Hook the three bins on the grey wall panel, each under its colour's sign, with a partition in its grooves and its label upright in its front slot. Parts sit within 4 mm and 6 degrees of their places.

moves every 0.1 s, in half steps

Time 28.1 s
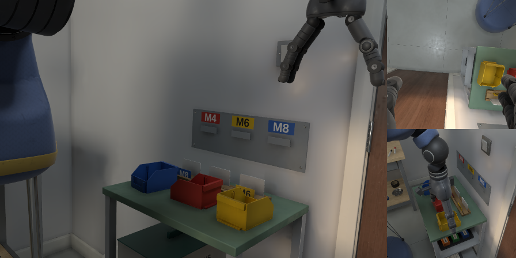C508 R568494420499600500425499566152t500408677i515590678m485590678e525382321

R497496500t500501500i500499500m500499500
R494502500501500502500t500509500i500491500m500491500
R493510498505500503500t500512500i500488500m500488500e501510489
R488524495511498509500t500511500i500489500m500489500e495514476
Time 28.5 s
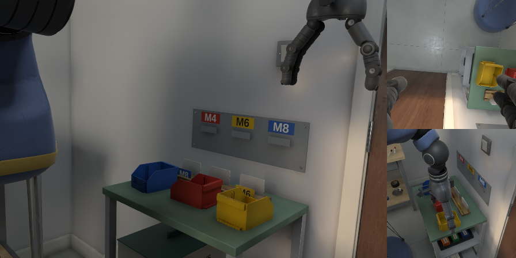C508 R568495420498600501425497566143t500416677i515582679m485582679e525383320

R482540489516496515500t500509499i500490499m500490499e505544454
R480556486521496518500t500507500i500489500m500489500
R478564484524496522500t500506500i500489500m500489500
R475568487527494525500t500506500i500489500m500489500
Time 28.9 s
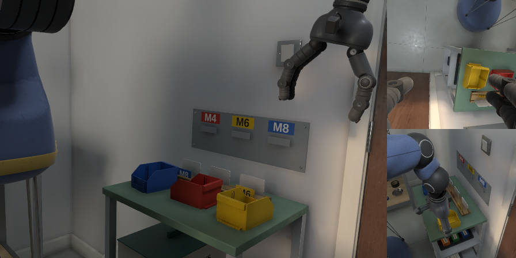C508 R563509417481597518425474561118t500427677i515567678m485567678e527398307

R472570492527494525500t500507500i500489500m500489500
R469570501527494522500t500507500i500489500m500489500
R462568512526492520500t500508500i500489500m500489500e509598458
R454568524526490520500t500508500i500489500m500489500e510580475
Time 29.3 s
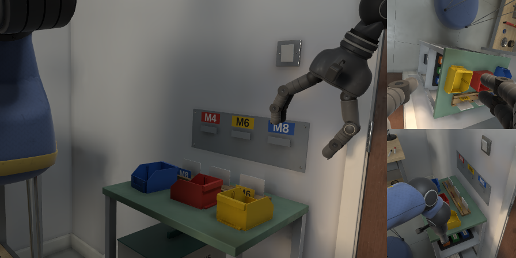C508 R556524418464586536428450549096t500436677i515554678m485554678e530424294

R449566539526488517500t500509500i500488500m500488500
R448558553525488513500t500509500i500488500m500488500e523592496
R449546563522488510500t500509500i500488500m500488500e528596505
R448534569518488506500t500509500i500488500m500488500e531596518
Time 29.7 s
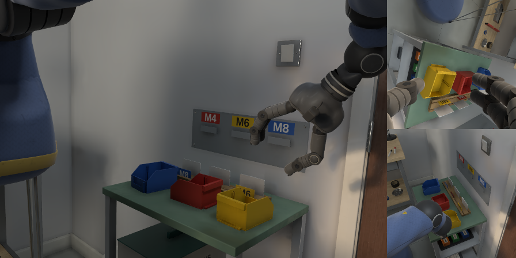C508 R545536431452575546430436532072t500446677i515541678m485541678e535444293

R450524570514488501500t500511500i500488500m500488500
R451516572511488501500t500511500i500487500m500487500
R455512571509488498500t500512500i500487500m500487500
R460508570507490496500t500512500i500487500m500487500
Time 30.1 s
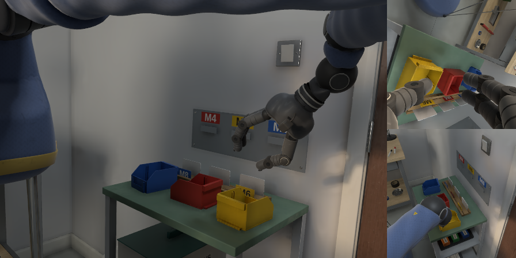C508 R535540447448571547427434520044t500460677i515526679m485526679e543471300

R460506570507490496500t500513500i500494500m500494500
R455506576506488495500t500513500i500494500m500494500
R452506582508486493500t500513500
R449508587508486491500t500503499i500498499m500498499
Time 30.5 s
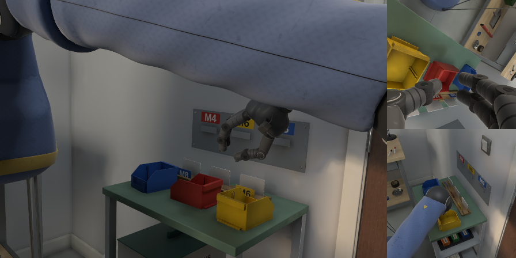C508 R526542464447571546423436509021t500475677i515519679m485519679e549497317

R447506591507484486500t500507498i500493498m500493498
R445504593505482485500t500505500i500499500m500499500
R447504591507482483500t500506499i500497499m500497499
R450502586506482479500t500511497i500493498m500493498
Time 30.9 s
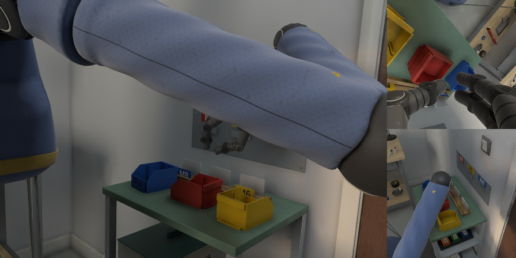C508 R515544484449575543416446495013t500480676i515515677m485515677e555514343

R450500583504480478500t500501500i500502500m500502500e525516617
R454500578503480479500i500503501m500503501e528486605
R460498570502482477500t500496502e529464591
R464496563502482477500e525458590
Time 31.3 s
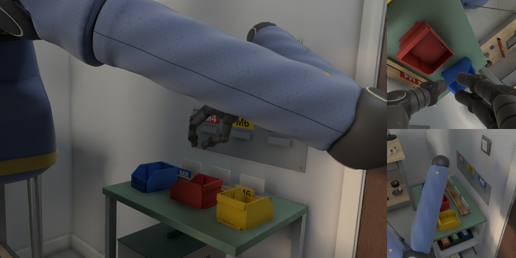C508 R506545501456582537410460481013t500481676i515517678m485517678e561512368

R466496561502480477500e522452592
R464498563499480477500e522440592
R464496563499480477500e517434596
R464494563497478476500e511432601
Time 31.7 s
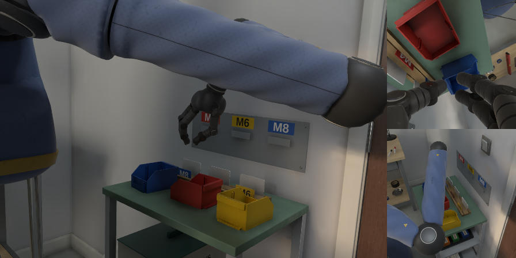C508 R499545515465589530409476466013t500481676i515517678m485517678e566500391

R464496566497478476500e504428611
R464498571496476474500e498422616
R467504571495474476500e489418618
R471506573495476476500e482410614
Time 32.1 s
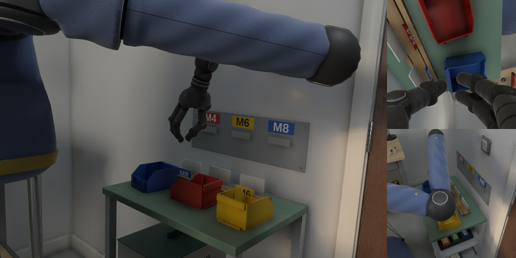C508 R492546530477595521414490450014t500481676i515517678m485517678e565482418

R479512574493476477500e474408610
R488520574493476477500
R498530576492478478500
R506538577490480479500
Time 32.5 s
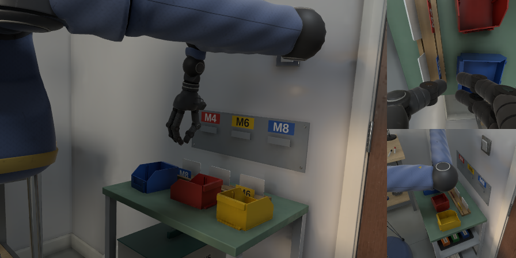C508 R491553547490599511424499436014t500481676i515517678m485517678e557469443

R518542572490482479500
R525546566490486482500
R529544552494490487500
R528536539496494490500
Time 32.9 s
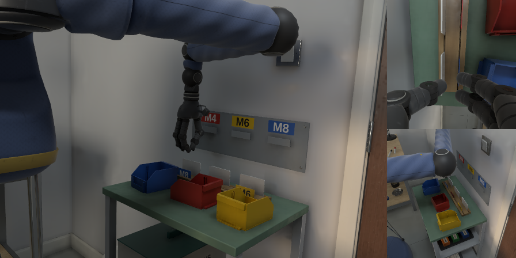C508 R498563560500600504431503428014t500481676i515517678m485517678e548465461

R521526524498496494500
R510514515499498496500
R502506506
R498500501
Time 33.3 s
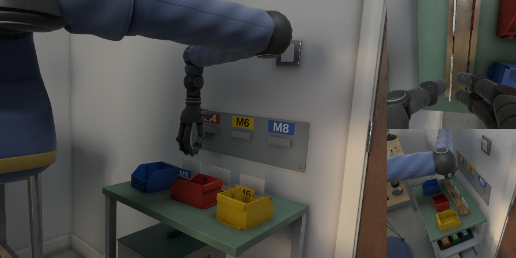C508 R501566563502600503432503427014t500481676i515517678m485517678e545466465

Re476350518
R497498500500500500500
hold
Re476350521
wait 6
R494496500
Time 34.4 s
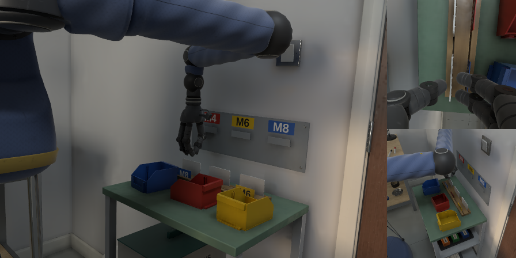C508 R501566563502600503432503427014t500481676i515517678m485517678e545466465

hold
R496496498
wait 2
R497498500
hold
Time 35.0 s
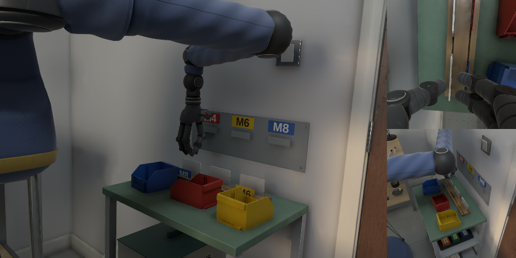C508 R500566563502600503432503427014t500481676i515517678m485517678e545466465

hold
R497510503
R497524505500498500500
R497536505
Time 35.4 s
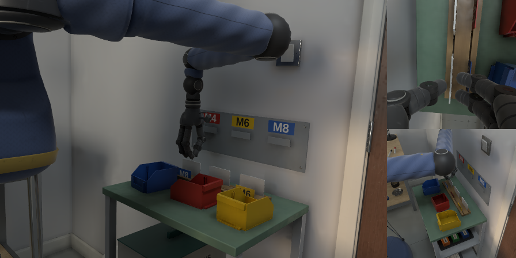C508 R500570564502600502433503426014t500481676i515517678m485517678e544468465

R497542505500498500500
R497536503
R498522501t500504500i500496500m500496500
R497510500t500505500
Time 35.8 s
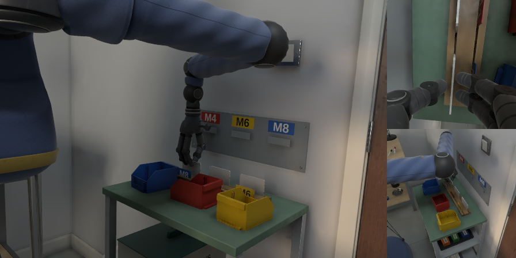C508 R500577564502600502433503426013t500482676i515517678m485517678e543472466

R496506498i500495500m500495500
Rt500505500i500495500m500495500e481376524
Rt500505500i500495500m500495500e481374524
Ri500495500m500495500e483374526
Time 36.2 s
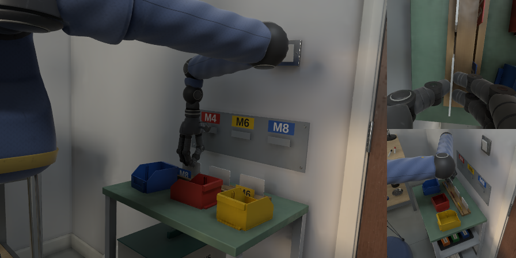C508 R500578564502600502433503426001t500488677i515511678m485511678e543473466

Rt500501500i500499500m500499500e483374526
Rt500503498i500498498m500498498e483374526
Re483374526
Rt500505498i500496499m500496499e483374526
Ri500496499
hold
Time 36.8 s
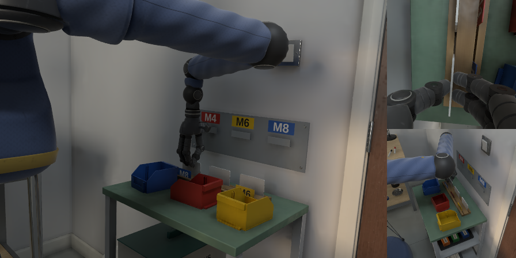C508 R500578564502600502433503426000t500488676i515511678m485510678e543473466

R497494500
R497486500e498488504
R497472500e500466503
R493454495
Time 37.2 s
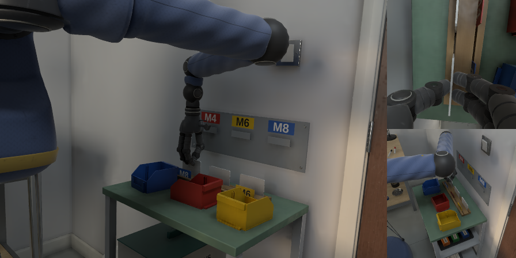C508 R500575564502600502433503426000t500488677i515510678m485510678e544469466

R483440486
R465434466498502501500
R450430448
R432444434497506503500e491340492
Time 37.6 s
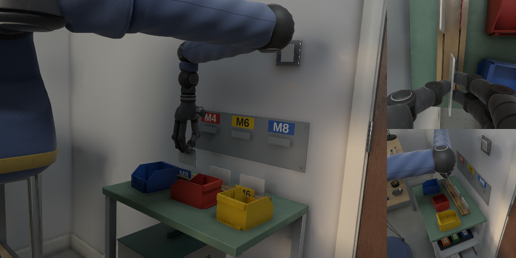C508 R494562557502600503432503426000t500488677i515510678m485510679e546462463

R417462429494510505500e460272509
R403474422491514508500e460328511
R399484418489516509500e474410507
R423498442492512507500e494486502
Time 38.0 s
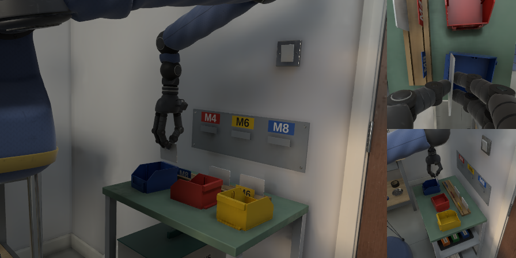C508 R476556543499600499426498432000t500488677i515510678m485510679e540432465

R447508467495508507500
R463510479
R477506488
R485502495498500501500
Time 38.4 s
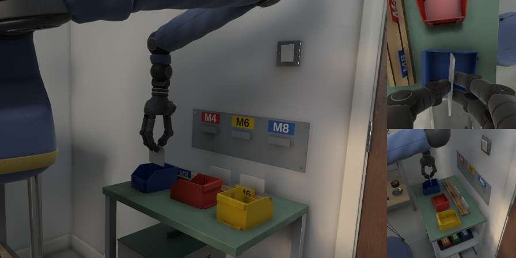C508 R468558537496600497424495435000t500488677i515510678m485510679e540434466

R493498498
hold
hold
hold
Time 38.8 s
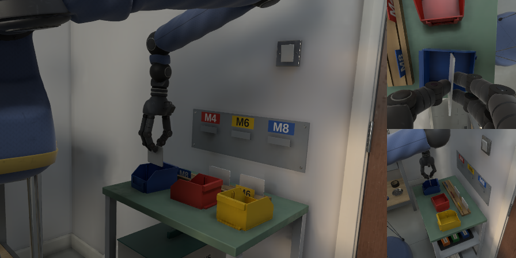C508 R467558537496600496424494435000t500488677i515510678m485510679e540434466

hold
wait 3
R496502498501500502500
R496508495501498502500
R498512494501498502500
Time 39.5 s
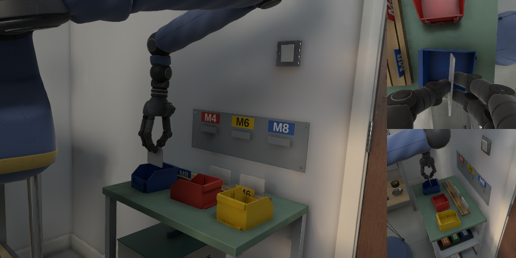C508 R467559537495600497425494435000t500488677i515510678m485510679e541435465

R497516497
R497526500
R497534500
R497542500
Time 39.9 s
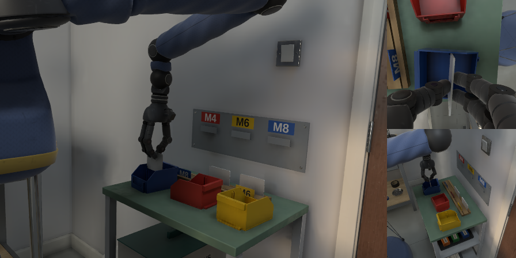C508 R467565537494600497425494434000t500488677i515510678m485510679e541440466

R499546498500500500500m500496498
R497544500
R497540500e501528507
R497528500e500518506
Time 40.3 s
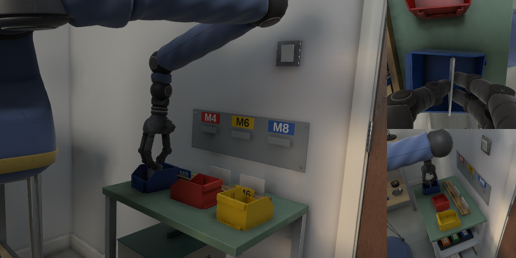C508 R467575537494600497425493434000t500488677i515510678m485510678e541446468

R499516498
R497506500
hold
hold
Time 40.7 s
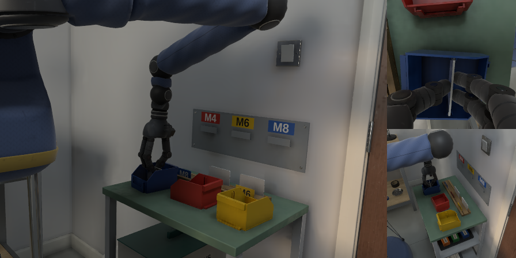C508 R467578537494600497425494434000t500488677i515510678m485510678e541448468

hold
R492498497t500507497i500495498m500494497
R485498495t500510496i500492497m500492496
R485498495
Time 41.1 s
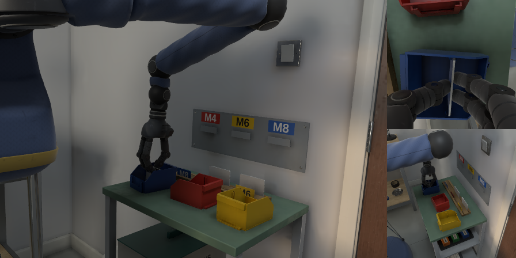C508 R465578536494600497425494434000t500489676i515510678m485509678e541448469

R486496496
Rm500492497
R493498498t500507497i500494498m500494498
Rt500502499i500498499m500498499
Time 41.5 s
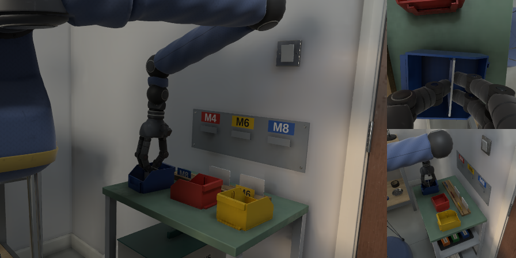C508 R464578536494600497425494434000t500489676i515510678m485509678e540448469

Rt500499500i500501500m500501500
Rt500498500i500502500m500502500
Rt500497500i500503500m500503500
Rt500496500i500504500m500504500
Rt500494500i500506500m500506500
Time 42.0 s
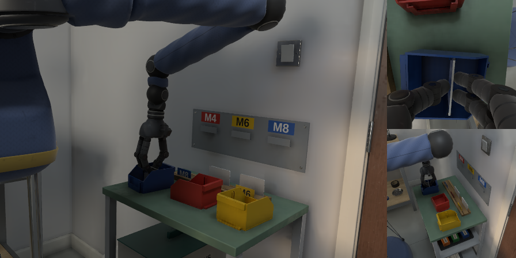C508 R464578536494600497425494434005t500485677i515513678m485513678e540448469

hold
Ri500503500
Rt500499500
hold
hold
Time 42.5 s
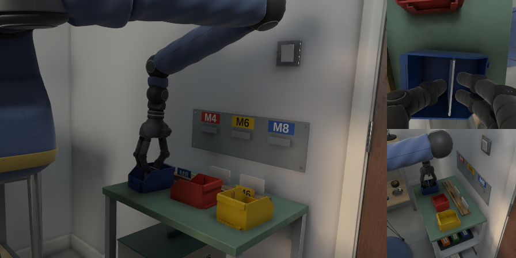C508 R464578536494600497425494434014t500481677i515517678m485517678e540448469

R497488500
R500476500
R503460503
R509452508500498500500
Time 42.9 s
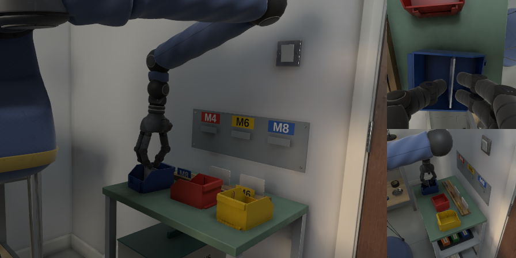C508 R465572536494600497425494434014t500481677i515517678m485517678e541445468

R530464519499494498500
R552482532499492498500e502478490
R569494543499490498500
R579502548499488498500
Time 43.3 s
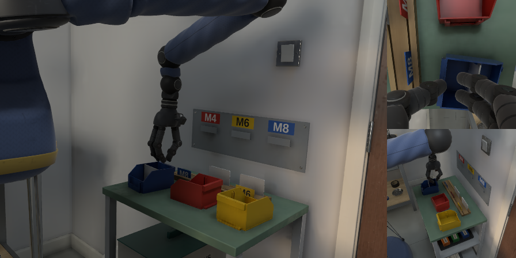C508 R478569544495600496430493429014t500481677i515517678m485517678e541440466

R573508550500490497500
R560516548500494497500
R544518541
R530518532
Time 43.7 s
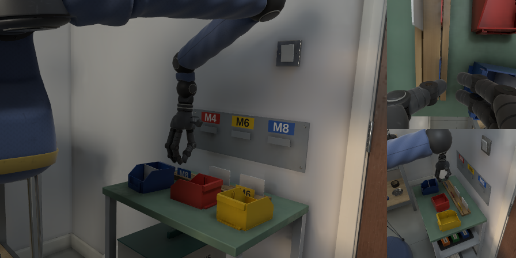C508 R491573554495600495433493427014t500481677i515517678m485517678e540442468

R518512521e494508511
R508506512
R502500506
R498500501
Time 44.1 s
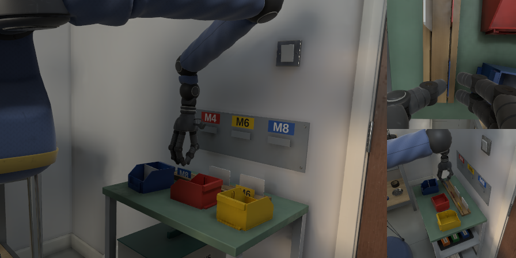C508 R493575556496600495432494426014t500481677i515517678m485517678e539443470

hold
hold
R498506501502500499500
R498518501
R498528501
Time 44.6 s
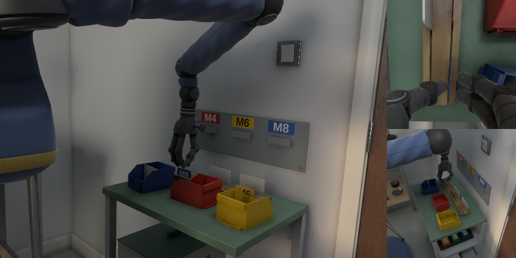C508 R493578556496600496432494426014t500481677i515517678m485517678e539444470

R498532501502498499500
R498528501
R497518500t500504500i500495500m500496500
R497508500t500505500m500495500
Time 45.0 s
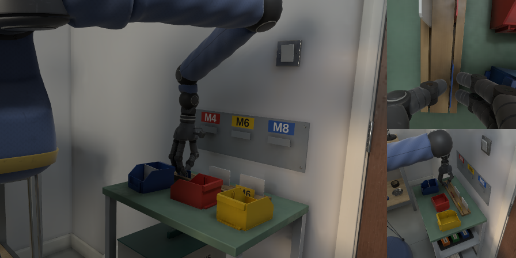C508 R493583557497600496433495426013t500481677i515517678m485517678e539449471

Rt500505500i500495500m500495500
R497500500t500505500i500494500m500495500
Rt500505500i500495500m500495500
Rt500505500i500494500m500495500
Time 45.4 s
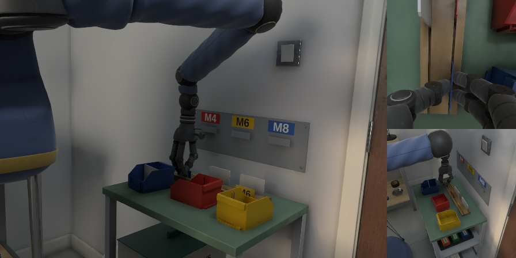C508 R493584557497600496433495426001t500488677i515510679m485511678e539449471

Rt500502499i500498499m500499499
Rt500505497i500496497m500497498
Rt500509495i500493496m500494496
R497496500m500493497
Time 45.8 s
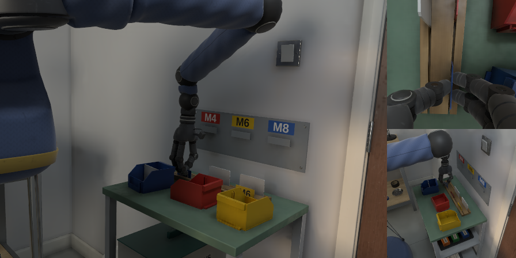C508 R493584557497600496433495426000t500489676i515509678m485510677e539449471

R497484500
R496472498
R491458492
R483446483e504468489
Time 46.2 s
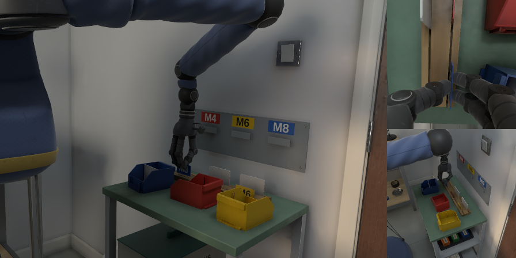C508 R493579556497600497433495426000t500489676i515509678m485510677e539446470

R467436465e509458479
R451430450498502501500e512458474
R436430439500504503500e513462470
R425436435501504502500
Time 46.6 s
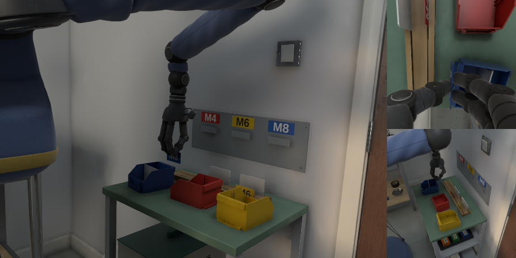C508 R483564546496600498432496427000t500489676i515509678m485510677e542436464

R410462433503506503500
R400484436502508506500
R396498439502510506500e503516503
R399504442502510506500e498518510
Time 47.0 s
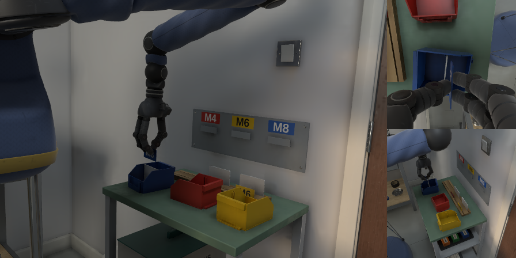C508 R460559530494600502427496431000t500489676i515509678m485510677e543435463

R411518450502508506500e499532514
R430536460502506506500e498540515
R460548479
R484554490
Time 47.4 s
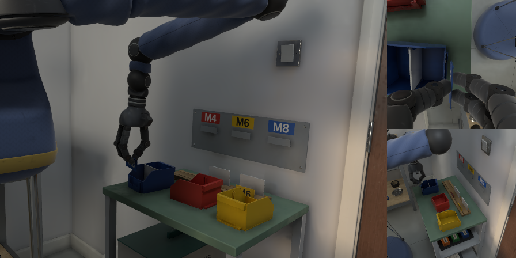C508 R448566524491600503425496434000t500489676i515509678m485510677e541442467

R496542498
R497524500
R497510500
hold
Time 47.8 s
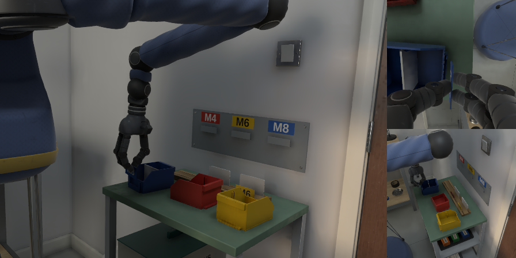C508 R448573523491599503425495434000t500489676i515509678m485510677e541447468

hold
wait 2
R498500501
R500502506
R499504508498502501500
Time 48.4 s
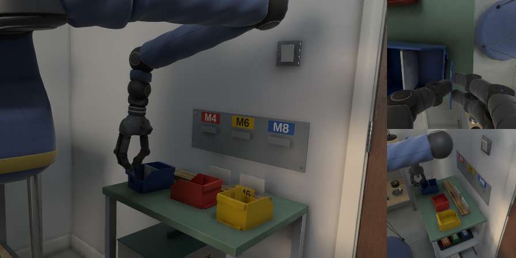C508 R448573524491599503425495434000t500489676i515509678m485510677e541448468

R499506508
R502506506
R505504506
R505502506
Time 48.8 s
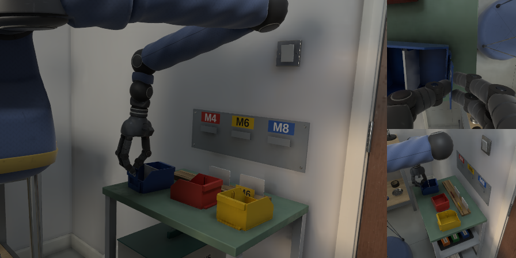C508 R449575526490599503425494435000t500489676i515509678m485510677e542449468

R504502505
R503500500
R505500496500502500500
R506500492
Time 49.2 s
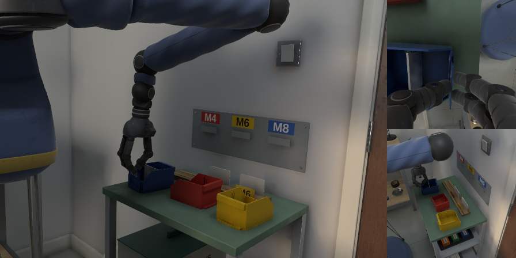C508 R451575526490599503424494435000t500489676i515509678m485509677e542450467

R505502490
R503502492
R499504496497502497500
R496506501495502494500
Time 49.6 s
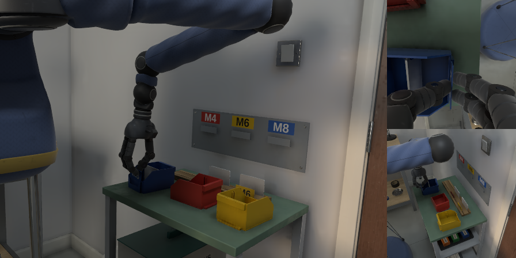C508 R452576524490599503424494436000t500489676i515509678m485509677e543450466

R493508504493500492500
R494508502495500494500
R495508504495500497500
R497508503495500497500e488500516
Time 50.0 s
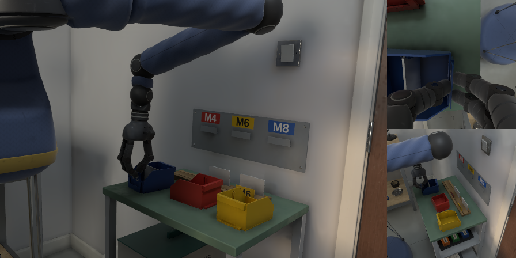C508 R452579525494600498423494436000t500489676i515509678m485509677e539451471

R496508501e488500513
R496508501
R497508500
R497504500
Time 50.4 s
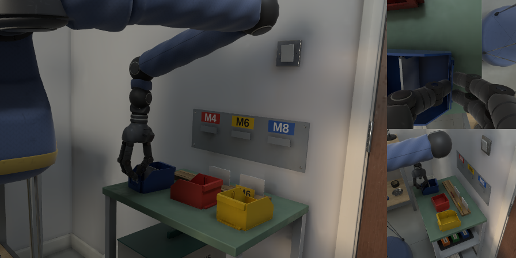C508 R452581525495600496423494436000t500489676i515509678m485510677e538451473

hold
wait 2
Rt500504499i500497499m500497499
Rt500499500i500501500m500501500
Rt500498500i500502500m500502500
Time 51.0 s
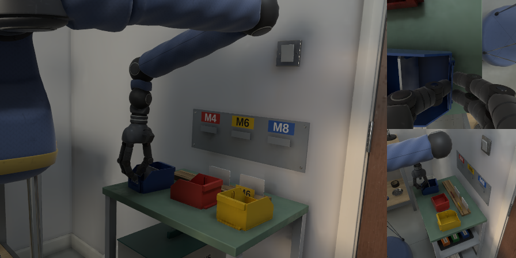C508 R451581525495600496423494436000t500488676i515510678m485511678e537451473

Rt500497500i500503500m500503500
Rt500496500i500504500m500504500
Rt500495500i500506500m500505500
hold
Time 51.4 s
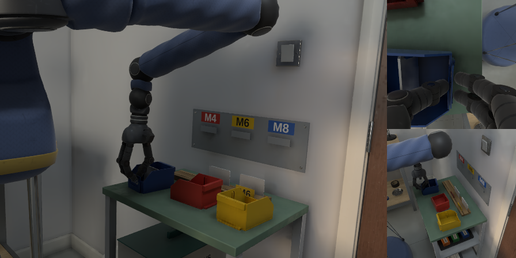C508 R451581525495600496423494436009t500484676i515515678m485515678e537451473

Rt500497500m500503500
hold
hold
R497492500
R497482500
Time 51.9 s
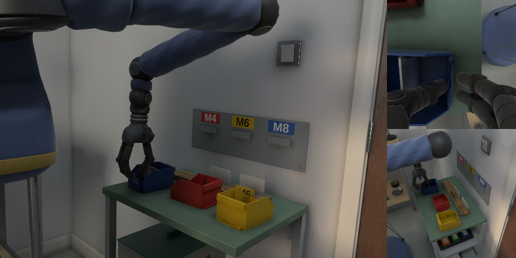C508 R451580525495600496423494436013t500482676i515517678m485517678e537451473

R500462500
R504442499
R525440502500498497500
R552454505500496497500
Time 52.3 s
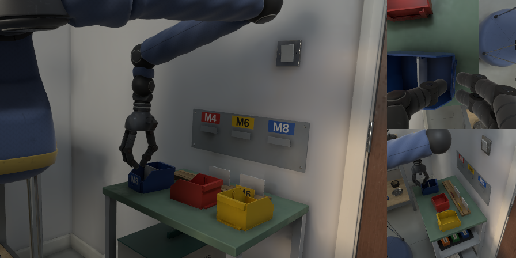C508 R456570525496600497424495435013t500482676i515517678m485517678e539444470

R580474510502496499500e533474450
R599488510503494497500e538482443
R606492512503494497500e535490443
R606492512502494496500e535488440
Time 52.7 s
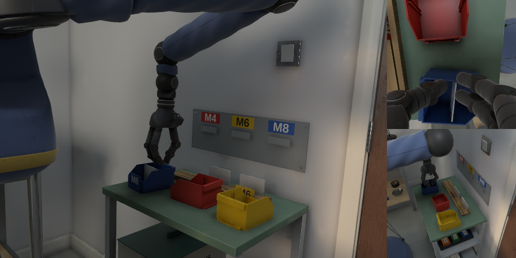C508 R478567528497600498427497432013t500482676i515517678m485517678e547439458

R608490512503494495500e531488444
R607490510503492495500e529490445
R610492510503492495500e528492447
R608492512503494495500e523496453
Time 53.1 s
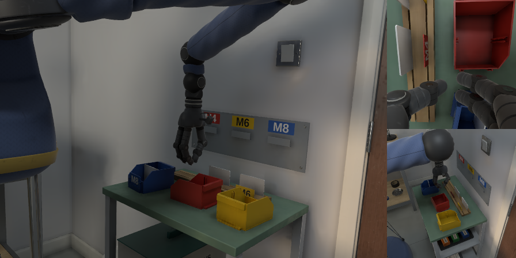C508 R503566530500600501430500428013t500482676i515517678m485517678e553436446

R599492517502494496500e518498463
R586496523502496496500e510502481
R567500529502498496500e505504493
R549502532e498506507
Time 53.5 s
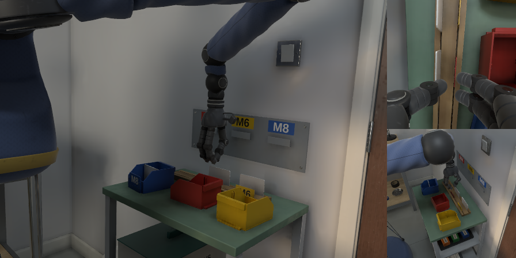C508 R521566536501600502433502426013t500482676i515517678m485517678e555436441

R531502526
R517500520
R506498510502500499500
R500498503
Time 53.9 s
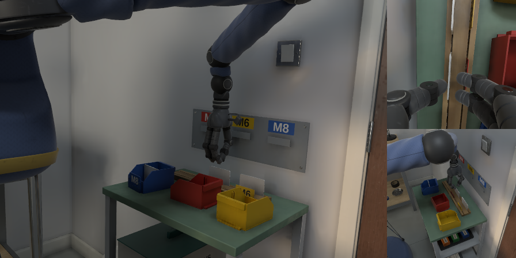C508 R525566539502600502433502426013t500482676i515517678m485517678e554436443

hold
hold
R498508501
R500522503
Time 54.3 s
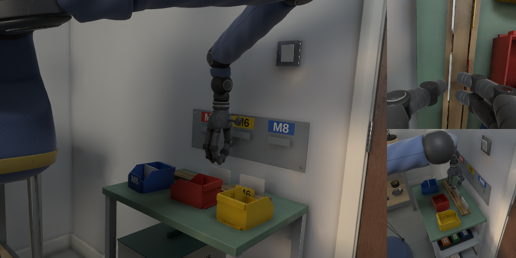C508 R525568540502600502433503426013t500482676i515517678m485517678e554437443

R501536504
R502542506502500499500
R500532503
R497520500t500503500i500496500m500497500
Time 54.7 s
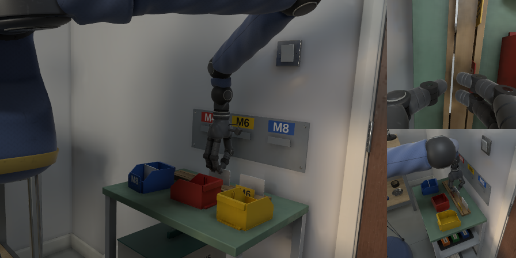C508 R526576540502600502433503426013t500482676i515517678m485517678e555443445

R497508500t500504500m500496500
R497504500t500504500i500496500
Rt500504500i500495500m500496500
Rt500504500i500495500m500496500
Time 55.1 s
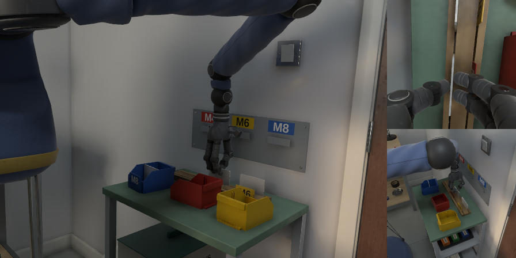C508 R526578540502600502433503426005t500486676i515513678m485513678e555444445

R497498500t500504500i500495500m500496500
Rt500501500i500499500m500496500
Ri500499500m500499500
Rt500503499i500497499m500498499
Rt500504498
Rt500505498i500496498m500498499
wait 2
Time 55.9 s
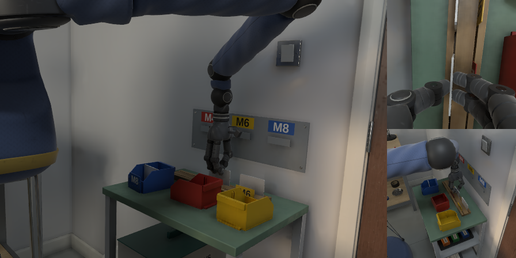C508 R526578540502600503433503426000t500488676i515510678m485510678e555444445

R497486500i500497499
R496472498e497482500
R493456495
R487444488
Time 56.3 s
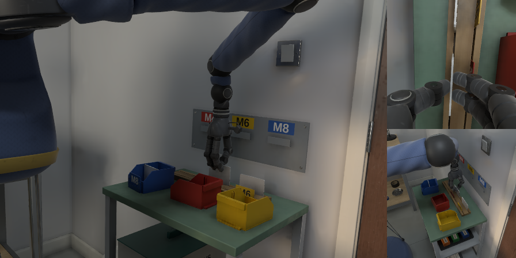C508 R526573540502600503433504426000t500488676i515510678m485510678e555440444

R470434468500510500500
R455430452501522502500
R447444442501542504500
R446460438500562506500e516496460
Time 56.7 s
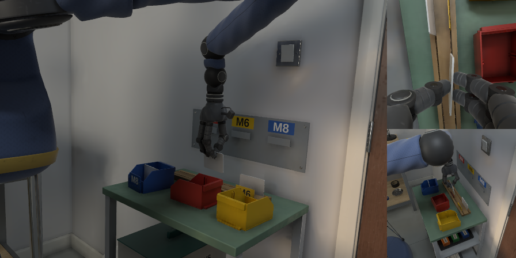C508 R517559531502600504421504439000t500488676i515510678m485511678e557434435

R458478449500570506500e514504467
R473490460500572506500e515514468
R480500465498572507500e516522470
R481498466498572507500e513516473
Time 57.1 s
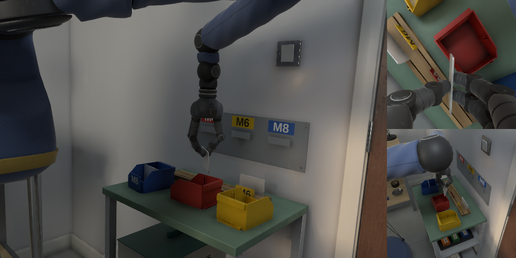C508 R511557522500600504402501482000t500488676i515510678m485511678e560435428

R482498468498570507500e506488476
R482498468500568506500e506486473
R482496470500564506500e509504474
R485500471498558507500e510518475
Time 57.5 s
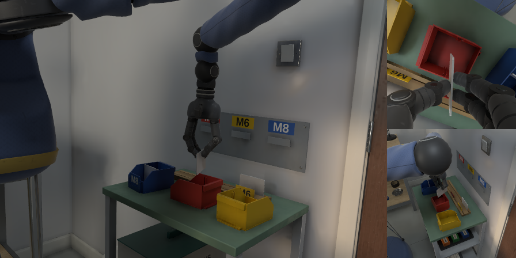C508 R507557514497600504408496540000t500488676i515510678m485511678e561434423

R488502474498546504500
R486504475500534503500
R487504479498520501500
R491504484498508501500
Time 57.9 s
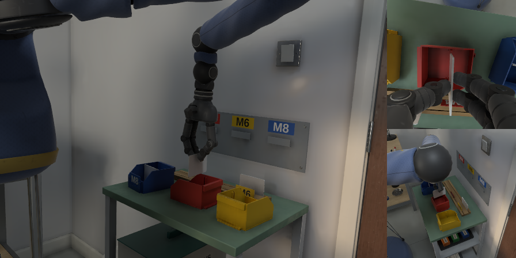C508 R505558508496600504423494563000t500488676i515510678m485511678e563437419

R493502492
hold
hold
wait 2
R497504497500502500500
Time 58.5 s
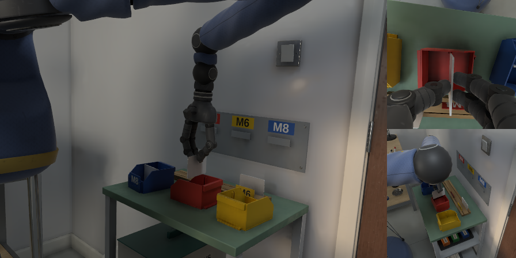C508 R505558507495600504423494564000t500488676i515510678m485511678e563437418

R497510497498502501500
R497514497498502501500
R497516500
R497524500
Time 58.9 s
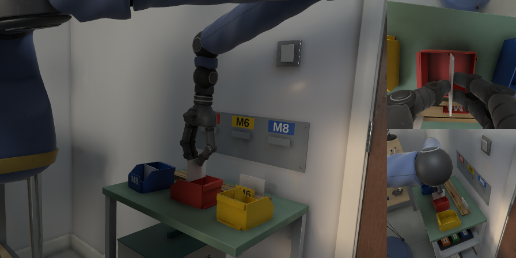C508 R505562507495600503424494565000t500488676i515510678m485511678e564440419

R497532500t500503499m500497499e503520503
R497540500e502524506
R497546500e504532505
R497546500e504534505
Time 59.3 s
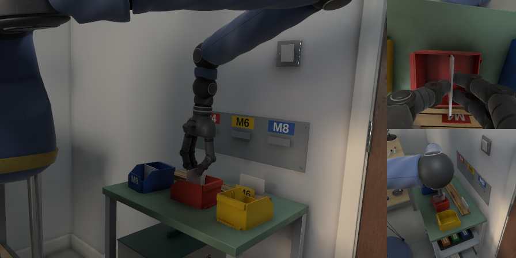C508 R505570507495600503424494565000t500488676i515510678m485511678e564445421

R499538498e503528503
R497524500
R498514501
hold
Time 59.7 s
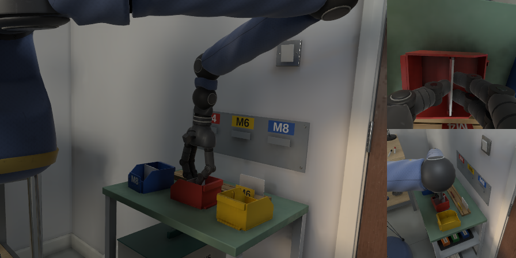C508 R505577507495600503424494565000t500488676i515510678m485511678e564449422

R497500500
hold
hold
R496498498500494500500t500504498i500496498m500496498
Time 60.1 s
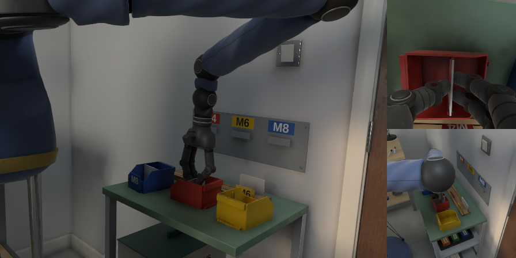C508 R505578507495600503424494565000t500488676i515510678m485510678e564449422

R495498497500488500500t500507497i500493497m500493497
R496498495500480500500t500509496i500492497m500492497
R496498493500474500500m500493497
R496498493500472500500
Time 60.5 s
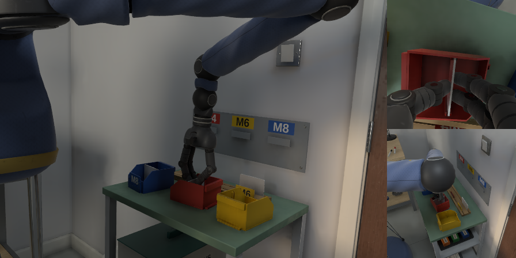C508 R504578506494600502415494551000t500489676i515510678m485509677e564449421

R496498495499474498500
R497498497500482497500
R496498498502490499500
R496498498500496500500
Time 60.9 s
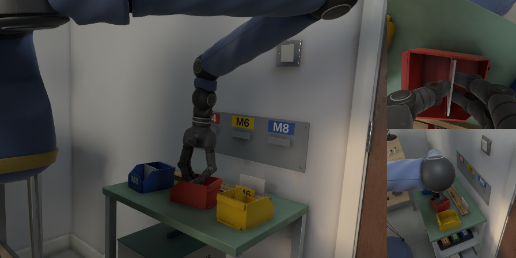C508 R504578505494600502409494541000t500489676i515510678m485509677e564448422

Rt500506498i500493498m500496499
Rt500502499i500498499m500499499
Rt500499500i500501500m500501500
Rt500498500i500503500m500502500
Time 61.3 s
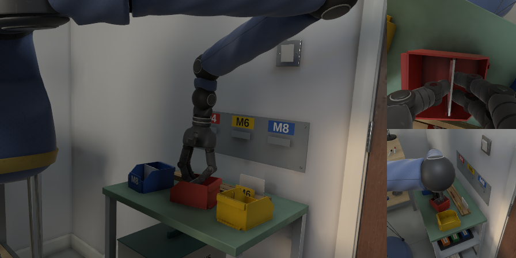C508 R504578505494600502409494541001t500487676i515511678m485510677e564448422

Rt500497500i500504500m500503500
Rt500496500i500505500m500504500
Rt500495500i500505500m500505500
Ri500504500m500505500
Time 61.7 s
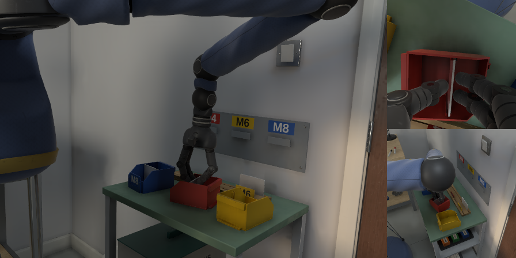C508 R504578505494600502409494541008t500484676i515515678m485514677e564448422

hold
Rm500502501
hold
hold
R497484500e502490493
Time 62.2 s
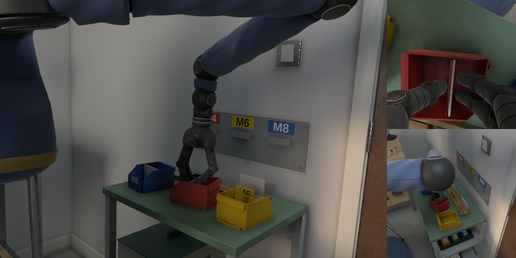C508 R504578505494600502409494541014t500482676i515518678m485517678e564448422

R498470501500498500500e501482492
R501454507500490500500e498472494
R502450514500478500500e496466498
R508464527500458497500
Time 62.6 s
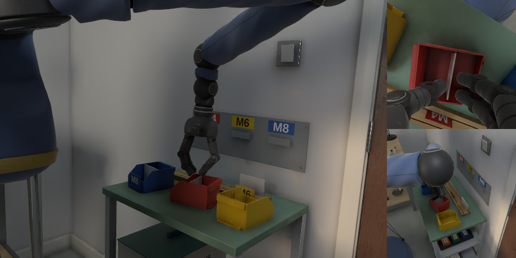C508 R505570507494600502406494533014t500482676i515518678m485517678e563442421

R514488538500440497500
R518500545499432498500
R519498547499428498500e483482541
R519496547499426498500e481480543
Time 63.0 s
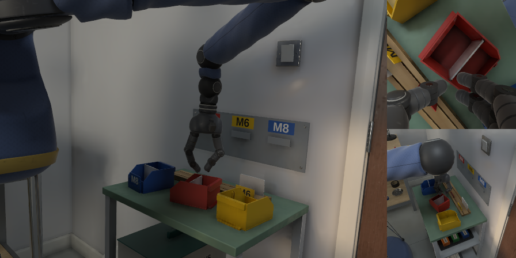C508 R510569517495600498403495477014t500482676i515518678m485517678e560438430

R518496548502426499500e478482545
R518500545500430500500e480484541
R520502541500438500500e480492541
R521514540500454500500e483502539
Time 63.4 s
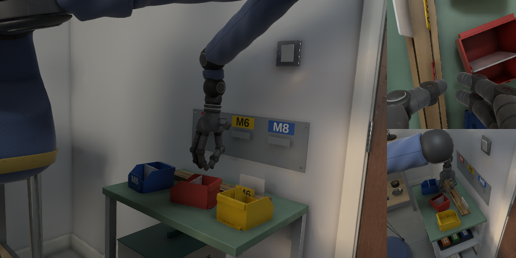C508 R515570527496600496426494433014t500482676i515518678m485517678e555434440

R523522538502470499500
R518522527502486499500
R510514515502496499500
R502506506
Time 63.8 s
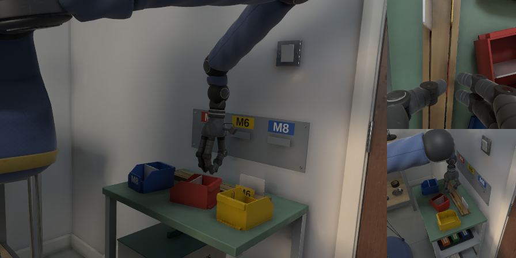C508 R519575532496600495433494426014t500481676i515518678m485517678e553436445

hold
hold
R497506500
R498516501
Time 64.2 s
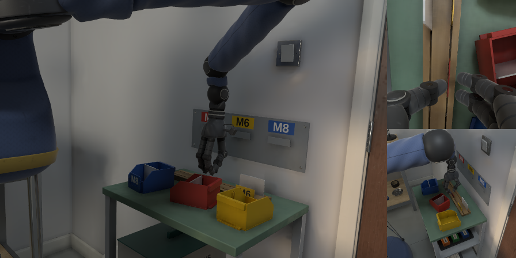C508 R519575533496600496433494426014t500481676i515518678m485517678e553437445

R500528503
R500532503
R498526501
R499516498t500503501i500495500m500495500
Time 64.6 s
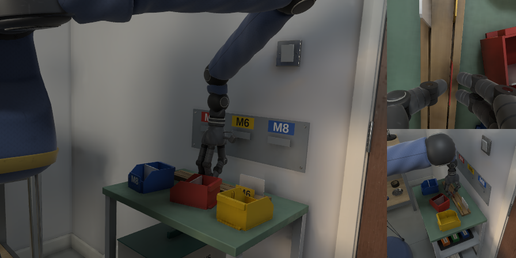C508 R519582533496600496433494426013t500482676i515518678m485517678e553441447

R497508497t500504501m500494500
R497504500t500505500i500495500
R497500500t500506500i500494500m500494500
Rt500506500i500494500m500494500
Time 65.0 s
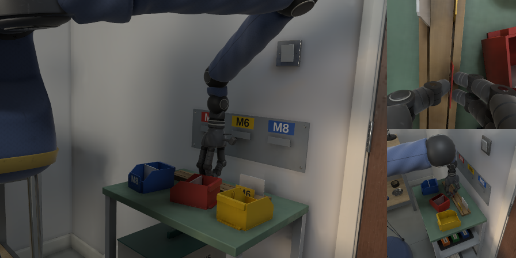C508 R519584533496600496433494426001t500487677i515511678m485511679e553443447

Rt500505500i500494500
Rt500503498i500498498m500497498
Rt500506496i500496497m500495497
Rt500510495i500494496m500493496
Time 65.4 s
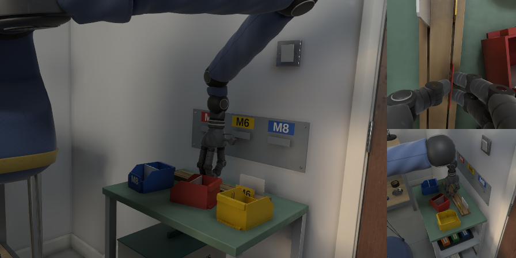C508 R519584533496600496433494426000t500489676i515510678m485509678e554442447

R497496500t500509496
R497484500t500509496i500493497m500493497
R496472498500502500500
R491458492e501474489
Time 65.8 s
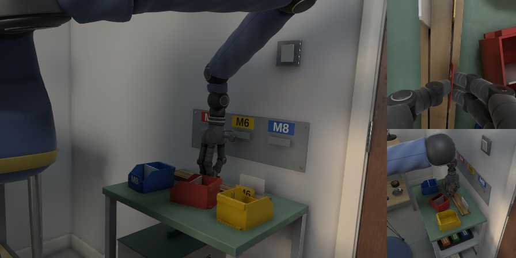C508 R519581533496600496432495427000t500489676i515509677m485509678e554441446

R483448483500502500500
R468438469500506500500
R452430454500512500500
R441426445502524499500
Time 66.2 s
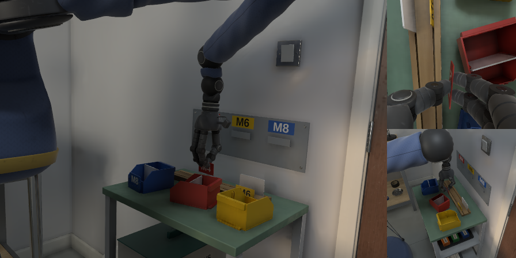C508 R511566525497600497427496432000t500489676i515509677m485509678e555433439

R436432447502538499500e510470460
R439456460503554500500e508488472
R448484479506566500500e508512485
R453500488506572500500e511522491
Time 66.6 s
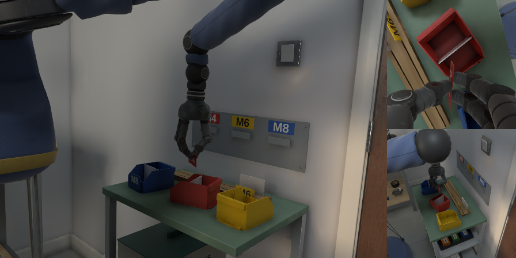C508 R499559517498600503405499469000t500489676i515509677m485509678e557429433

R454502490505572503500e509524495
R455500488505572503500e507524496
R455502488507572505500e506524498
R457518490507564505500
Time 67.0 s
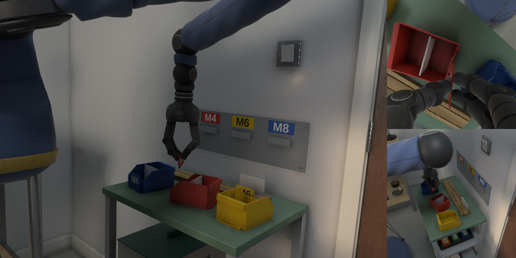C508 R491559515498600508401497517000t500489676i515509677m485509678e558433433

R467532492504552505500
R480546496503530503500
R492552499501512502500
R497540500
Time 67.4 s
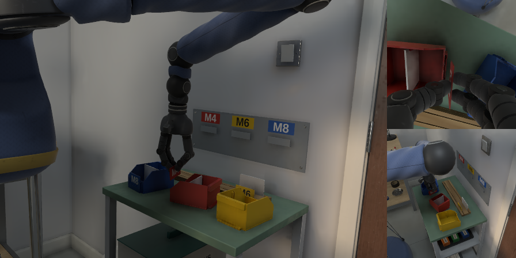C508 R487570514498599510409494541000t500489676i515509677m485509678e559443436

R497522500e503516500
R496510498
hold
hold
hold
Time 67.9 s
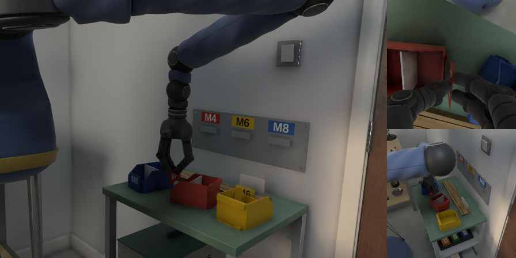C508 R486573514498599510409494541000t500489676i515509677m485509678e559444436

hold
R500498500502500499500
R503502500503500500500
R504506502504500502500
R505506503504500502500
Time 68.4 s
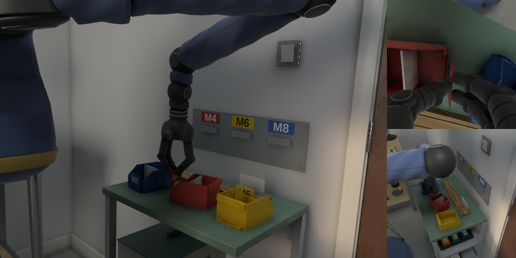C508 R487574515498599512409493541000t500489676i515509677m485509678e560446434

R504504502
R504504499
R506504498
R506502495
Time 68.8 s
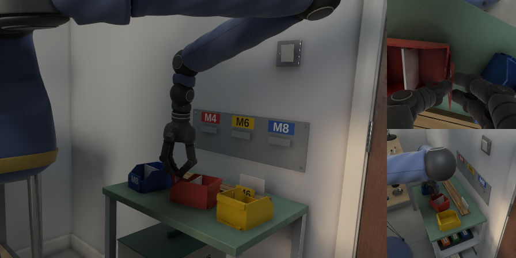C508 R489575515497599513409492541000t500489676i515509677m485509678e561447433

R505500493
R499500493
R495500491
R492500491
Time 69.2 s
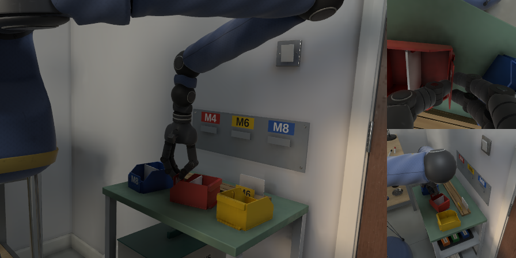C508 R490576513497599513409492541000t500489676i515509677m485509678e561448431

R492500491
R492502491500502500500
R496504495497502503500
R498506501493502504500
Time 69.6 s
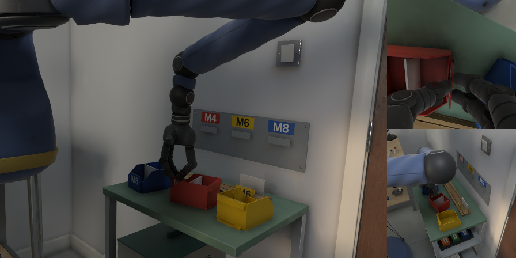C508 R489577511497599512409492542000t500489676i515509677m485509678e562449431

R500508506493500504500
R498510504494500502500i500494498
R500508503494500502500
R500506503
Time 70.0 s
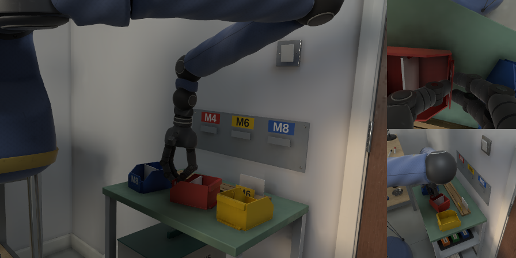C508 R489579512494600507410492542000t500489676i515510678m485509678e561450433

R498506501497500500500e500502503
R498508501497500500500e498502507
R498506501
R497504500500500500500
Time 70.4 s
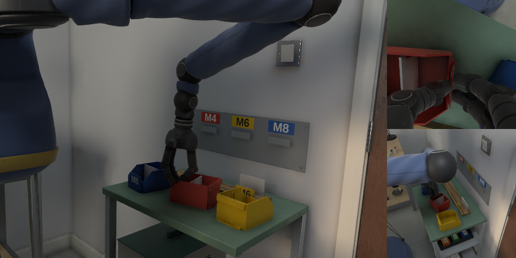C508 R490581513494600505410492542000t500489676i515510678m485509678e560450435

hold
R497498500
hold
hold
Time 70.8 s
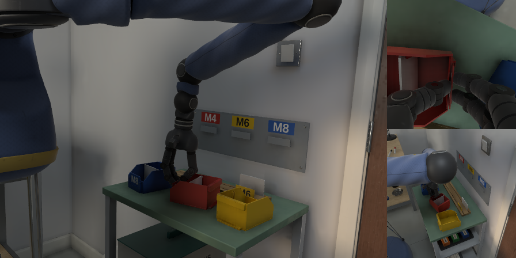C508 R489581513494600506410492542000t500489676i515510678m485509678e560451434

Rt500505498i500497499m500496498
Rt500501500i500499500m500499500
Rt500499500i500501500m500501500
Rt500497500i500503500m500503500
Rt500496500i500504500m500504500
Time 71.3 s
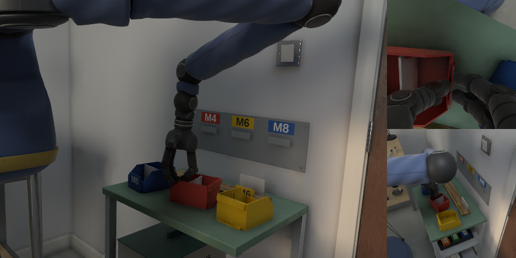C508 R489581513494600506410492542001t500487676i515511678m485510678e560451434

Rt500494500i500506500m500507500
Rt500495500
hold
Ri500502500
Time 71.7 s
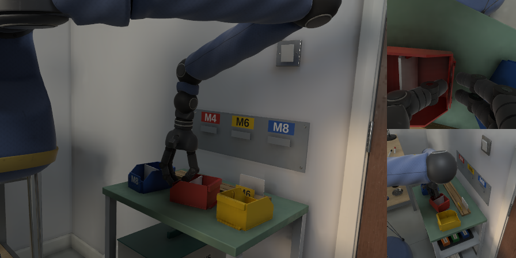C508 R489581513494600506410492542013t500482676i515517678m485517678e560451434

hold
R497492500
R497482500
R499464498500498500500
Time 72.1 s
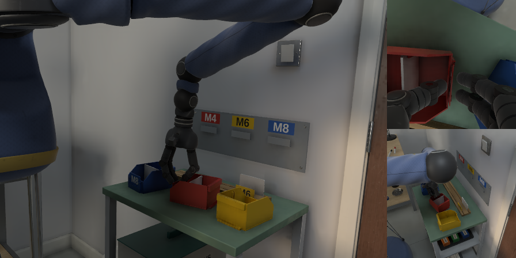C508 R489579512493600506410492542013t500481676i515518678m485517678e560450434

R504442499500496500500
R523436499500484497500e503454473
R551452495500464494500e505456464
R576472492500448494500e510470451
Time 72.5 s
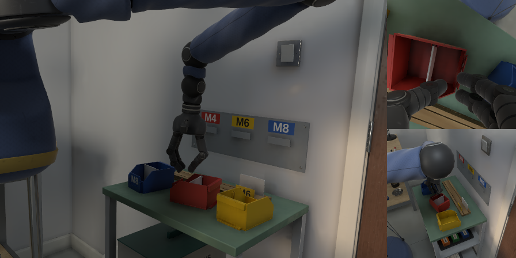C508 R498568512495600505403494524014t500481676i515518678m485517678e561441428

R593484494501438492500e512478450
R603490493501430492500e509480455
R601490491499428490500e507480459
R601490491499430490500e505480464
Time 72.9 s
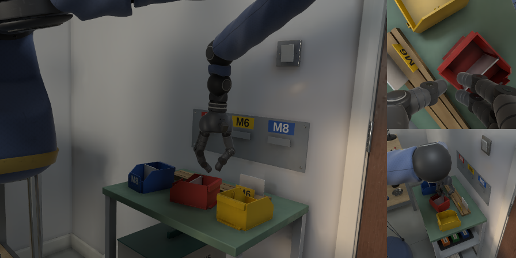C508 R521566510498600504404499472014t500481676i515518678m485517678e563436418

R600490493499430490500e504482468
R598490497498434491500e503486473
R592494505498442491500e501490486
R580498515498456494500e498494501
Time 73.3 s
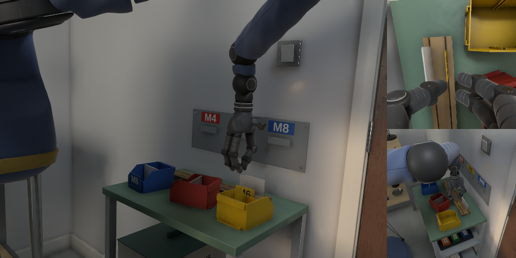C508 R542566510501600503427503432014t500481676i515518678m485517678e564432412

R559500525499474496500e496498517
R538500528500490497500e496502522
R520500523500498497500
R509498513
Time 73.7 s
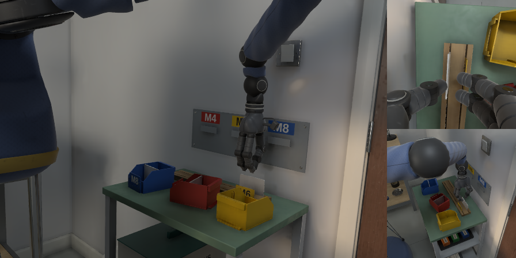C508 R550566515502600502433503426014t500481676i515518678m485517678e563431416

hold
hold
hold
R498498501
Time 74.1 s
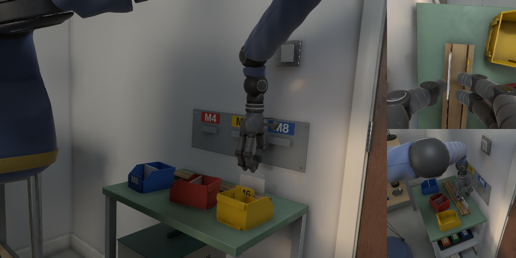C508 R551566515502600503432504426014t500481676i515518678m485517678e563431416

hold
hold
R498508501
R500520503
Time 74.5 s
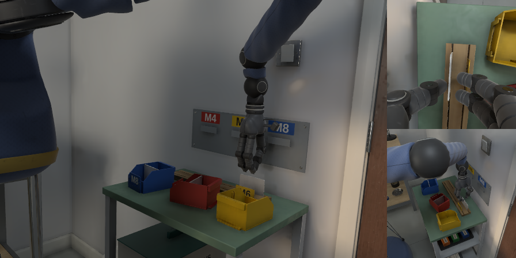C508 R551568516502600503432504426014t500481676i515518678m485517678e563432417

R501534504502498499500
R501542504
R500534503
R498520501t500504500i500496500m500495500
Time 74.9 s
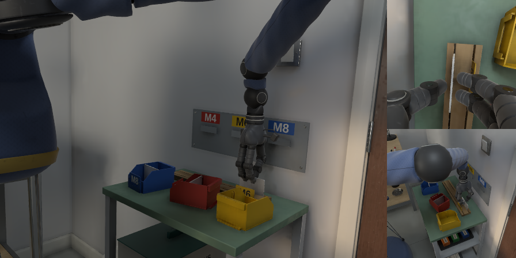C508 R552576517503600503433504426013t500481676i515518678m485517678e563437419

R497510500t500505500i500495500
R497504500i500495500m500495500
Rt500505500i500495500m500494500
Rt500505500i500495500m500494500
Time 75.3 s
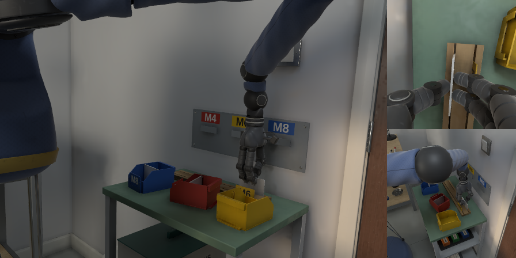C508 R552578517503600503433504426003t500487676i515512678m485512678e563438419

Ri500495500m500495500
Rt500501499i500499499m500498499
R497496500t500503498i500498498m500497498
R497488500t500504498
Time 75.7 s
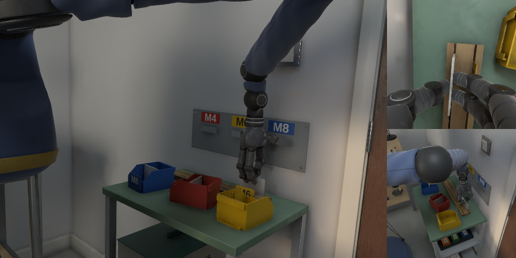C508 R552578517503600503433504426000t500488677i515511678m485510679e563438419

R497476500t500505498i500496499m500496498
R495460497e496478495
R489448491
R473438475
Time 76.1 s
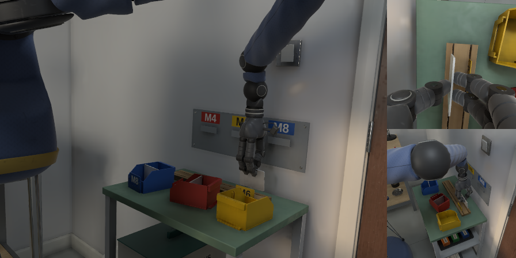C508 R550569515503600504433505426000t500488676i515510678m485510678e563433417

R460432458498502501500
R451442437497502503500
R447456421495502504500e504478444
R462474408494504505500e508488430
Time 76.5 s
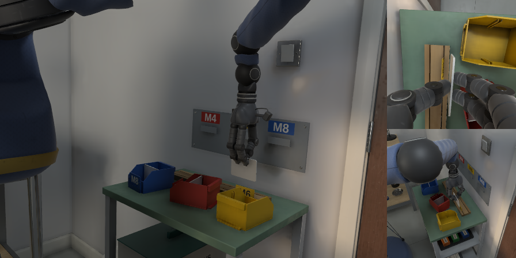C508 R541558503502600503432503427000t500488676i515510678m485510678e564426405

R484488400492506507500e510500420
R495498403491506508500
R499500413492504507500
R501502431494504505500
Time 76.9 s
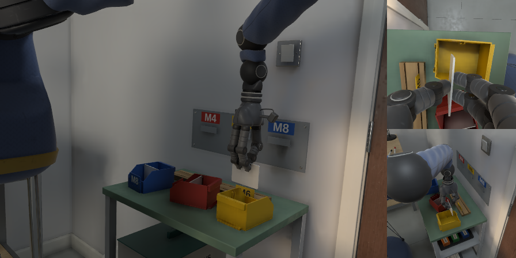C508 R540557482498600498429497429000t500488676i515510678m485510678e565427387

R499504448
R497506466
R496506480
R498502491497500500500
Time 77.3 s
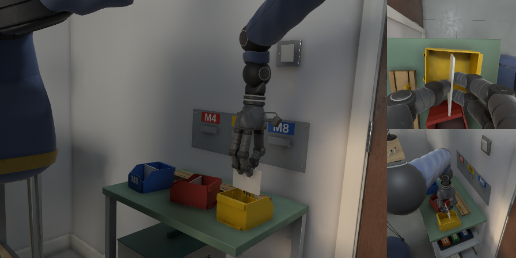C508 R540559474496600497429495430000t500488676i515510678m485510678e566429380

hold
hold
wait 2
R499502498
R500510500499498498500
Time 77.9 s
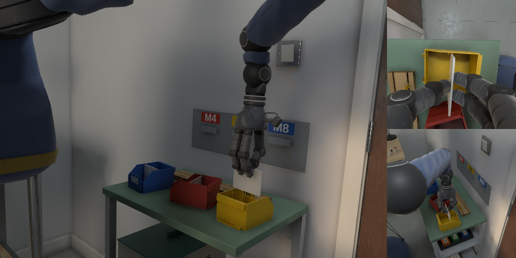C508 R540559473496600496429494430000t500488676i515510678m485510678e566429380

R498514501e502504509
R496514501
R497522500
R497534500
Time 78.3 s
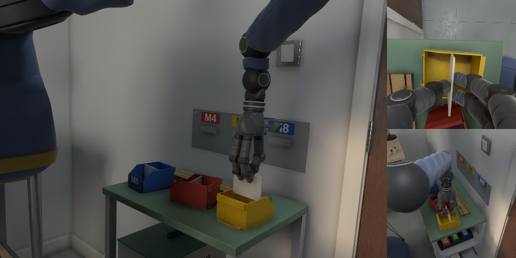C508 R540563474497600495429494430000t500488676i515510678m485510678e566431383

R497542500
R497546500e510544502
R497542500e510554499
R499536498e509548495
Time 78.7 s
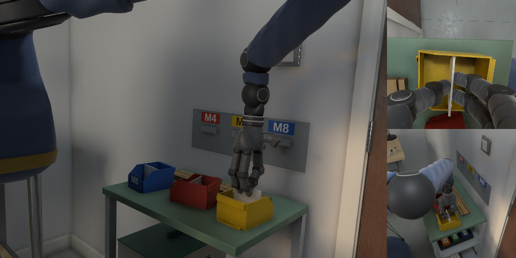C508 R540574474497600495429494430000t500488676i515510678m485510678e568439384

R497526500e504528502
R497514500
R497504500
hold
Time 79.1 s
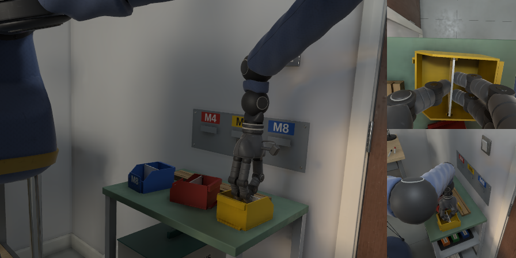C508 R540578474497600495429494430000t500488676i515510678m485510678e569442385

hold
Rt500503499i500497499m500497499
Rt500501500i500499500m500499500
Rt500499500i500501500m500501500
Rt500498500i500502500m500502500
Rt500496500i500504500m500504500
Rt500495500i500505500m500505500
Rt500495500i500506500m500506500
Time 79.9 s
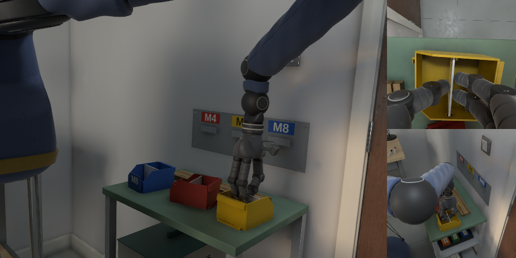C508 R540578474497600495429494430007t500484677i515514678m485513678e569442385

hold
Ri500502500
hold
R497496500
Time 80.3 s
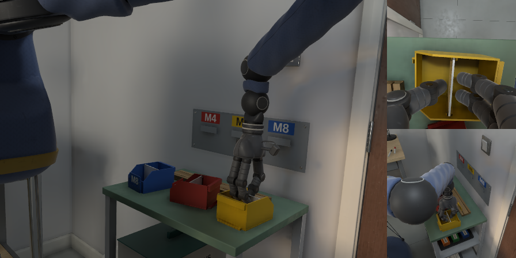C508 R540578474497600495429494430014t500481677i515518678m485518678e569442385

R497488500
R496474501
R497458505
R498448515
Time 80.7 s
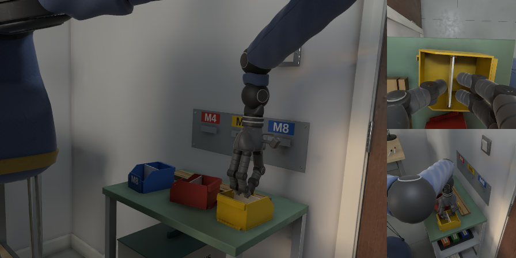C508 R540572475497600496429495430014t500481677i515518678m485518678e568440384

R497464540500498500500
R498484565e496488562
R500494588500496500500e494494582
R500496601501496502500e491498590
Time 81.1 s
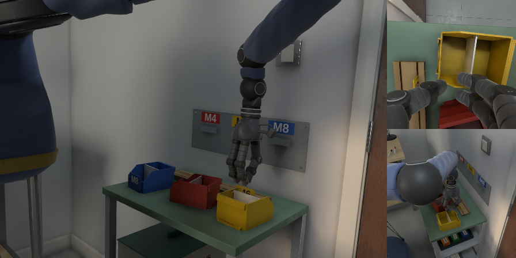C508 R541569490496600496431494428014t500481677i515518678m485518678e567437396

R503504595501496502500e490504586
R507510578502496499500
R512514559
R513520542
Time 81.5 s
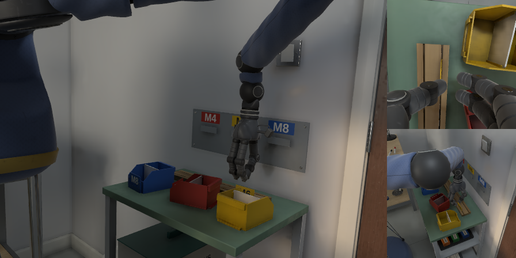C508 R543572506496600495432494427014t500481677i515518678m485518678e565438412

R511518525
R508510512
hold
R497498500
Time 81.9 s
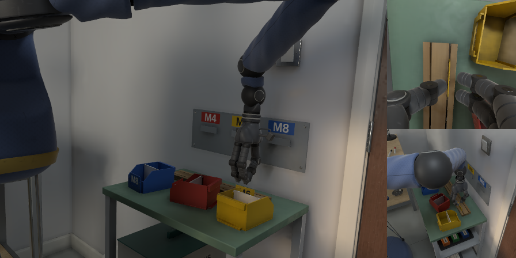C508 R545574509496600496432494427014t500481677i515518678m485518678e565440416

R497498500
hold
hold
hold
R498506501
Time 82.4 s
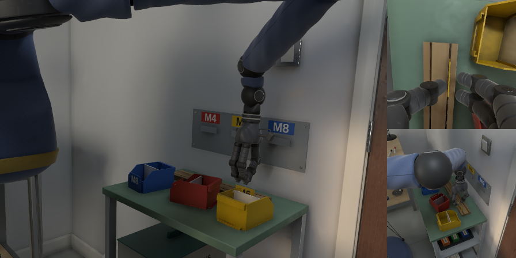C508 R545575509496600496432495427014t500481677i515518678m485518678e565440416

R500516503500498500500
R498526504
R498532504
R498526501500500500500e499516511
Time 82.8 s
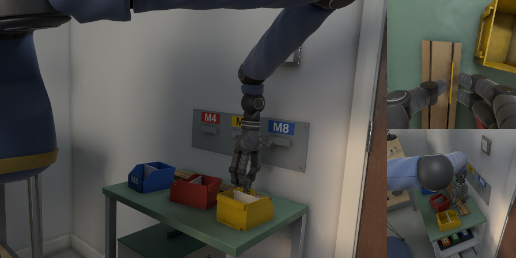C508 R545582510496600496433494426014t500481677i515518678m485518678e565444418

R499516498t500504500i500495500m500495500
R497506500t500505500i500494500m500494500
R497504500t500505500i500494500m500494500
Rt500505500i500494499m500494499
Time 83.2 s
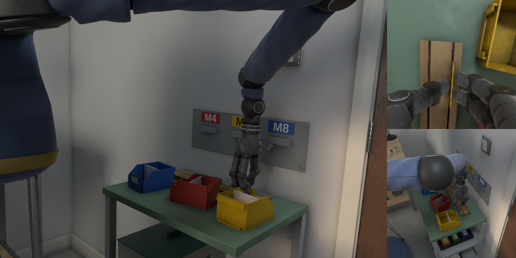C508 R545584510496600496433494426004t500486677i515512679m485512679e565445419

Rt500505500i500494500m500494500
Rt500505500i500495500m500495500
Rt500502499i500498499m500499499
Rt500505497i500496497m500496497
Rt500509495i500494496m500494496
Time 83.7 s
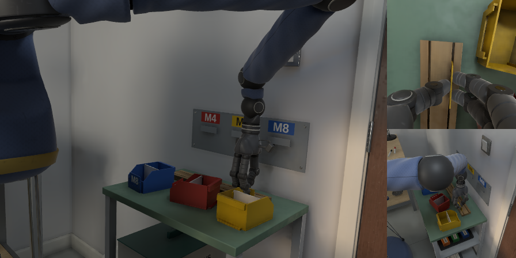C508 R545584510496600496433494426000t500488677i515509678m485510678e565445419

R497494500i500493497m500493497
R497486500t500509496
R496474498
R493460495i500493497
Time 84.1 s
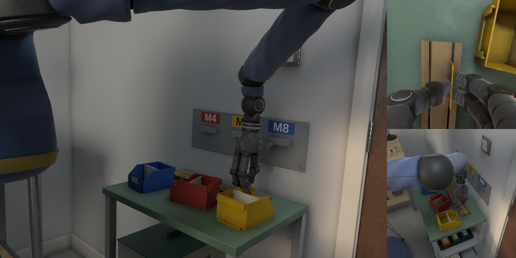C508 R545581510496600496433494426000t500489676i515509678m485509678e565444418

R488446489
R482432476
R481426463501502502500e503462452
R501438446504504505500
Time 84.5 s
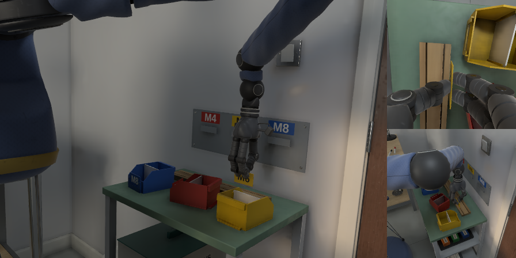C508 R543570506496600497433495426000t500489676i515509678m485509678e565436410

R527460431504506507500
R546490431505506509500
R549514441505506509500
R534532463e507524454
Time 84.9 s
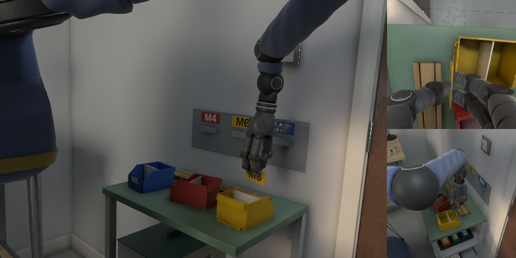C508 R551565491490600502430494429000t500489676i515509678m485509678e568438389

R515540481501502502500e504522486
R502532496
R497520497
R497506500
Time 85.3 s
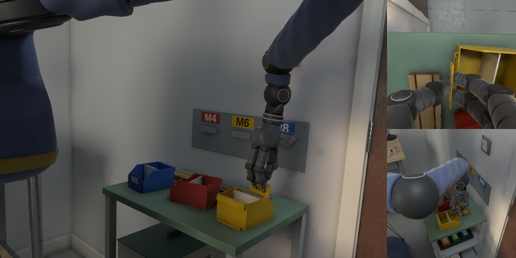C508 R553572489489599502429494430000t500489676i515509678m485509678e568441387

R499500498
hold
hold
hold
R496498501
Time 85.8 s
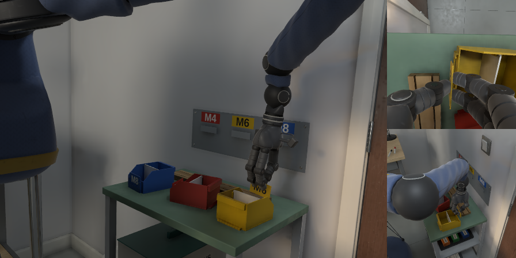C508 R553573488489599502429494430000t500489676i515509678m485509678e568441387

R494502500499502498500
R492506499497504500500
R490508498
R492506497
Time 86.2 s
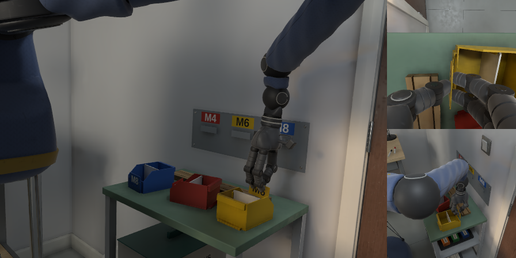C508 R552574488489599501428493431000t500489676i515509678m485509678e569442388

R492504494
R491500492
R492498491
R498498491
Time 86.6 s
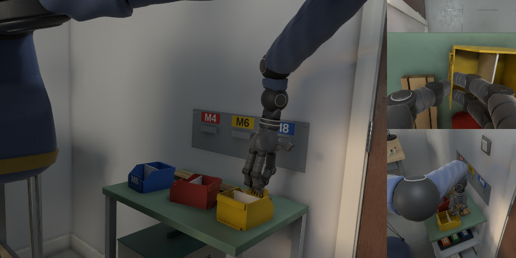C508 R551575487489599501428493431000t500489676i515509678m485509678e569443387

R502500493
R505500493
R505500493
R503502495499498498500
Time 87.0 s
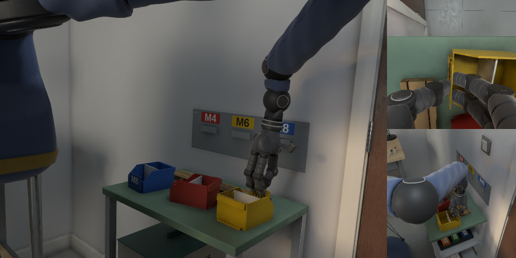C508 R552576485489599501428493431000t500489676i515509678m485509678e569443386

R499504498496498495500
R496506501493498492500
R494506502495500494500
R494506502496500495500
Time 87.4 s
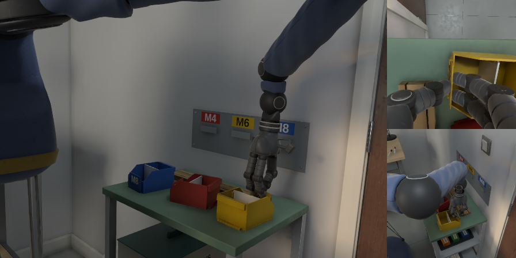C508 R552578485493600498428493431000t500489676i515509678m485509678e569443390

R494508502496500495500
R496508501496500495500
R496508501497500497500
R496506501
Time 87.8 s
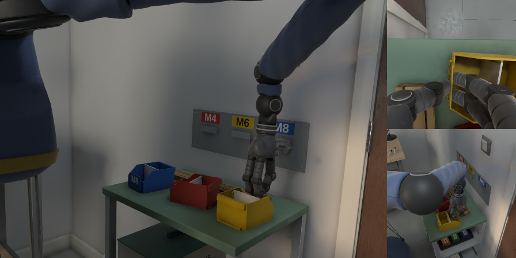C508 R552580485495600495428493431000t500489676i515509678m485509678e569444394

R497506500
hold
hold
hold
hold
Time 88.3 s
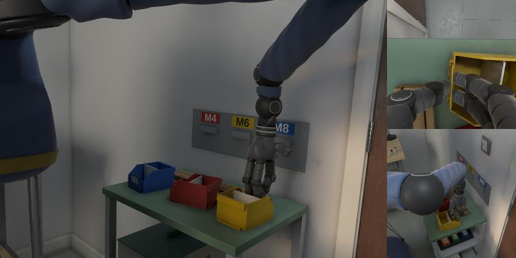C508 R552581485496600495428493431000t500488676i515509678m485509678e569444394

Rt500506497i500495498m500495498
Rt500502499i500498499m500498499
Rt500499500i500501500m500501500
Rt500498500i500502500m500502500
Rt500497500i500503500m500504500
Rt500496500i500504500m500504500
Rt500495500i500506500m500506500
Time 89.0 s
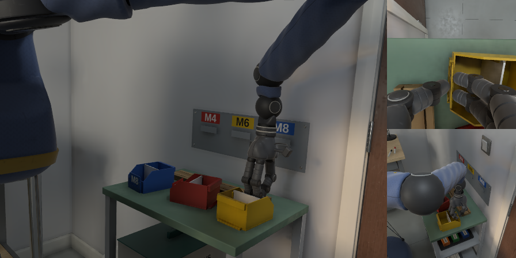C508 R552581485496600495428493431006t500485676i515513678m485513678e569444394

hold
Ri500504500
Rt500499500
R497496500
R497486500
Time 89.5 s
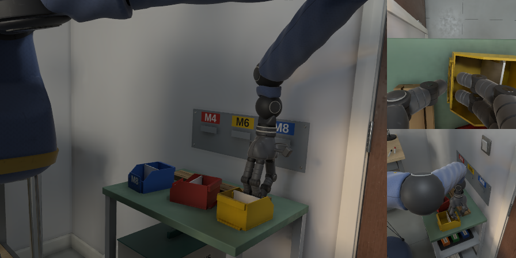C508 R552581485496600495428493431013t500482676i515517678m485517678e569444394

R497470500t500495500i500505500m500505500e497482500
R496444498498492501500t500487500i500513500m500513500
R493428498498482501500t500479500i500521500m500521500
R488444492500460506500t500475500i500525500m500526500
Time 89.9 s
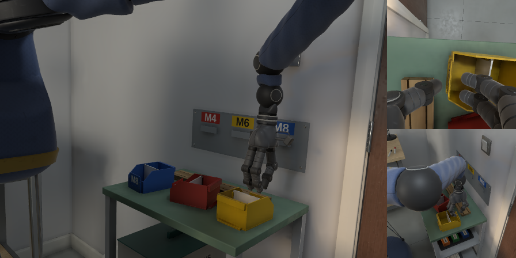C508 R552571485495600494433493426035t500470676i515528678m485528678e568438392

R485470486498440510500t500473500i500527500m500528500
R484488485498430513500t500473500i500528500m500528500e495484510
R484492488498428513500t500475500i500525500m500525500e496484511
R484492488501428513500t500484500e496486511
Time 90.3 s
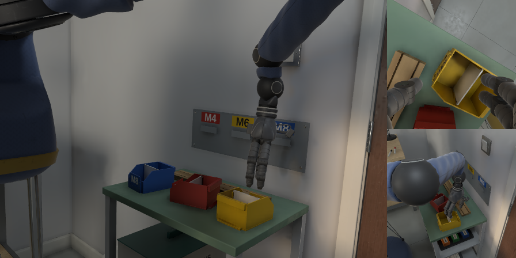C508 R549567482490599490478488403101t500438677i515561679m485561678e567434393

R483490486502428514500e497486508
R484490485503428516500e495486510
R484492485503428516500e497490508
R484492488503434516500e498494507
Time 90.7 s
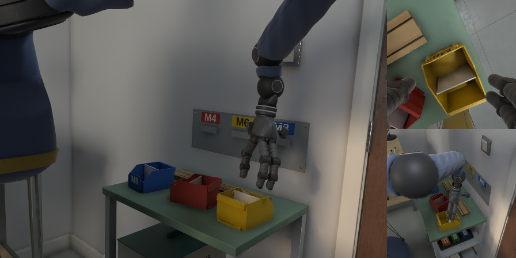C508 R545566479486598486534492406116t500430677i515568678m485569678e566430394

R484494488503440516500e498492507
R484500485503450513500
R481506485504464510500
R483512486502480506500
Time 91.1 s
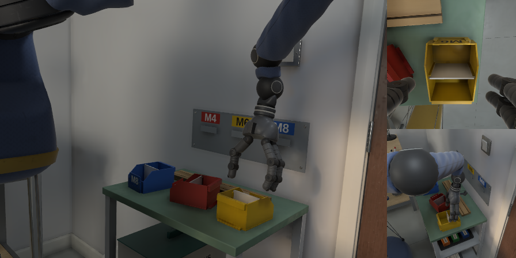C508 R542566476482597483567499426116t500430677i515568678m485569678e565428395

R487512488e506524495
R491506492500498500500e505520496
Re502510499
hold
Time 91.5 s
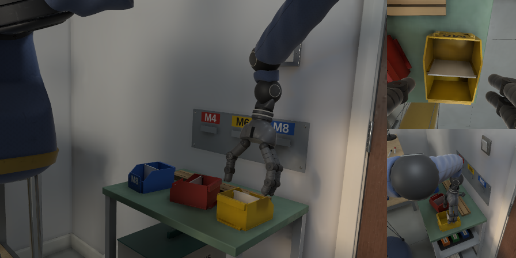C508 R541568474481597482570500428116t500430677i515568678m485569678e566431394

hold
hold
hold
R498508501
R498520501499500498500
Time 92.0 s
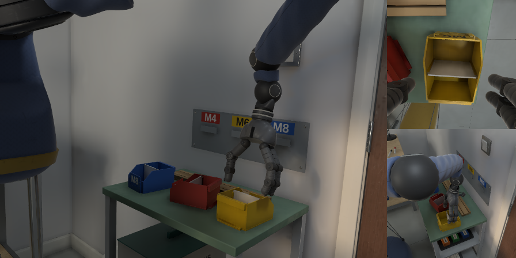C508 R541569474481597483570500428116t500430677i515568678m485569678e566431394

R499532498
R497538500e510544505
R496530498e510548496
R497520497t500504500i500496500m500496500e508538493
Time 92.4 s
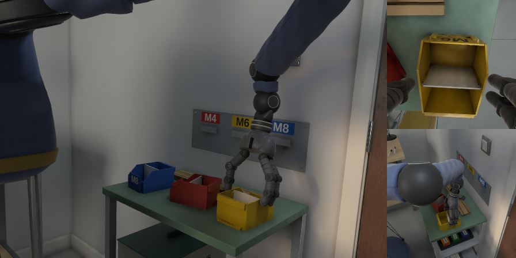C508 R541577474482597482570499428116t500430677i515568678m485569678e568438395

R497510500t500506500i500497500m500497500
R497504500t500504500
R497500500500500500500t500504500i500497500m500497500
Rt500509501i500493501m500493501
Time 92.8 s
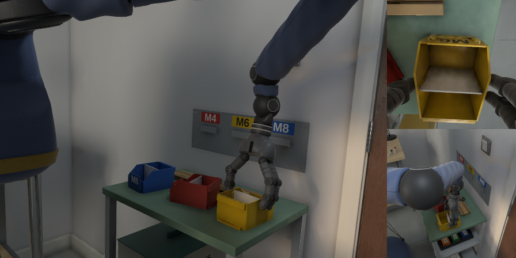C508 R541579474482597482570500428109t500434677i515566678m485566678e568441395

Rt500499500i500499500m500498500
Rt500503500i500496500m500496500
Rt500508500i500492500m500492500
Rt500516500i500487500m500487500
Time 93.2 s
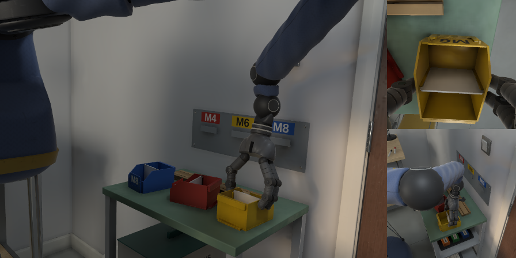C508 R541579474482597482570500428100t500438677i515561678m485561678e568441395

hold
Rt500516499i500486500m500486500
Rt500516499
hold
R497494500
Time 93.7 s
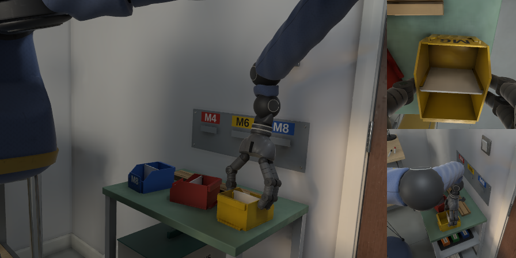C508 R541579474482597482570500428099t500439677i515560678m485560678e568441395

R497484500500502500500
R497470500499506498500
R496450501499522493500
R496432501498542489500
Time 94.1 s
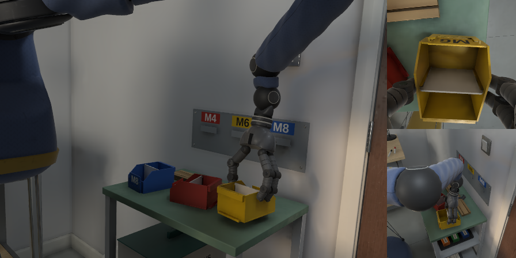C508 R541571474483597484560497420099t500439677i515560678m485560678e568439392

R496422501497558484500
R494420505496568483500e495470473
R492428518497570484500
R491444532500570484500
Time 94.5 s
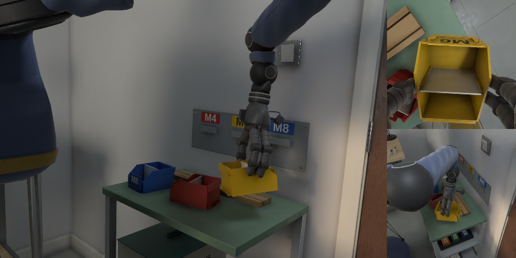C508 R540555477488599489513491401099t500439677i515560678m485560678e567432386

R488462545500572484500
R488472556501574486500e496492535
R484480561502572487500e496494544
R483482563504572489500e490474549
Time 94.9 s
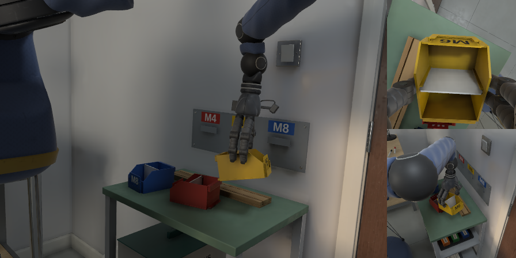C508 R538551488494600494464492407099t500439677i515560678m485560678e566430392

R483482565505574490500e488470547
R484480564506572489500e491488545
R484482564508574491500e496504541
R484482564509572492500e496506541
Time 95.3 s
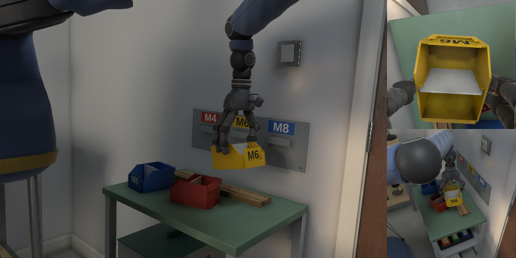C508 R535547504500600500415500447099t500439677i515560678m485560678e564426404

R484482564510572494500e494506542
R484482564510572494500e494508545
R483482563512572495500e494508542
R481484564513574497500e485488547
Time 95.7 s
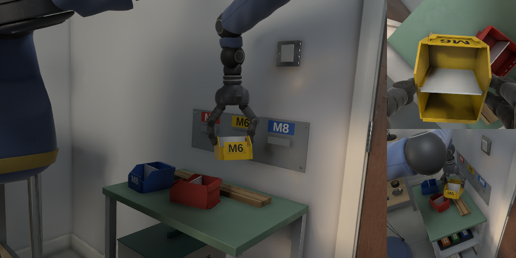C508 R532545518506600506400506500099t500439677i515560678m485560678e562426414

R484482564514572498500e480474547
R484480564517570498500e483486544
R485484558516566500500e490504538
R488486553514560501500e492512536
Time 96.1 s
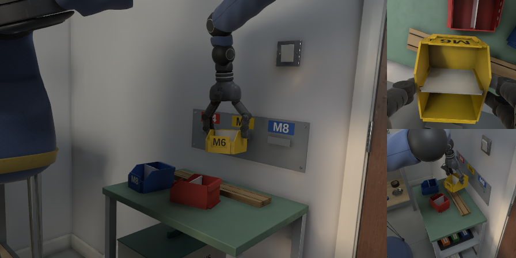C508 R530542531511599512411505545099t500439677i515560678m485560678e558423425

R498488549511548501500e494512532
R506490543510534499500e494510527
R509492532507518499500
R507494518
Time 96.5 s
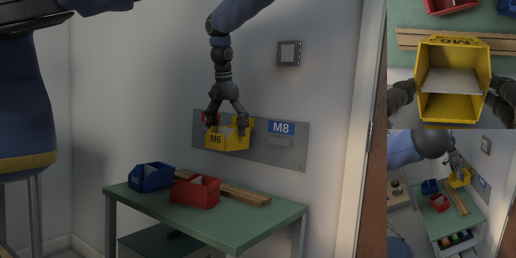C508 R531541540514598515427501568099t500439677i515560678m485560678e556424431

R504494507
R500496503500500500500
hold
hold
hold
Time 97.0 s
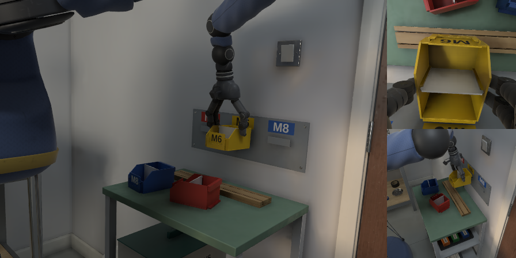C508 R532540542514598515427500568099t500439677i515560678m485560678e556424432

R497496500
R498496504501498502500
R501496507
R504496507
R504498507
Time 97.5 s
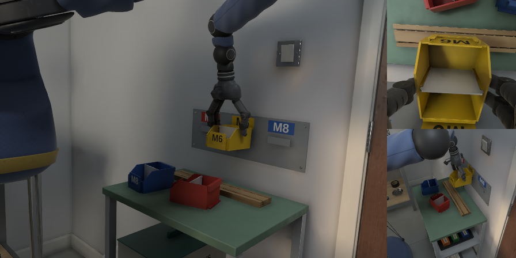C508 R533540543513598515426499568099t500439677i515560678m485560678e556425432

R502500506
R500500503
R498502501
R497506500
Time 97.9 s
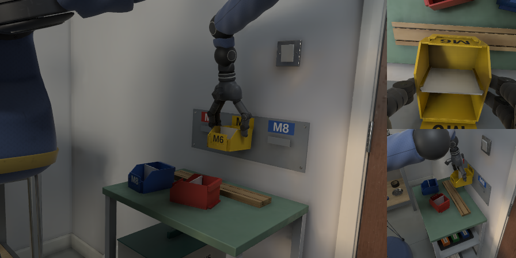C508 R534541544513598515426499568099t500439677i515560678m485560678e556426432

R497506500502500499500
R497506500503500497500
R496508498503500497500
R495508497503500497500
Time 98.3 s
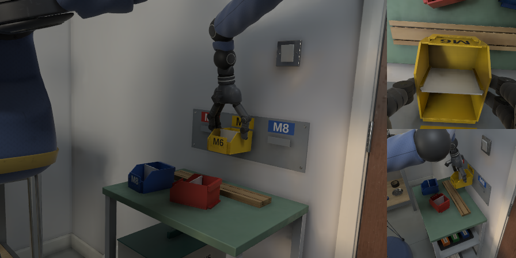C508 R534544544514598517426499568099t500439677i515560678m485560678e557427432

R496508498
R496506498503500497500
R496504498
hold
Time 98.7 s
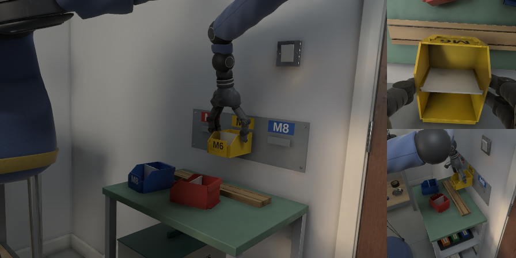C508 R534546543516597519426499568099t500439677i515560678m485560678e557429431

hold
R496500501t500511500i500490500m500490500
Rt500503500i500497500m500497500
Rt500499500i500501500m500501500
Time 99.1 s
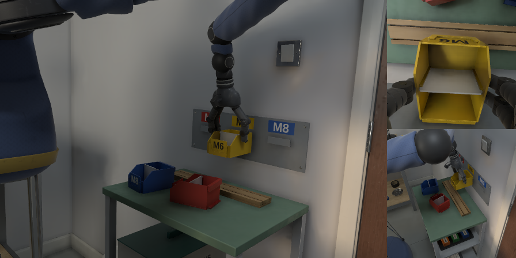C508 R534546544516597519426499568100t500438677i515560678m485560678e557429432

Rt500498500i500503500m500503500
Rt500497500i500504500m500504500
Rt500496500i500505500m500505500
Rt500493500i500506500m500506500
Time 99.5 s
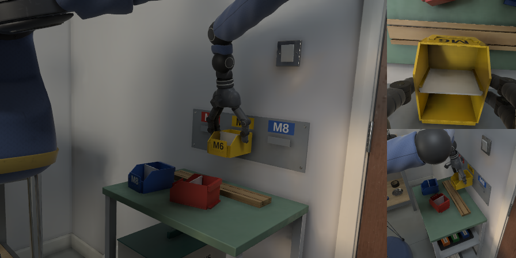C508 R534546544516597519426499568107t500435677i515564678m485564678e557429432

Rt500495500
hold
hold
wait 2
R496494498
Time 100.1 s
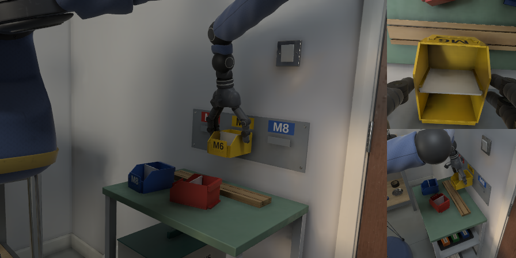C508 R534546544516597519426499568116t500430677i515568678m485568678e557429431

R491490492
R481482482e499488493
R467466468
R456452456
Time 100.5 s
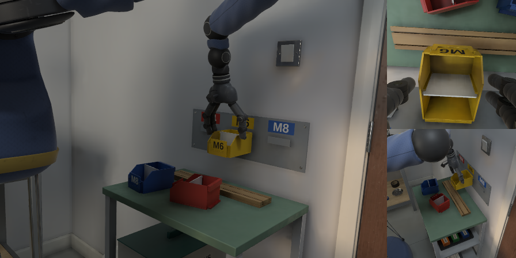C508 R529541538516597519426499568116t500430677i515568678m485568678e557425429

R449446444
R442446439498506501500i500501500m500501500e495458470
R438464435497522503500e480436489
R439490436495540504500e477444507
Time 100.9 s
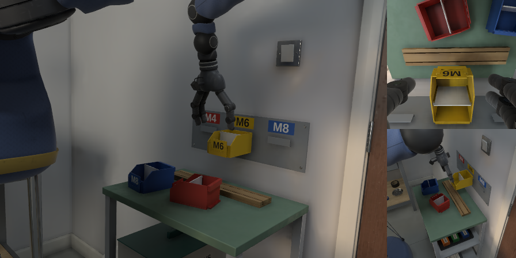C508 R517532525517597517435498576116t500430677i515569679m485569678e556415423

R451524450494556505500e474460531
R468554464494566505500e481496548
R477570470495570504500e491526553
R481570472496568501500e496540554
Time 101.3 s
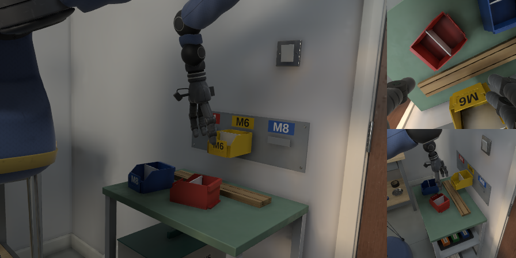C508 R510545516520598504478500598116t500430677i515569679m485569678e551412432

R479568473497568497500e484524561
R476568473499568496500e476512564
R477560477500562494500e481522554
R480556477500554494500
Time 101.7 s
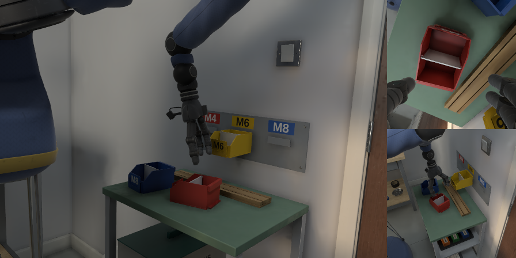C508 R506560510523597493528501596116t500430677i515569679m485569678e547417446

R482550476500540494500
R484540479499528496500
R487528482500514497500
R489516488
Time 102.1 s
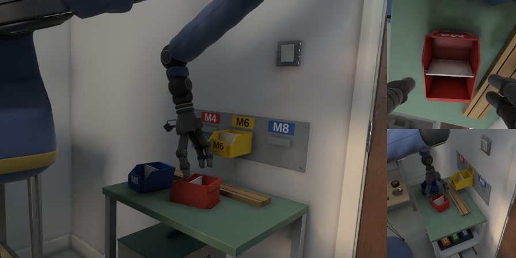C508 R504568506524597489545500590116t500430677i515569679m485569678e547425451

R492504494500502500500
hold
hold
R498500501
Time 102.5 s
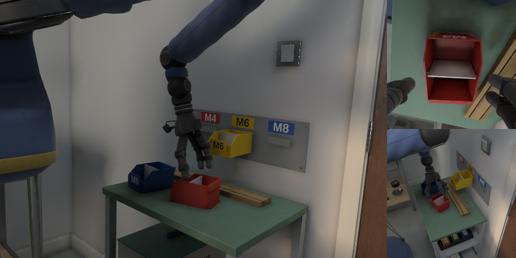C508 R503568505523597488545500589116t500430677i515569679m485569678e547426452

R498508501500498500500
R498518501e502516506
R499530498e502522509
R499538498e502532511
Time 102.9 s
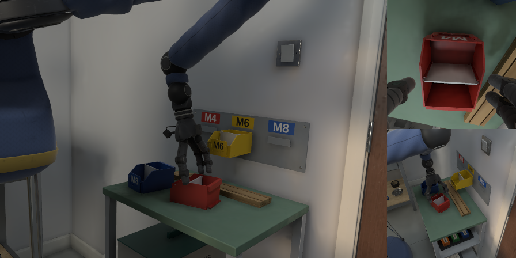C508 R504574505523597488545500590116t500430677i515569679m485569678e547428453

R497532500e504528507
R497518500t500504500i500497500m500496500
R497508500i500496500
R497504500
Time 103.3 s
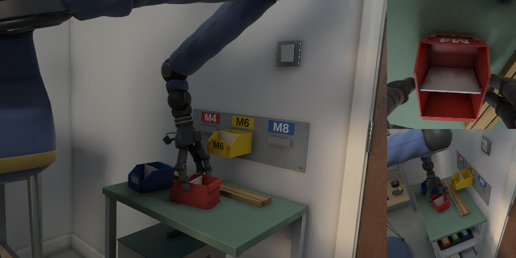C508 R504578506523597489544500590110t500433677i515566678m485566678e547432455

R497502500t500503500
Rt500501500
Rt500502500i500497500m500496500
Rt500501500i500498500m500497500
Rt500504500i500496500m500495500
Ri500496500m500495500
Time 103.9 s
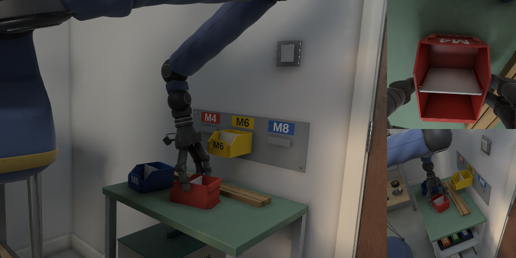C508 R504579506523597489544500590104t500436677i515563678m485562678e547432455

Rt500503500i500496500
Rt500498500i500496500m500501500
Rt500503500i500498500m500497500
Rt500510500i500493500m500492500
Rt500518500i500489500m500487500
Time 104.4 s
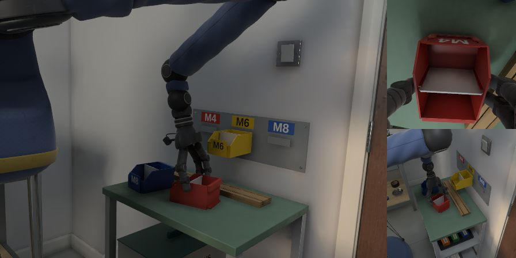C508 R504579505523597489544500590099t500438676i515560678m485560678e547432455

Ri500488500
Rt500518500i500486500m500485500
hold
hold
R497486500500498500500
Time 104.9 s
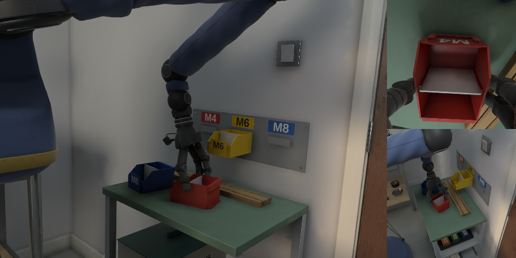C508 R504579505523597488544500590099t500438677i515559678m485559678e547432455

R497468500500496500500
R496442498500488503500
R493418501498476504500e503442463
R486400512500460506500e496428461
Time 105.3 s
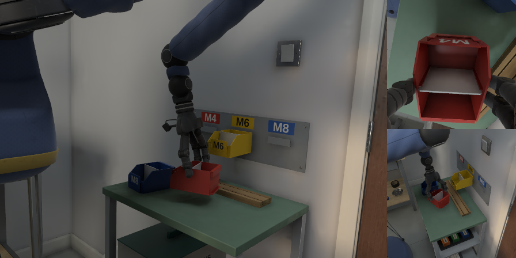C508 R503565506522597492531501595099t500438677i515559678m485559678e547424450

R473398526498446507500e491430468
R455416549498436507500e482444492
R441442567500432506500e475464517
R432456578501430504500e469474532
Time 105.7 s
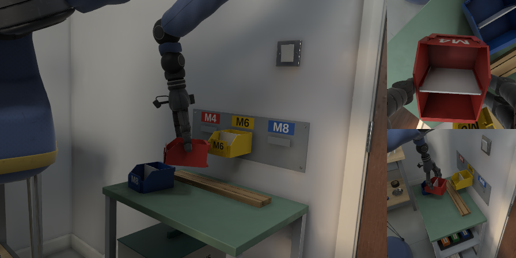C508 R495550516519598500488502599099t500438677i515559678m485559678e543411449

R431462579501430502500e469480535
R439464582503430500500e468480533
R450466589503434500500e471484531
R479472592504448499500e480494526
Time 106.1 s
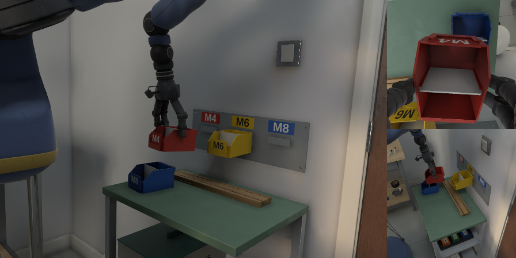C508 R482543535516598511440501580099t500438677i515559678m485559678e534405457

R511482591503462497500e489504520
R535488583502478499500e496512514
R550494573503492500500e501518510
R556496568e502518509
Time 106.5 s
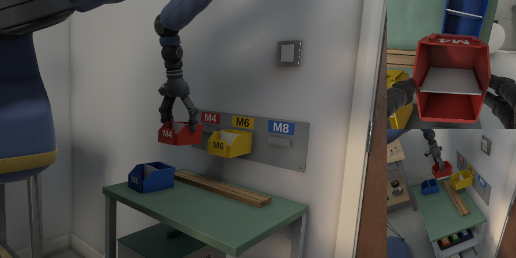C508 R490540555513598515426500567099t500438677i515559678m485559678e532406461

R558496564e501518513
R550496555e498516515
R541496544
R526496530
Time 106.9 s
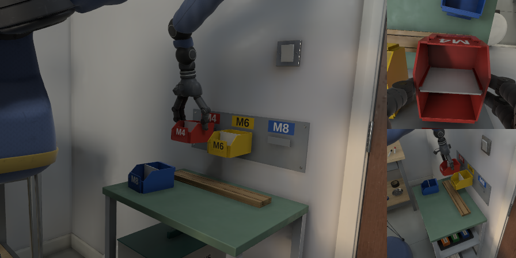C508 R501540567513598515426500567099t500438677i515559678m485559678e531409464

R514496517
R504498507
hold
R497496500
hold
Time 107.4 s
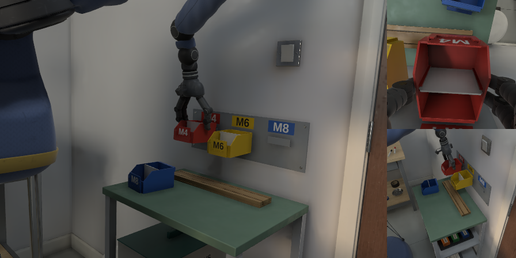C508 R502540569514598516426500567099t500438677i515559678m485559678e531410465

hold
hold
R498496501
R501498504
R504498507
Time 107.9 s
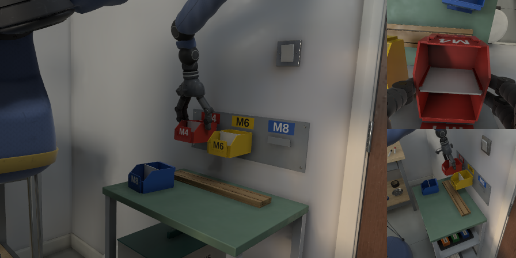C508 R503541569514598516426500567099t500438677i515559678m485559678e531410465

R505498509
R504498507
R502498506502502499500
R501498504
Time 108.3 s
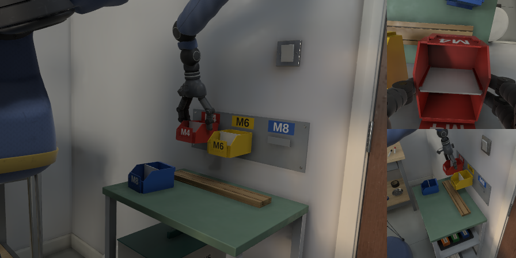C508 R504541571514598516426499568099t500438677i515559678m485559678e531411465

R500502503
R498506501
R497508500
R497506500500500497500
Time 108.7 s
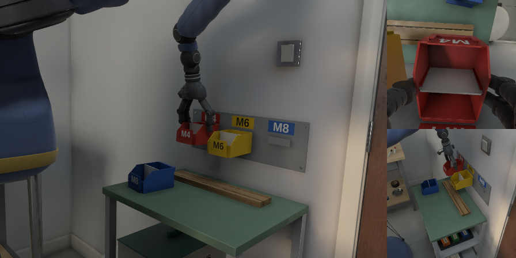C508 R505543571514598516426500568099t500438677i515559678m485559678e531412466

R496506498502500496500
R496508498503500497500
R497510497503500497500
R497508497503500497500e500506503
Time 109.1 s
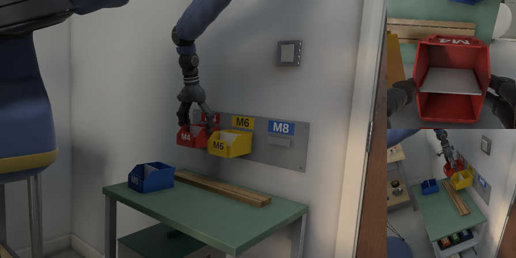C508 R505545571516597518426500568099t500438677i515559678m485559678e532413466

R496508498e498504504
R496502498502500499500
R497496500500500500500
hold
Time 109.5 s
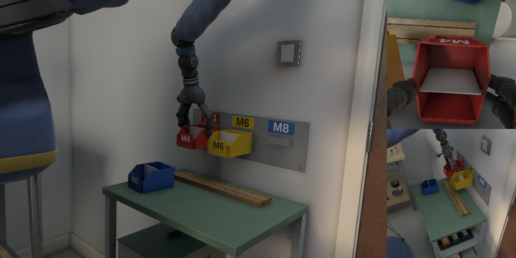C508 R504546571517597519426500568099t500438677i515559678m485559678e531413466

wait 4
Rt500513500i500490500m500490500
Rt500505500i500497500m500496500
Rt500499500i500501500m500501500
Rt500498500i500502500m500502500
Rt500497500i500503500m500503500
Rt500496500i500504500m500504500
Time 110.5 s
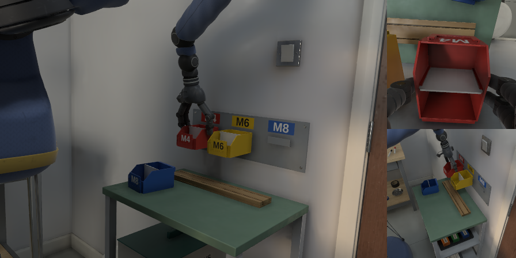C508 R504546571517597519426500568104t500435677i515561678m485561678e531413466

Rt500493500i500507500m500507500
Rt500495500
hold
R497498500
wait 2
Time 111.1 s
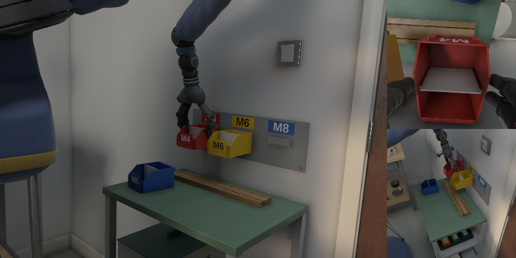C508 R504546571517597518426500568116t500430677i515568678m485568678e531413467

R496496498
R491490492
R483482483
R469468471
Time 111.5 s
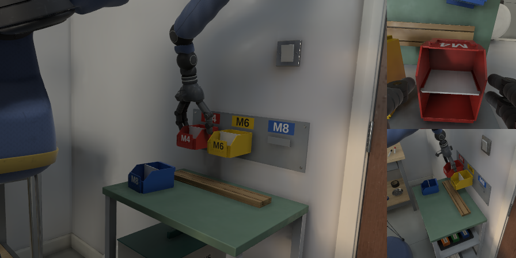C508 R502544568517597519426500568116t500430677i515568678m485568678e532412465

R455458457i500501500m500501500
R441470445500502500500e498476486
R432498437499504498500e496488495
R428532438499506498500e496514514
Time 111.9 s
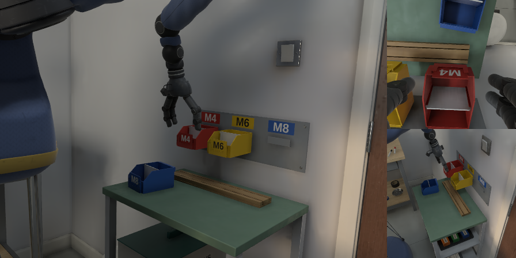C508 R489540556518597519428500569116t500430677i515568678m485568678e531406462

R427560444500508500500e495532528
R426574445498508501500e490540538
R429574445498508501500e487546543
R433566447500508500500e486544542
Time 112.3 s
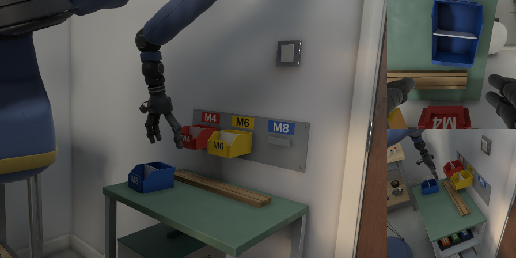C508 R474556544519597517432500574117t500430677i515568678m485568678e529413470

R440560452500506500500e484542540
R452550463500504500500
R462540472
R474526480
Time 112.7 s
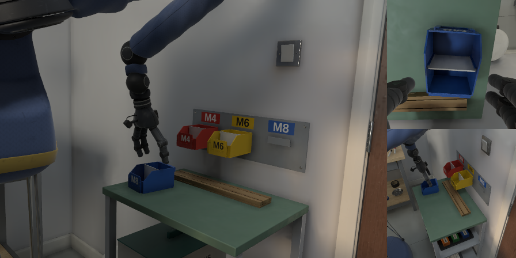C508 R465566537520596517434500576117t500430677i515568678m485568678e525421477

R485514489
R492506497
hold
hold
hold
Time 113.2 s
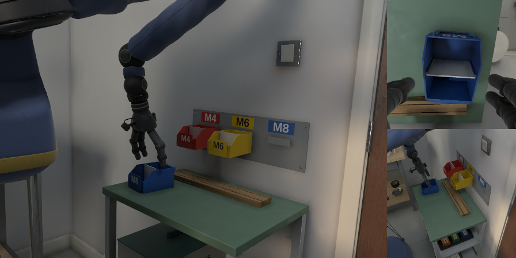C508 R464569535519597517434500575117t500430677i515568678m485568678e525423479

R497506497499502498500
R497518497
R496532498500502500500e501528510
R497538500e499530511
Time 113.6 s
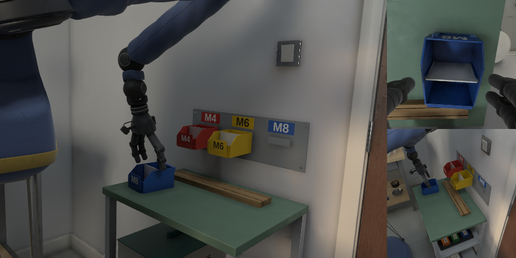C508 R463573535520597516435500576117t500430677i515568678m485568678e524426481

R499532498
R497518500t500504500i500497500m500496500
R496510498i500499500m500498500
R496506498t500509501i500495501m500494501
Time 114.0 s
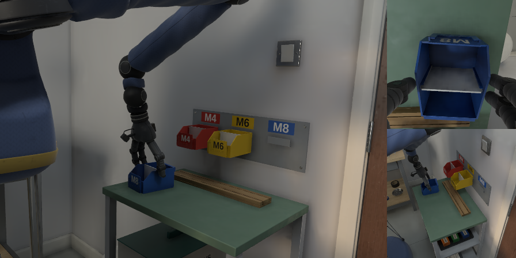C508 R464578535520597516435500576114t500431677i515567678m485567678e524430482

R497502500t500499500i500500499m500499500
Rt500505500i500495500m500495500
Rt500499499i500499499m500498499
Rt500502500i500495500m500496500
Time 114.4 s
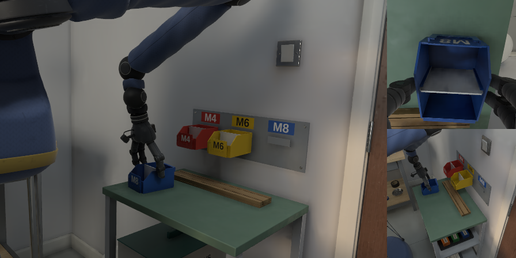C508 R464579535520597517435500576106t500436677i515564678m485563678e524430482

Rt500502500i500495500m500495500
Rt500503500i500495500m500495500
Rt500501500i500495500m500501500
Rt500502500i500498500m500498500
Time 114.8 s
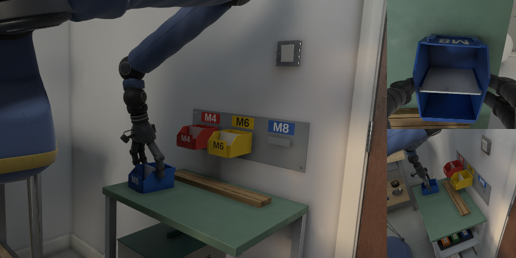C508 R464579535520597517435500576102t500436677i515560678m485560678e524430482

Rt500509500i500494500m500493500
Rt500516500i500489500m500487500
Rt500517500i500487500m500487500
Rt500518500i500485500m500485500
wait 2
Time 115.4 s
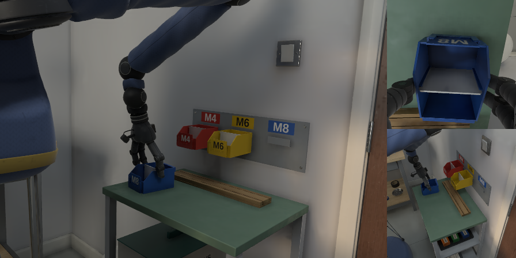C508 R464579535520597516435500576099t500438677i515559678m485559678e524430482

R497486500
R499474498
R508464491
R521458482
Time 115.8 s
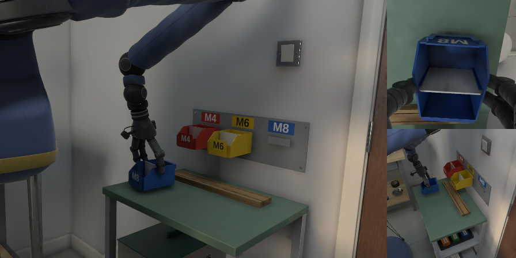C508 R464575535520597517435500576098t500438677i515558678m485558678e525427480

R540458470500498500500e536468447
R557462456497496500500e550468430
R572462448498496501500e563474411
R581458440498496501500e568472393
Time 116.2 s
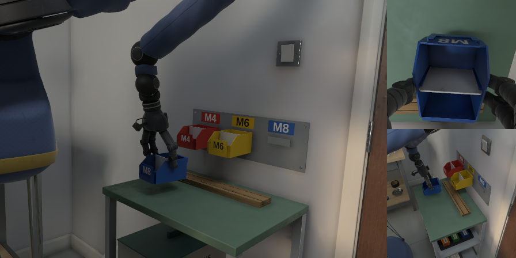C508 R477566525519597517434500575098t500437677i515558678m485558678e536420465

R585456436498496501500e566474384
R587456435497496500500e562474377
R584456438497496500500e554476376
R585456436496496501500e550480369
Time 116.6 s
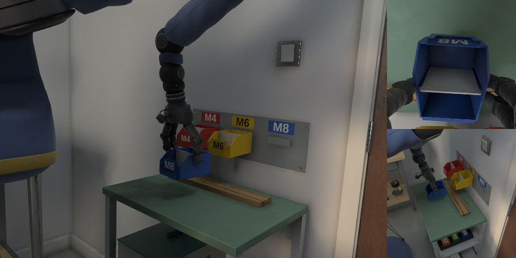C508 R496557511517597516431500572098t500437677i515558678m485558678e549413438

R584456438e545484368
R585454436498498501500e540490360
R584456438498496501500e531494362
R586456441497496500500e523498368
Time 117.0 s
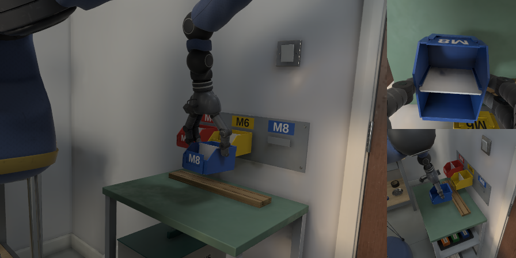C508 R516548497515598516429500570098t500437677i515558678m485558678e557410407

R588458455497496500500e524524381
R590462472e526542395
R588472500497498500500e516532439
R583482528e505514485
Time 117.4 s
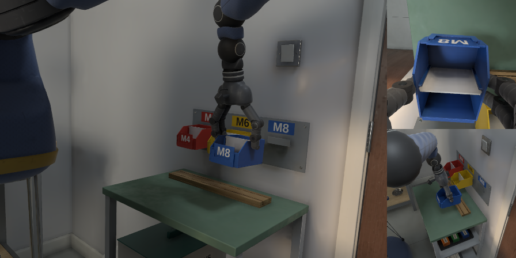C508 R534541490514598515427500569098t500437677i515558678m485558678e562415386

R570488550e502506514
R561492561e501504531
R557494562e500504540
R554494559e500506540
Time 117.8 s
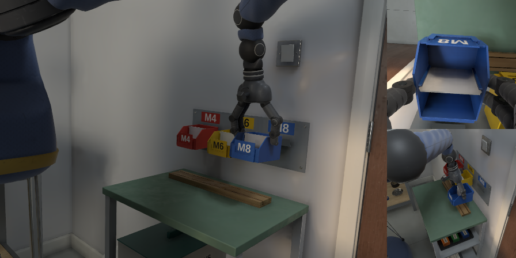C508 R551540503514598514427500568098t500437677i515558678m485558678e561416392

R545496551e499506535
R535496541e499506530
R522494528
R513494518
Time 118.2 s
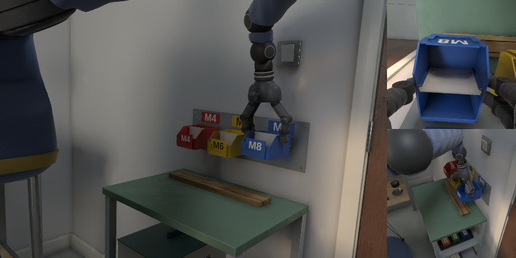C508 R560540512514598514427500568098t500437677i515558678m485558678e561416399

R504496507
R498496501502500499500
hold
hold
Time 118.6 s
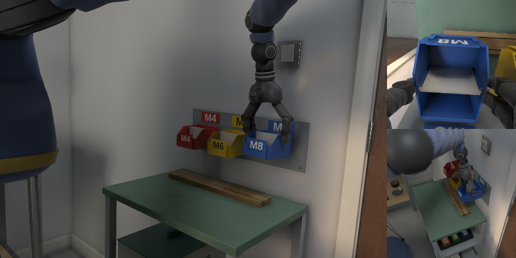C508 R561540513514598515427500568098t500437677i515558678m485558678e561416399

hold
R497496503
R498496507
R501498510502498499500
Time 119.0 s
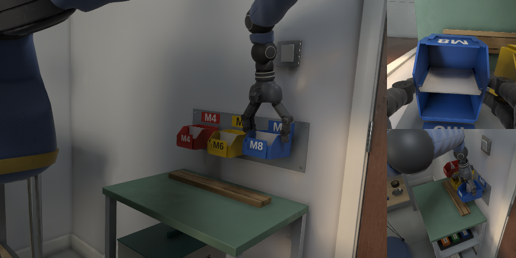C508 R561540514515598515427500568098t500437677i515558678m485558678e561416400

R501498510
R502498509
R502498509
R502498509
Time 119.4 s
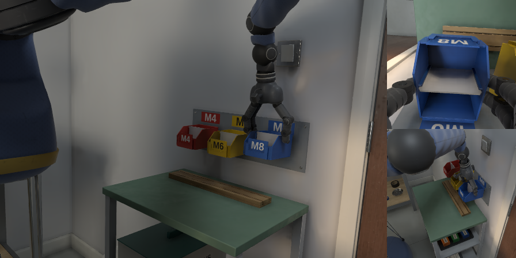C508 R563540516515598516426500568098t500437677i515558678m485558678e561417401

R502498506
R500500503
R497504500502500499500
R497506500
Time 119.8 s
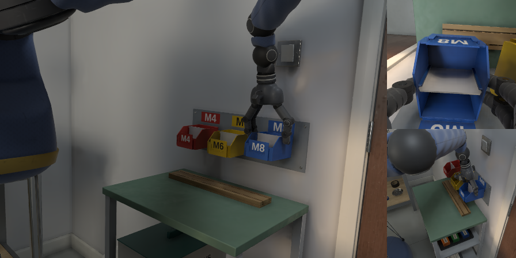C508 R563542517515598516426500568098t500437677i515558678m485558678e561418402

R497506500502500496500
R494508500
R494508500503500497500
R496508498503500497500
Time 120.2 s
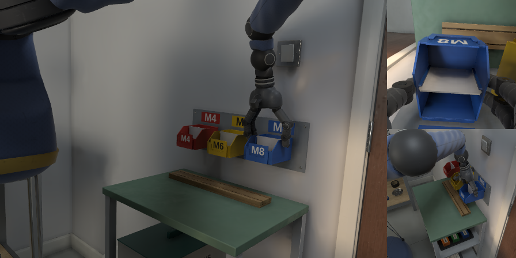C508 R563544517517597517426501568098t500437677i515558678m485558678e562419402

R497506497503500497500
R496506498e508520493
R496502498e507522496
R497500500e504512499
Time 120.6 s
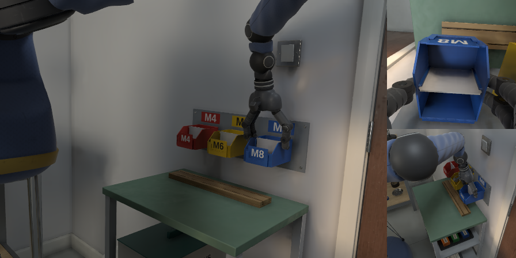C508 R563546517518597519427501568098t500438677i515558678m485558678e563422401

hold
R497496500
hold
hold
hold
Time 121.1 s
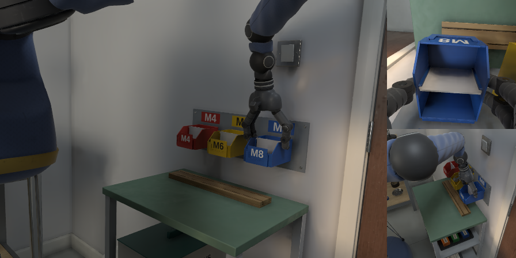C508 R563546517518597519426501568098t500438677i515558678m485558678e563422401

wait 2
Rt500513500i500491500m500491500
Rt500504500i500497500m500497500
Rt500499500i500501500m500501500
Rt500498500i500502500m500502500
Rt500497500i500503500m500503500
Rt500496500i500504500m500504500
Rt500493500i500508500m500508500
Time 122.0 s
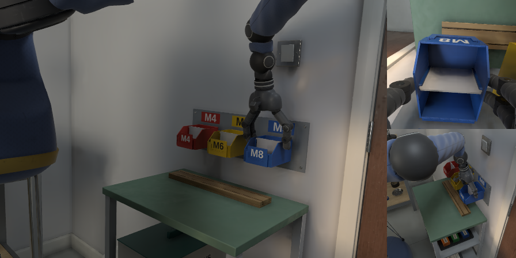C508 R563546517518597519426501568107t500433677i515563678m485563678e563422401

R497498500t500495500
Rt500498500
hold
R497496500
hold
R496496498
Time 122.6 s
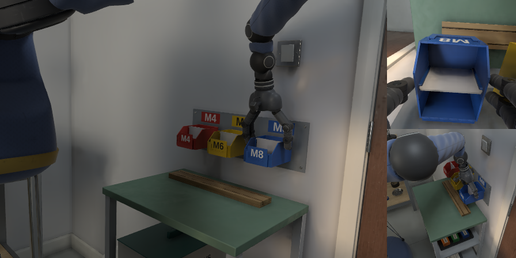C508 R563546517518597519426501568116t500430677i515568678m485568678e563422401

R491492492
R481484482
R465474466
R451464453
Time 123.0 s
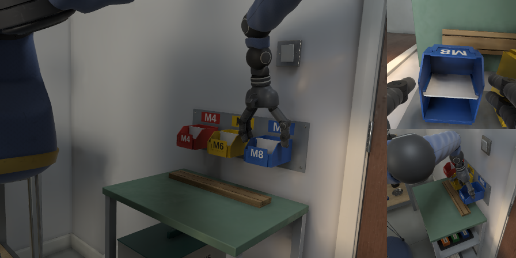C508 R558542511518597519426501568116t500430677i515568678m485568678e563421397

R439454439e497480447
R432450432e494476441
R434452433e495480443
R440458441e495484451
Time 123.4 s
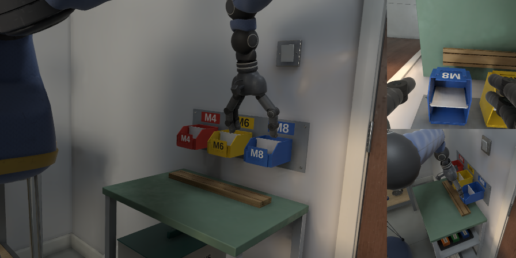C508 R545532497519596520426500568116t500430677i515568678m485568678e562416384

R454466453e496488461
R463474463e496492471
R473480475
R483488486
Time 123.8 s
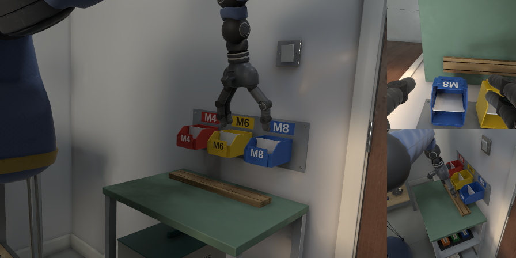C508 R538527490518596519426501568116t500430677i515568678m485568678e560413378

R492492494
hold
hold
hold
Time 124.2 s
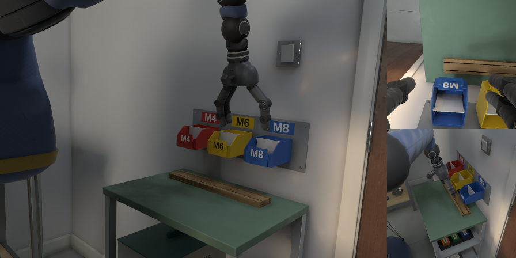C508 R538527489518597519426501568116t500430677i515568678m485568678e560412377

hold
hold
hold
hold
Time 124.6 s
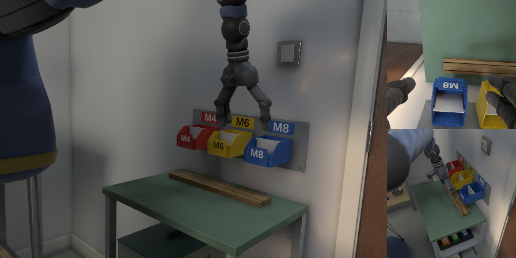C508 R538527489518597519426501568116t500430677i515568678m485568678e560412378

done
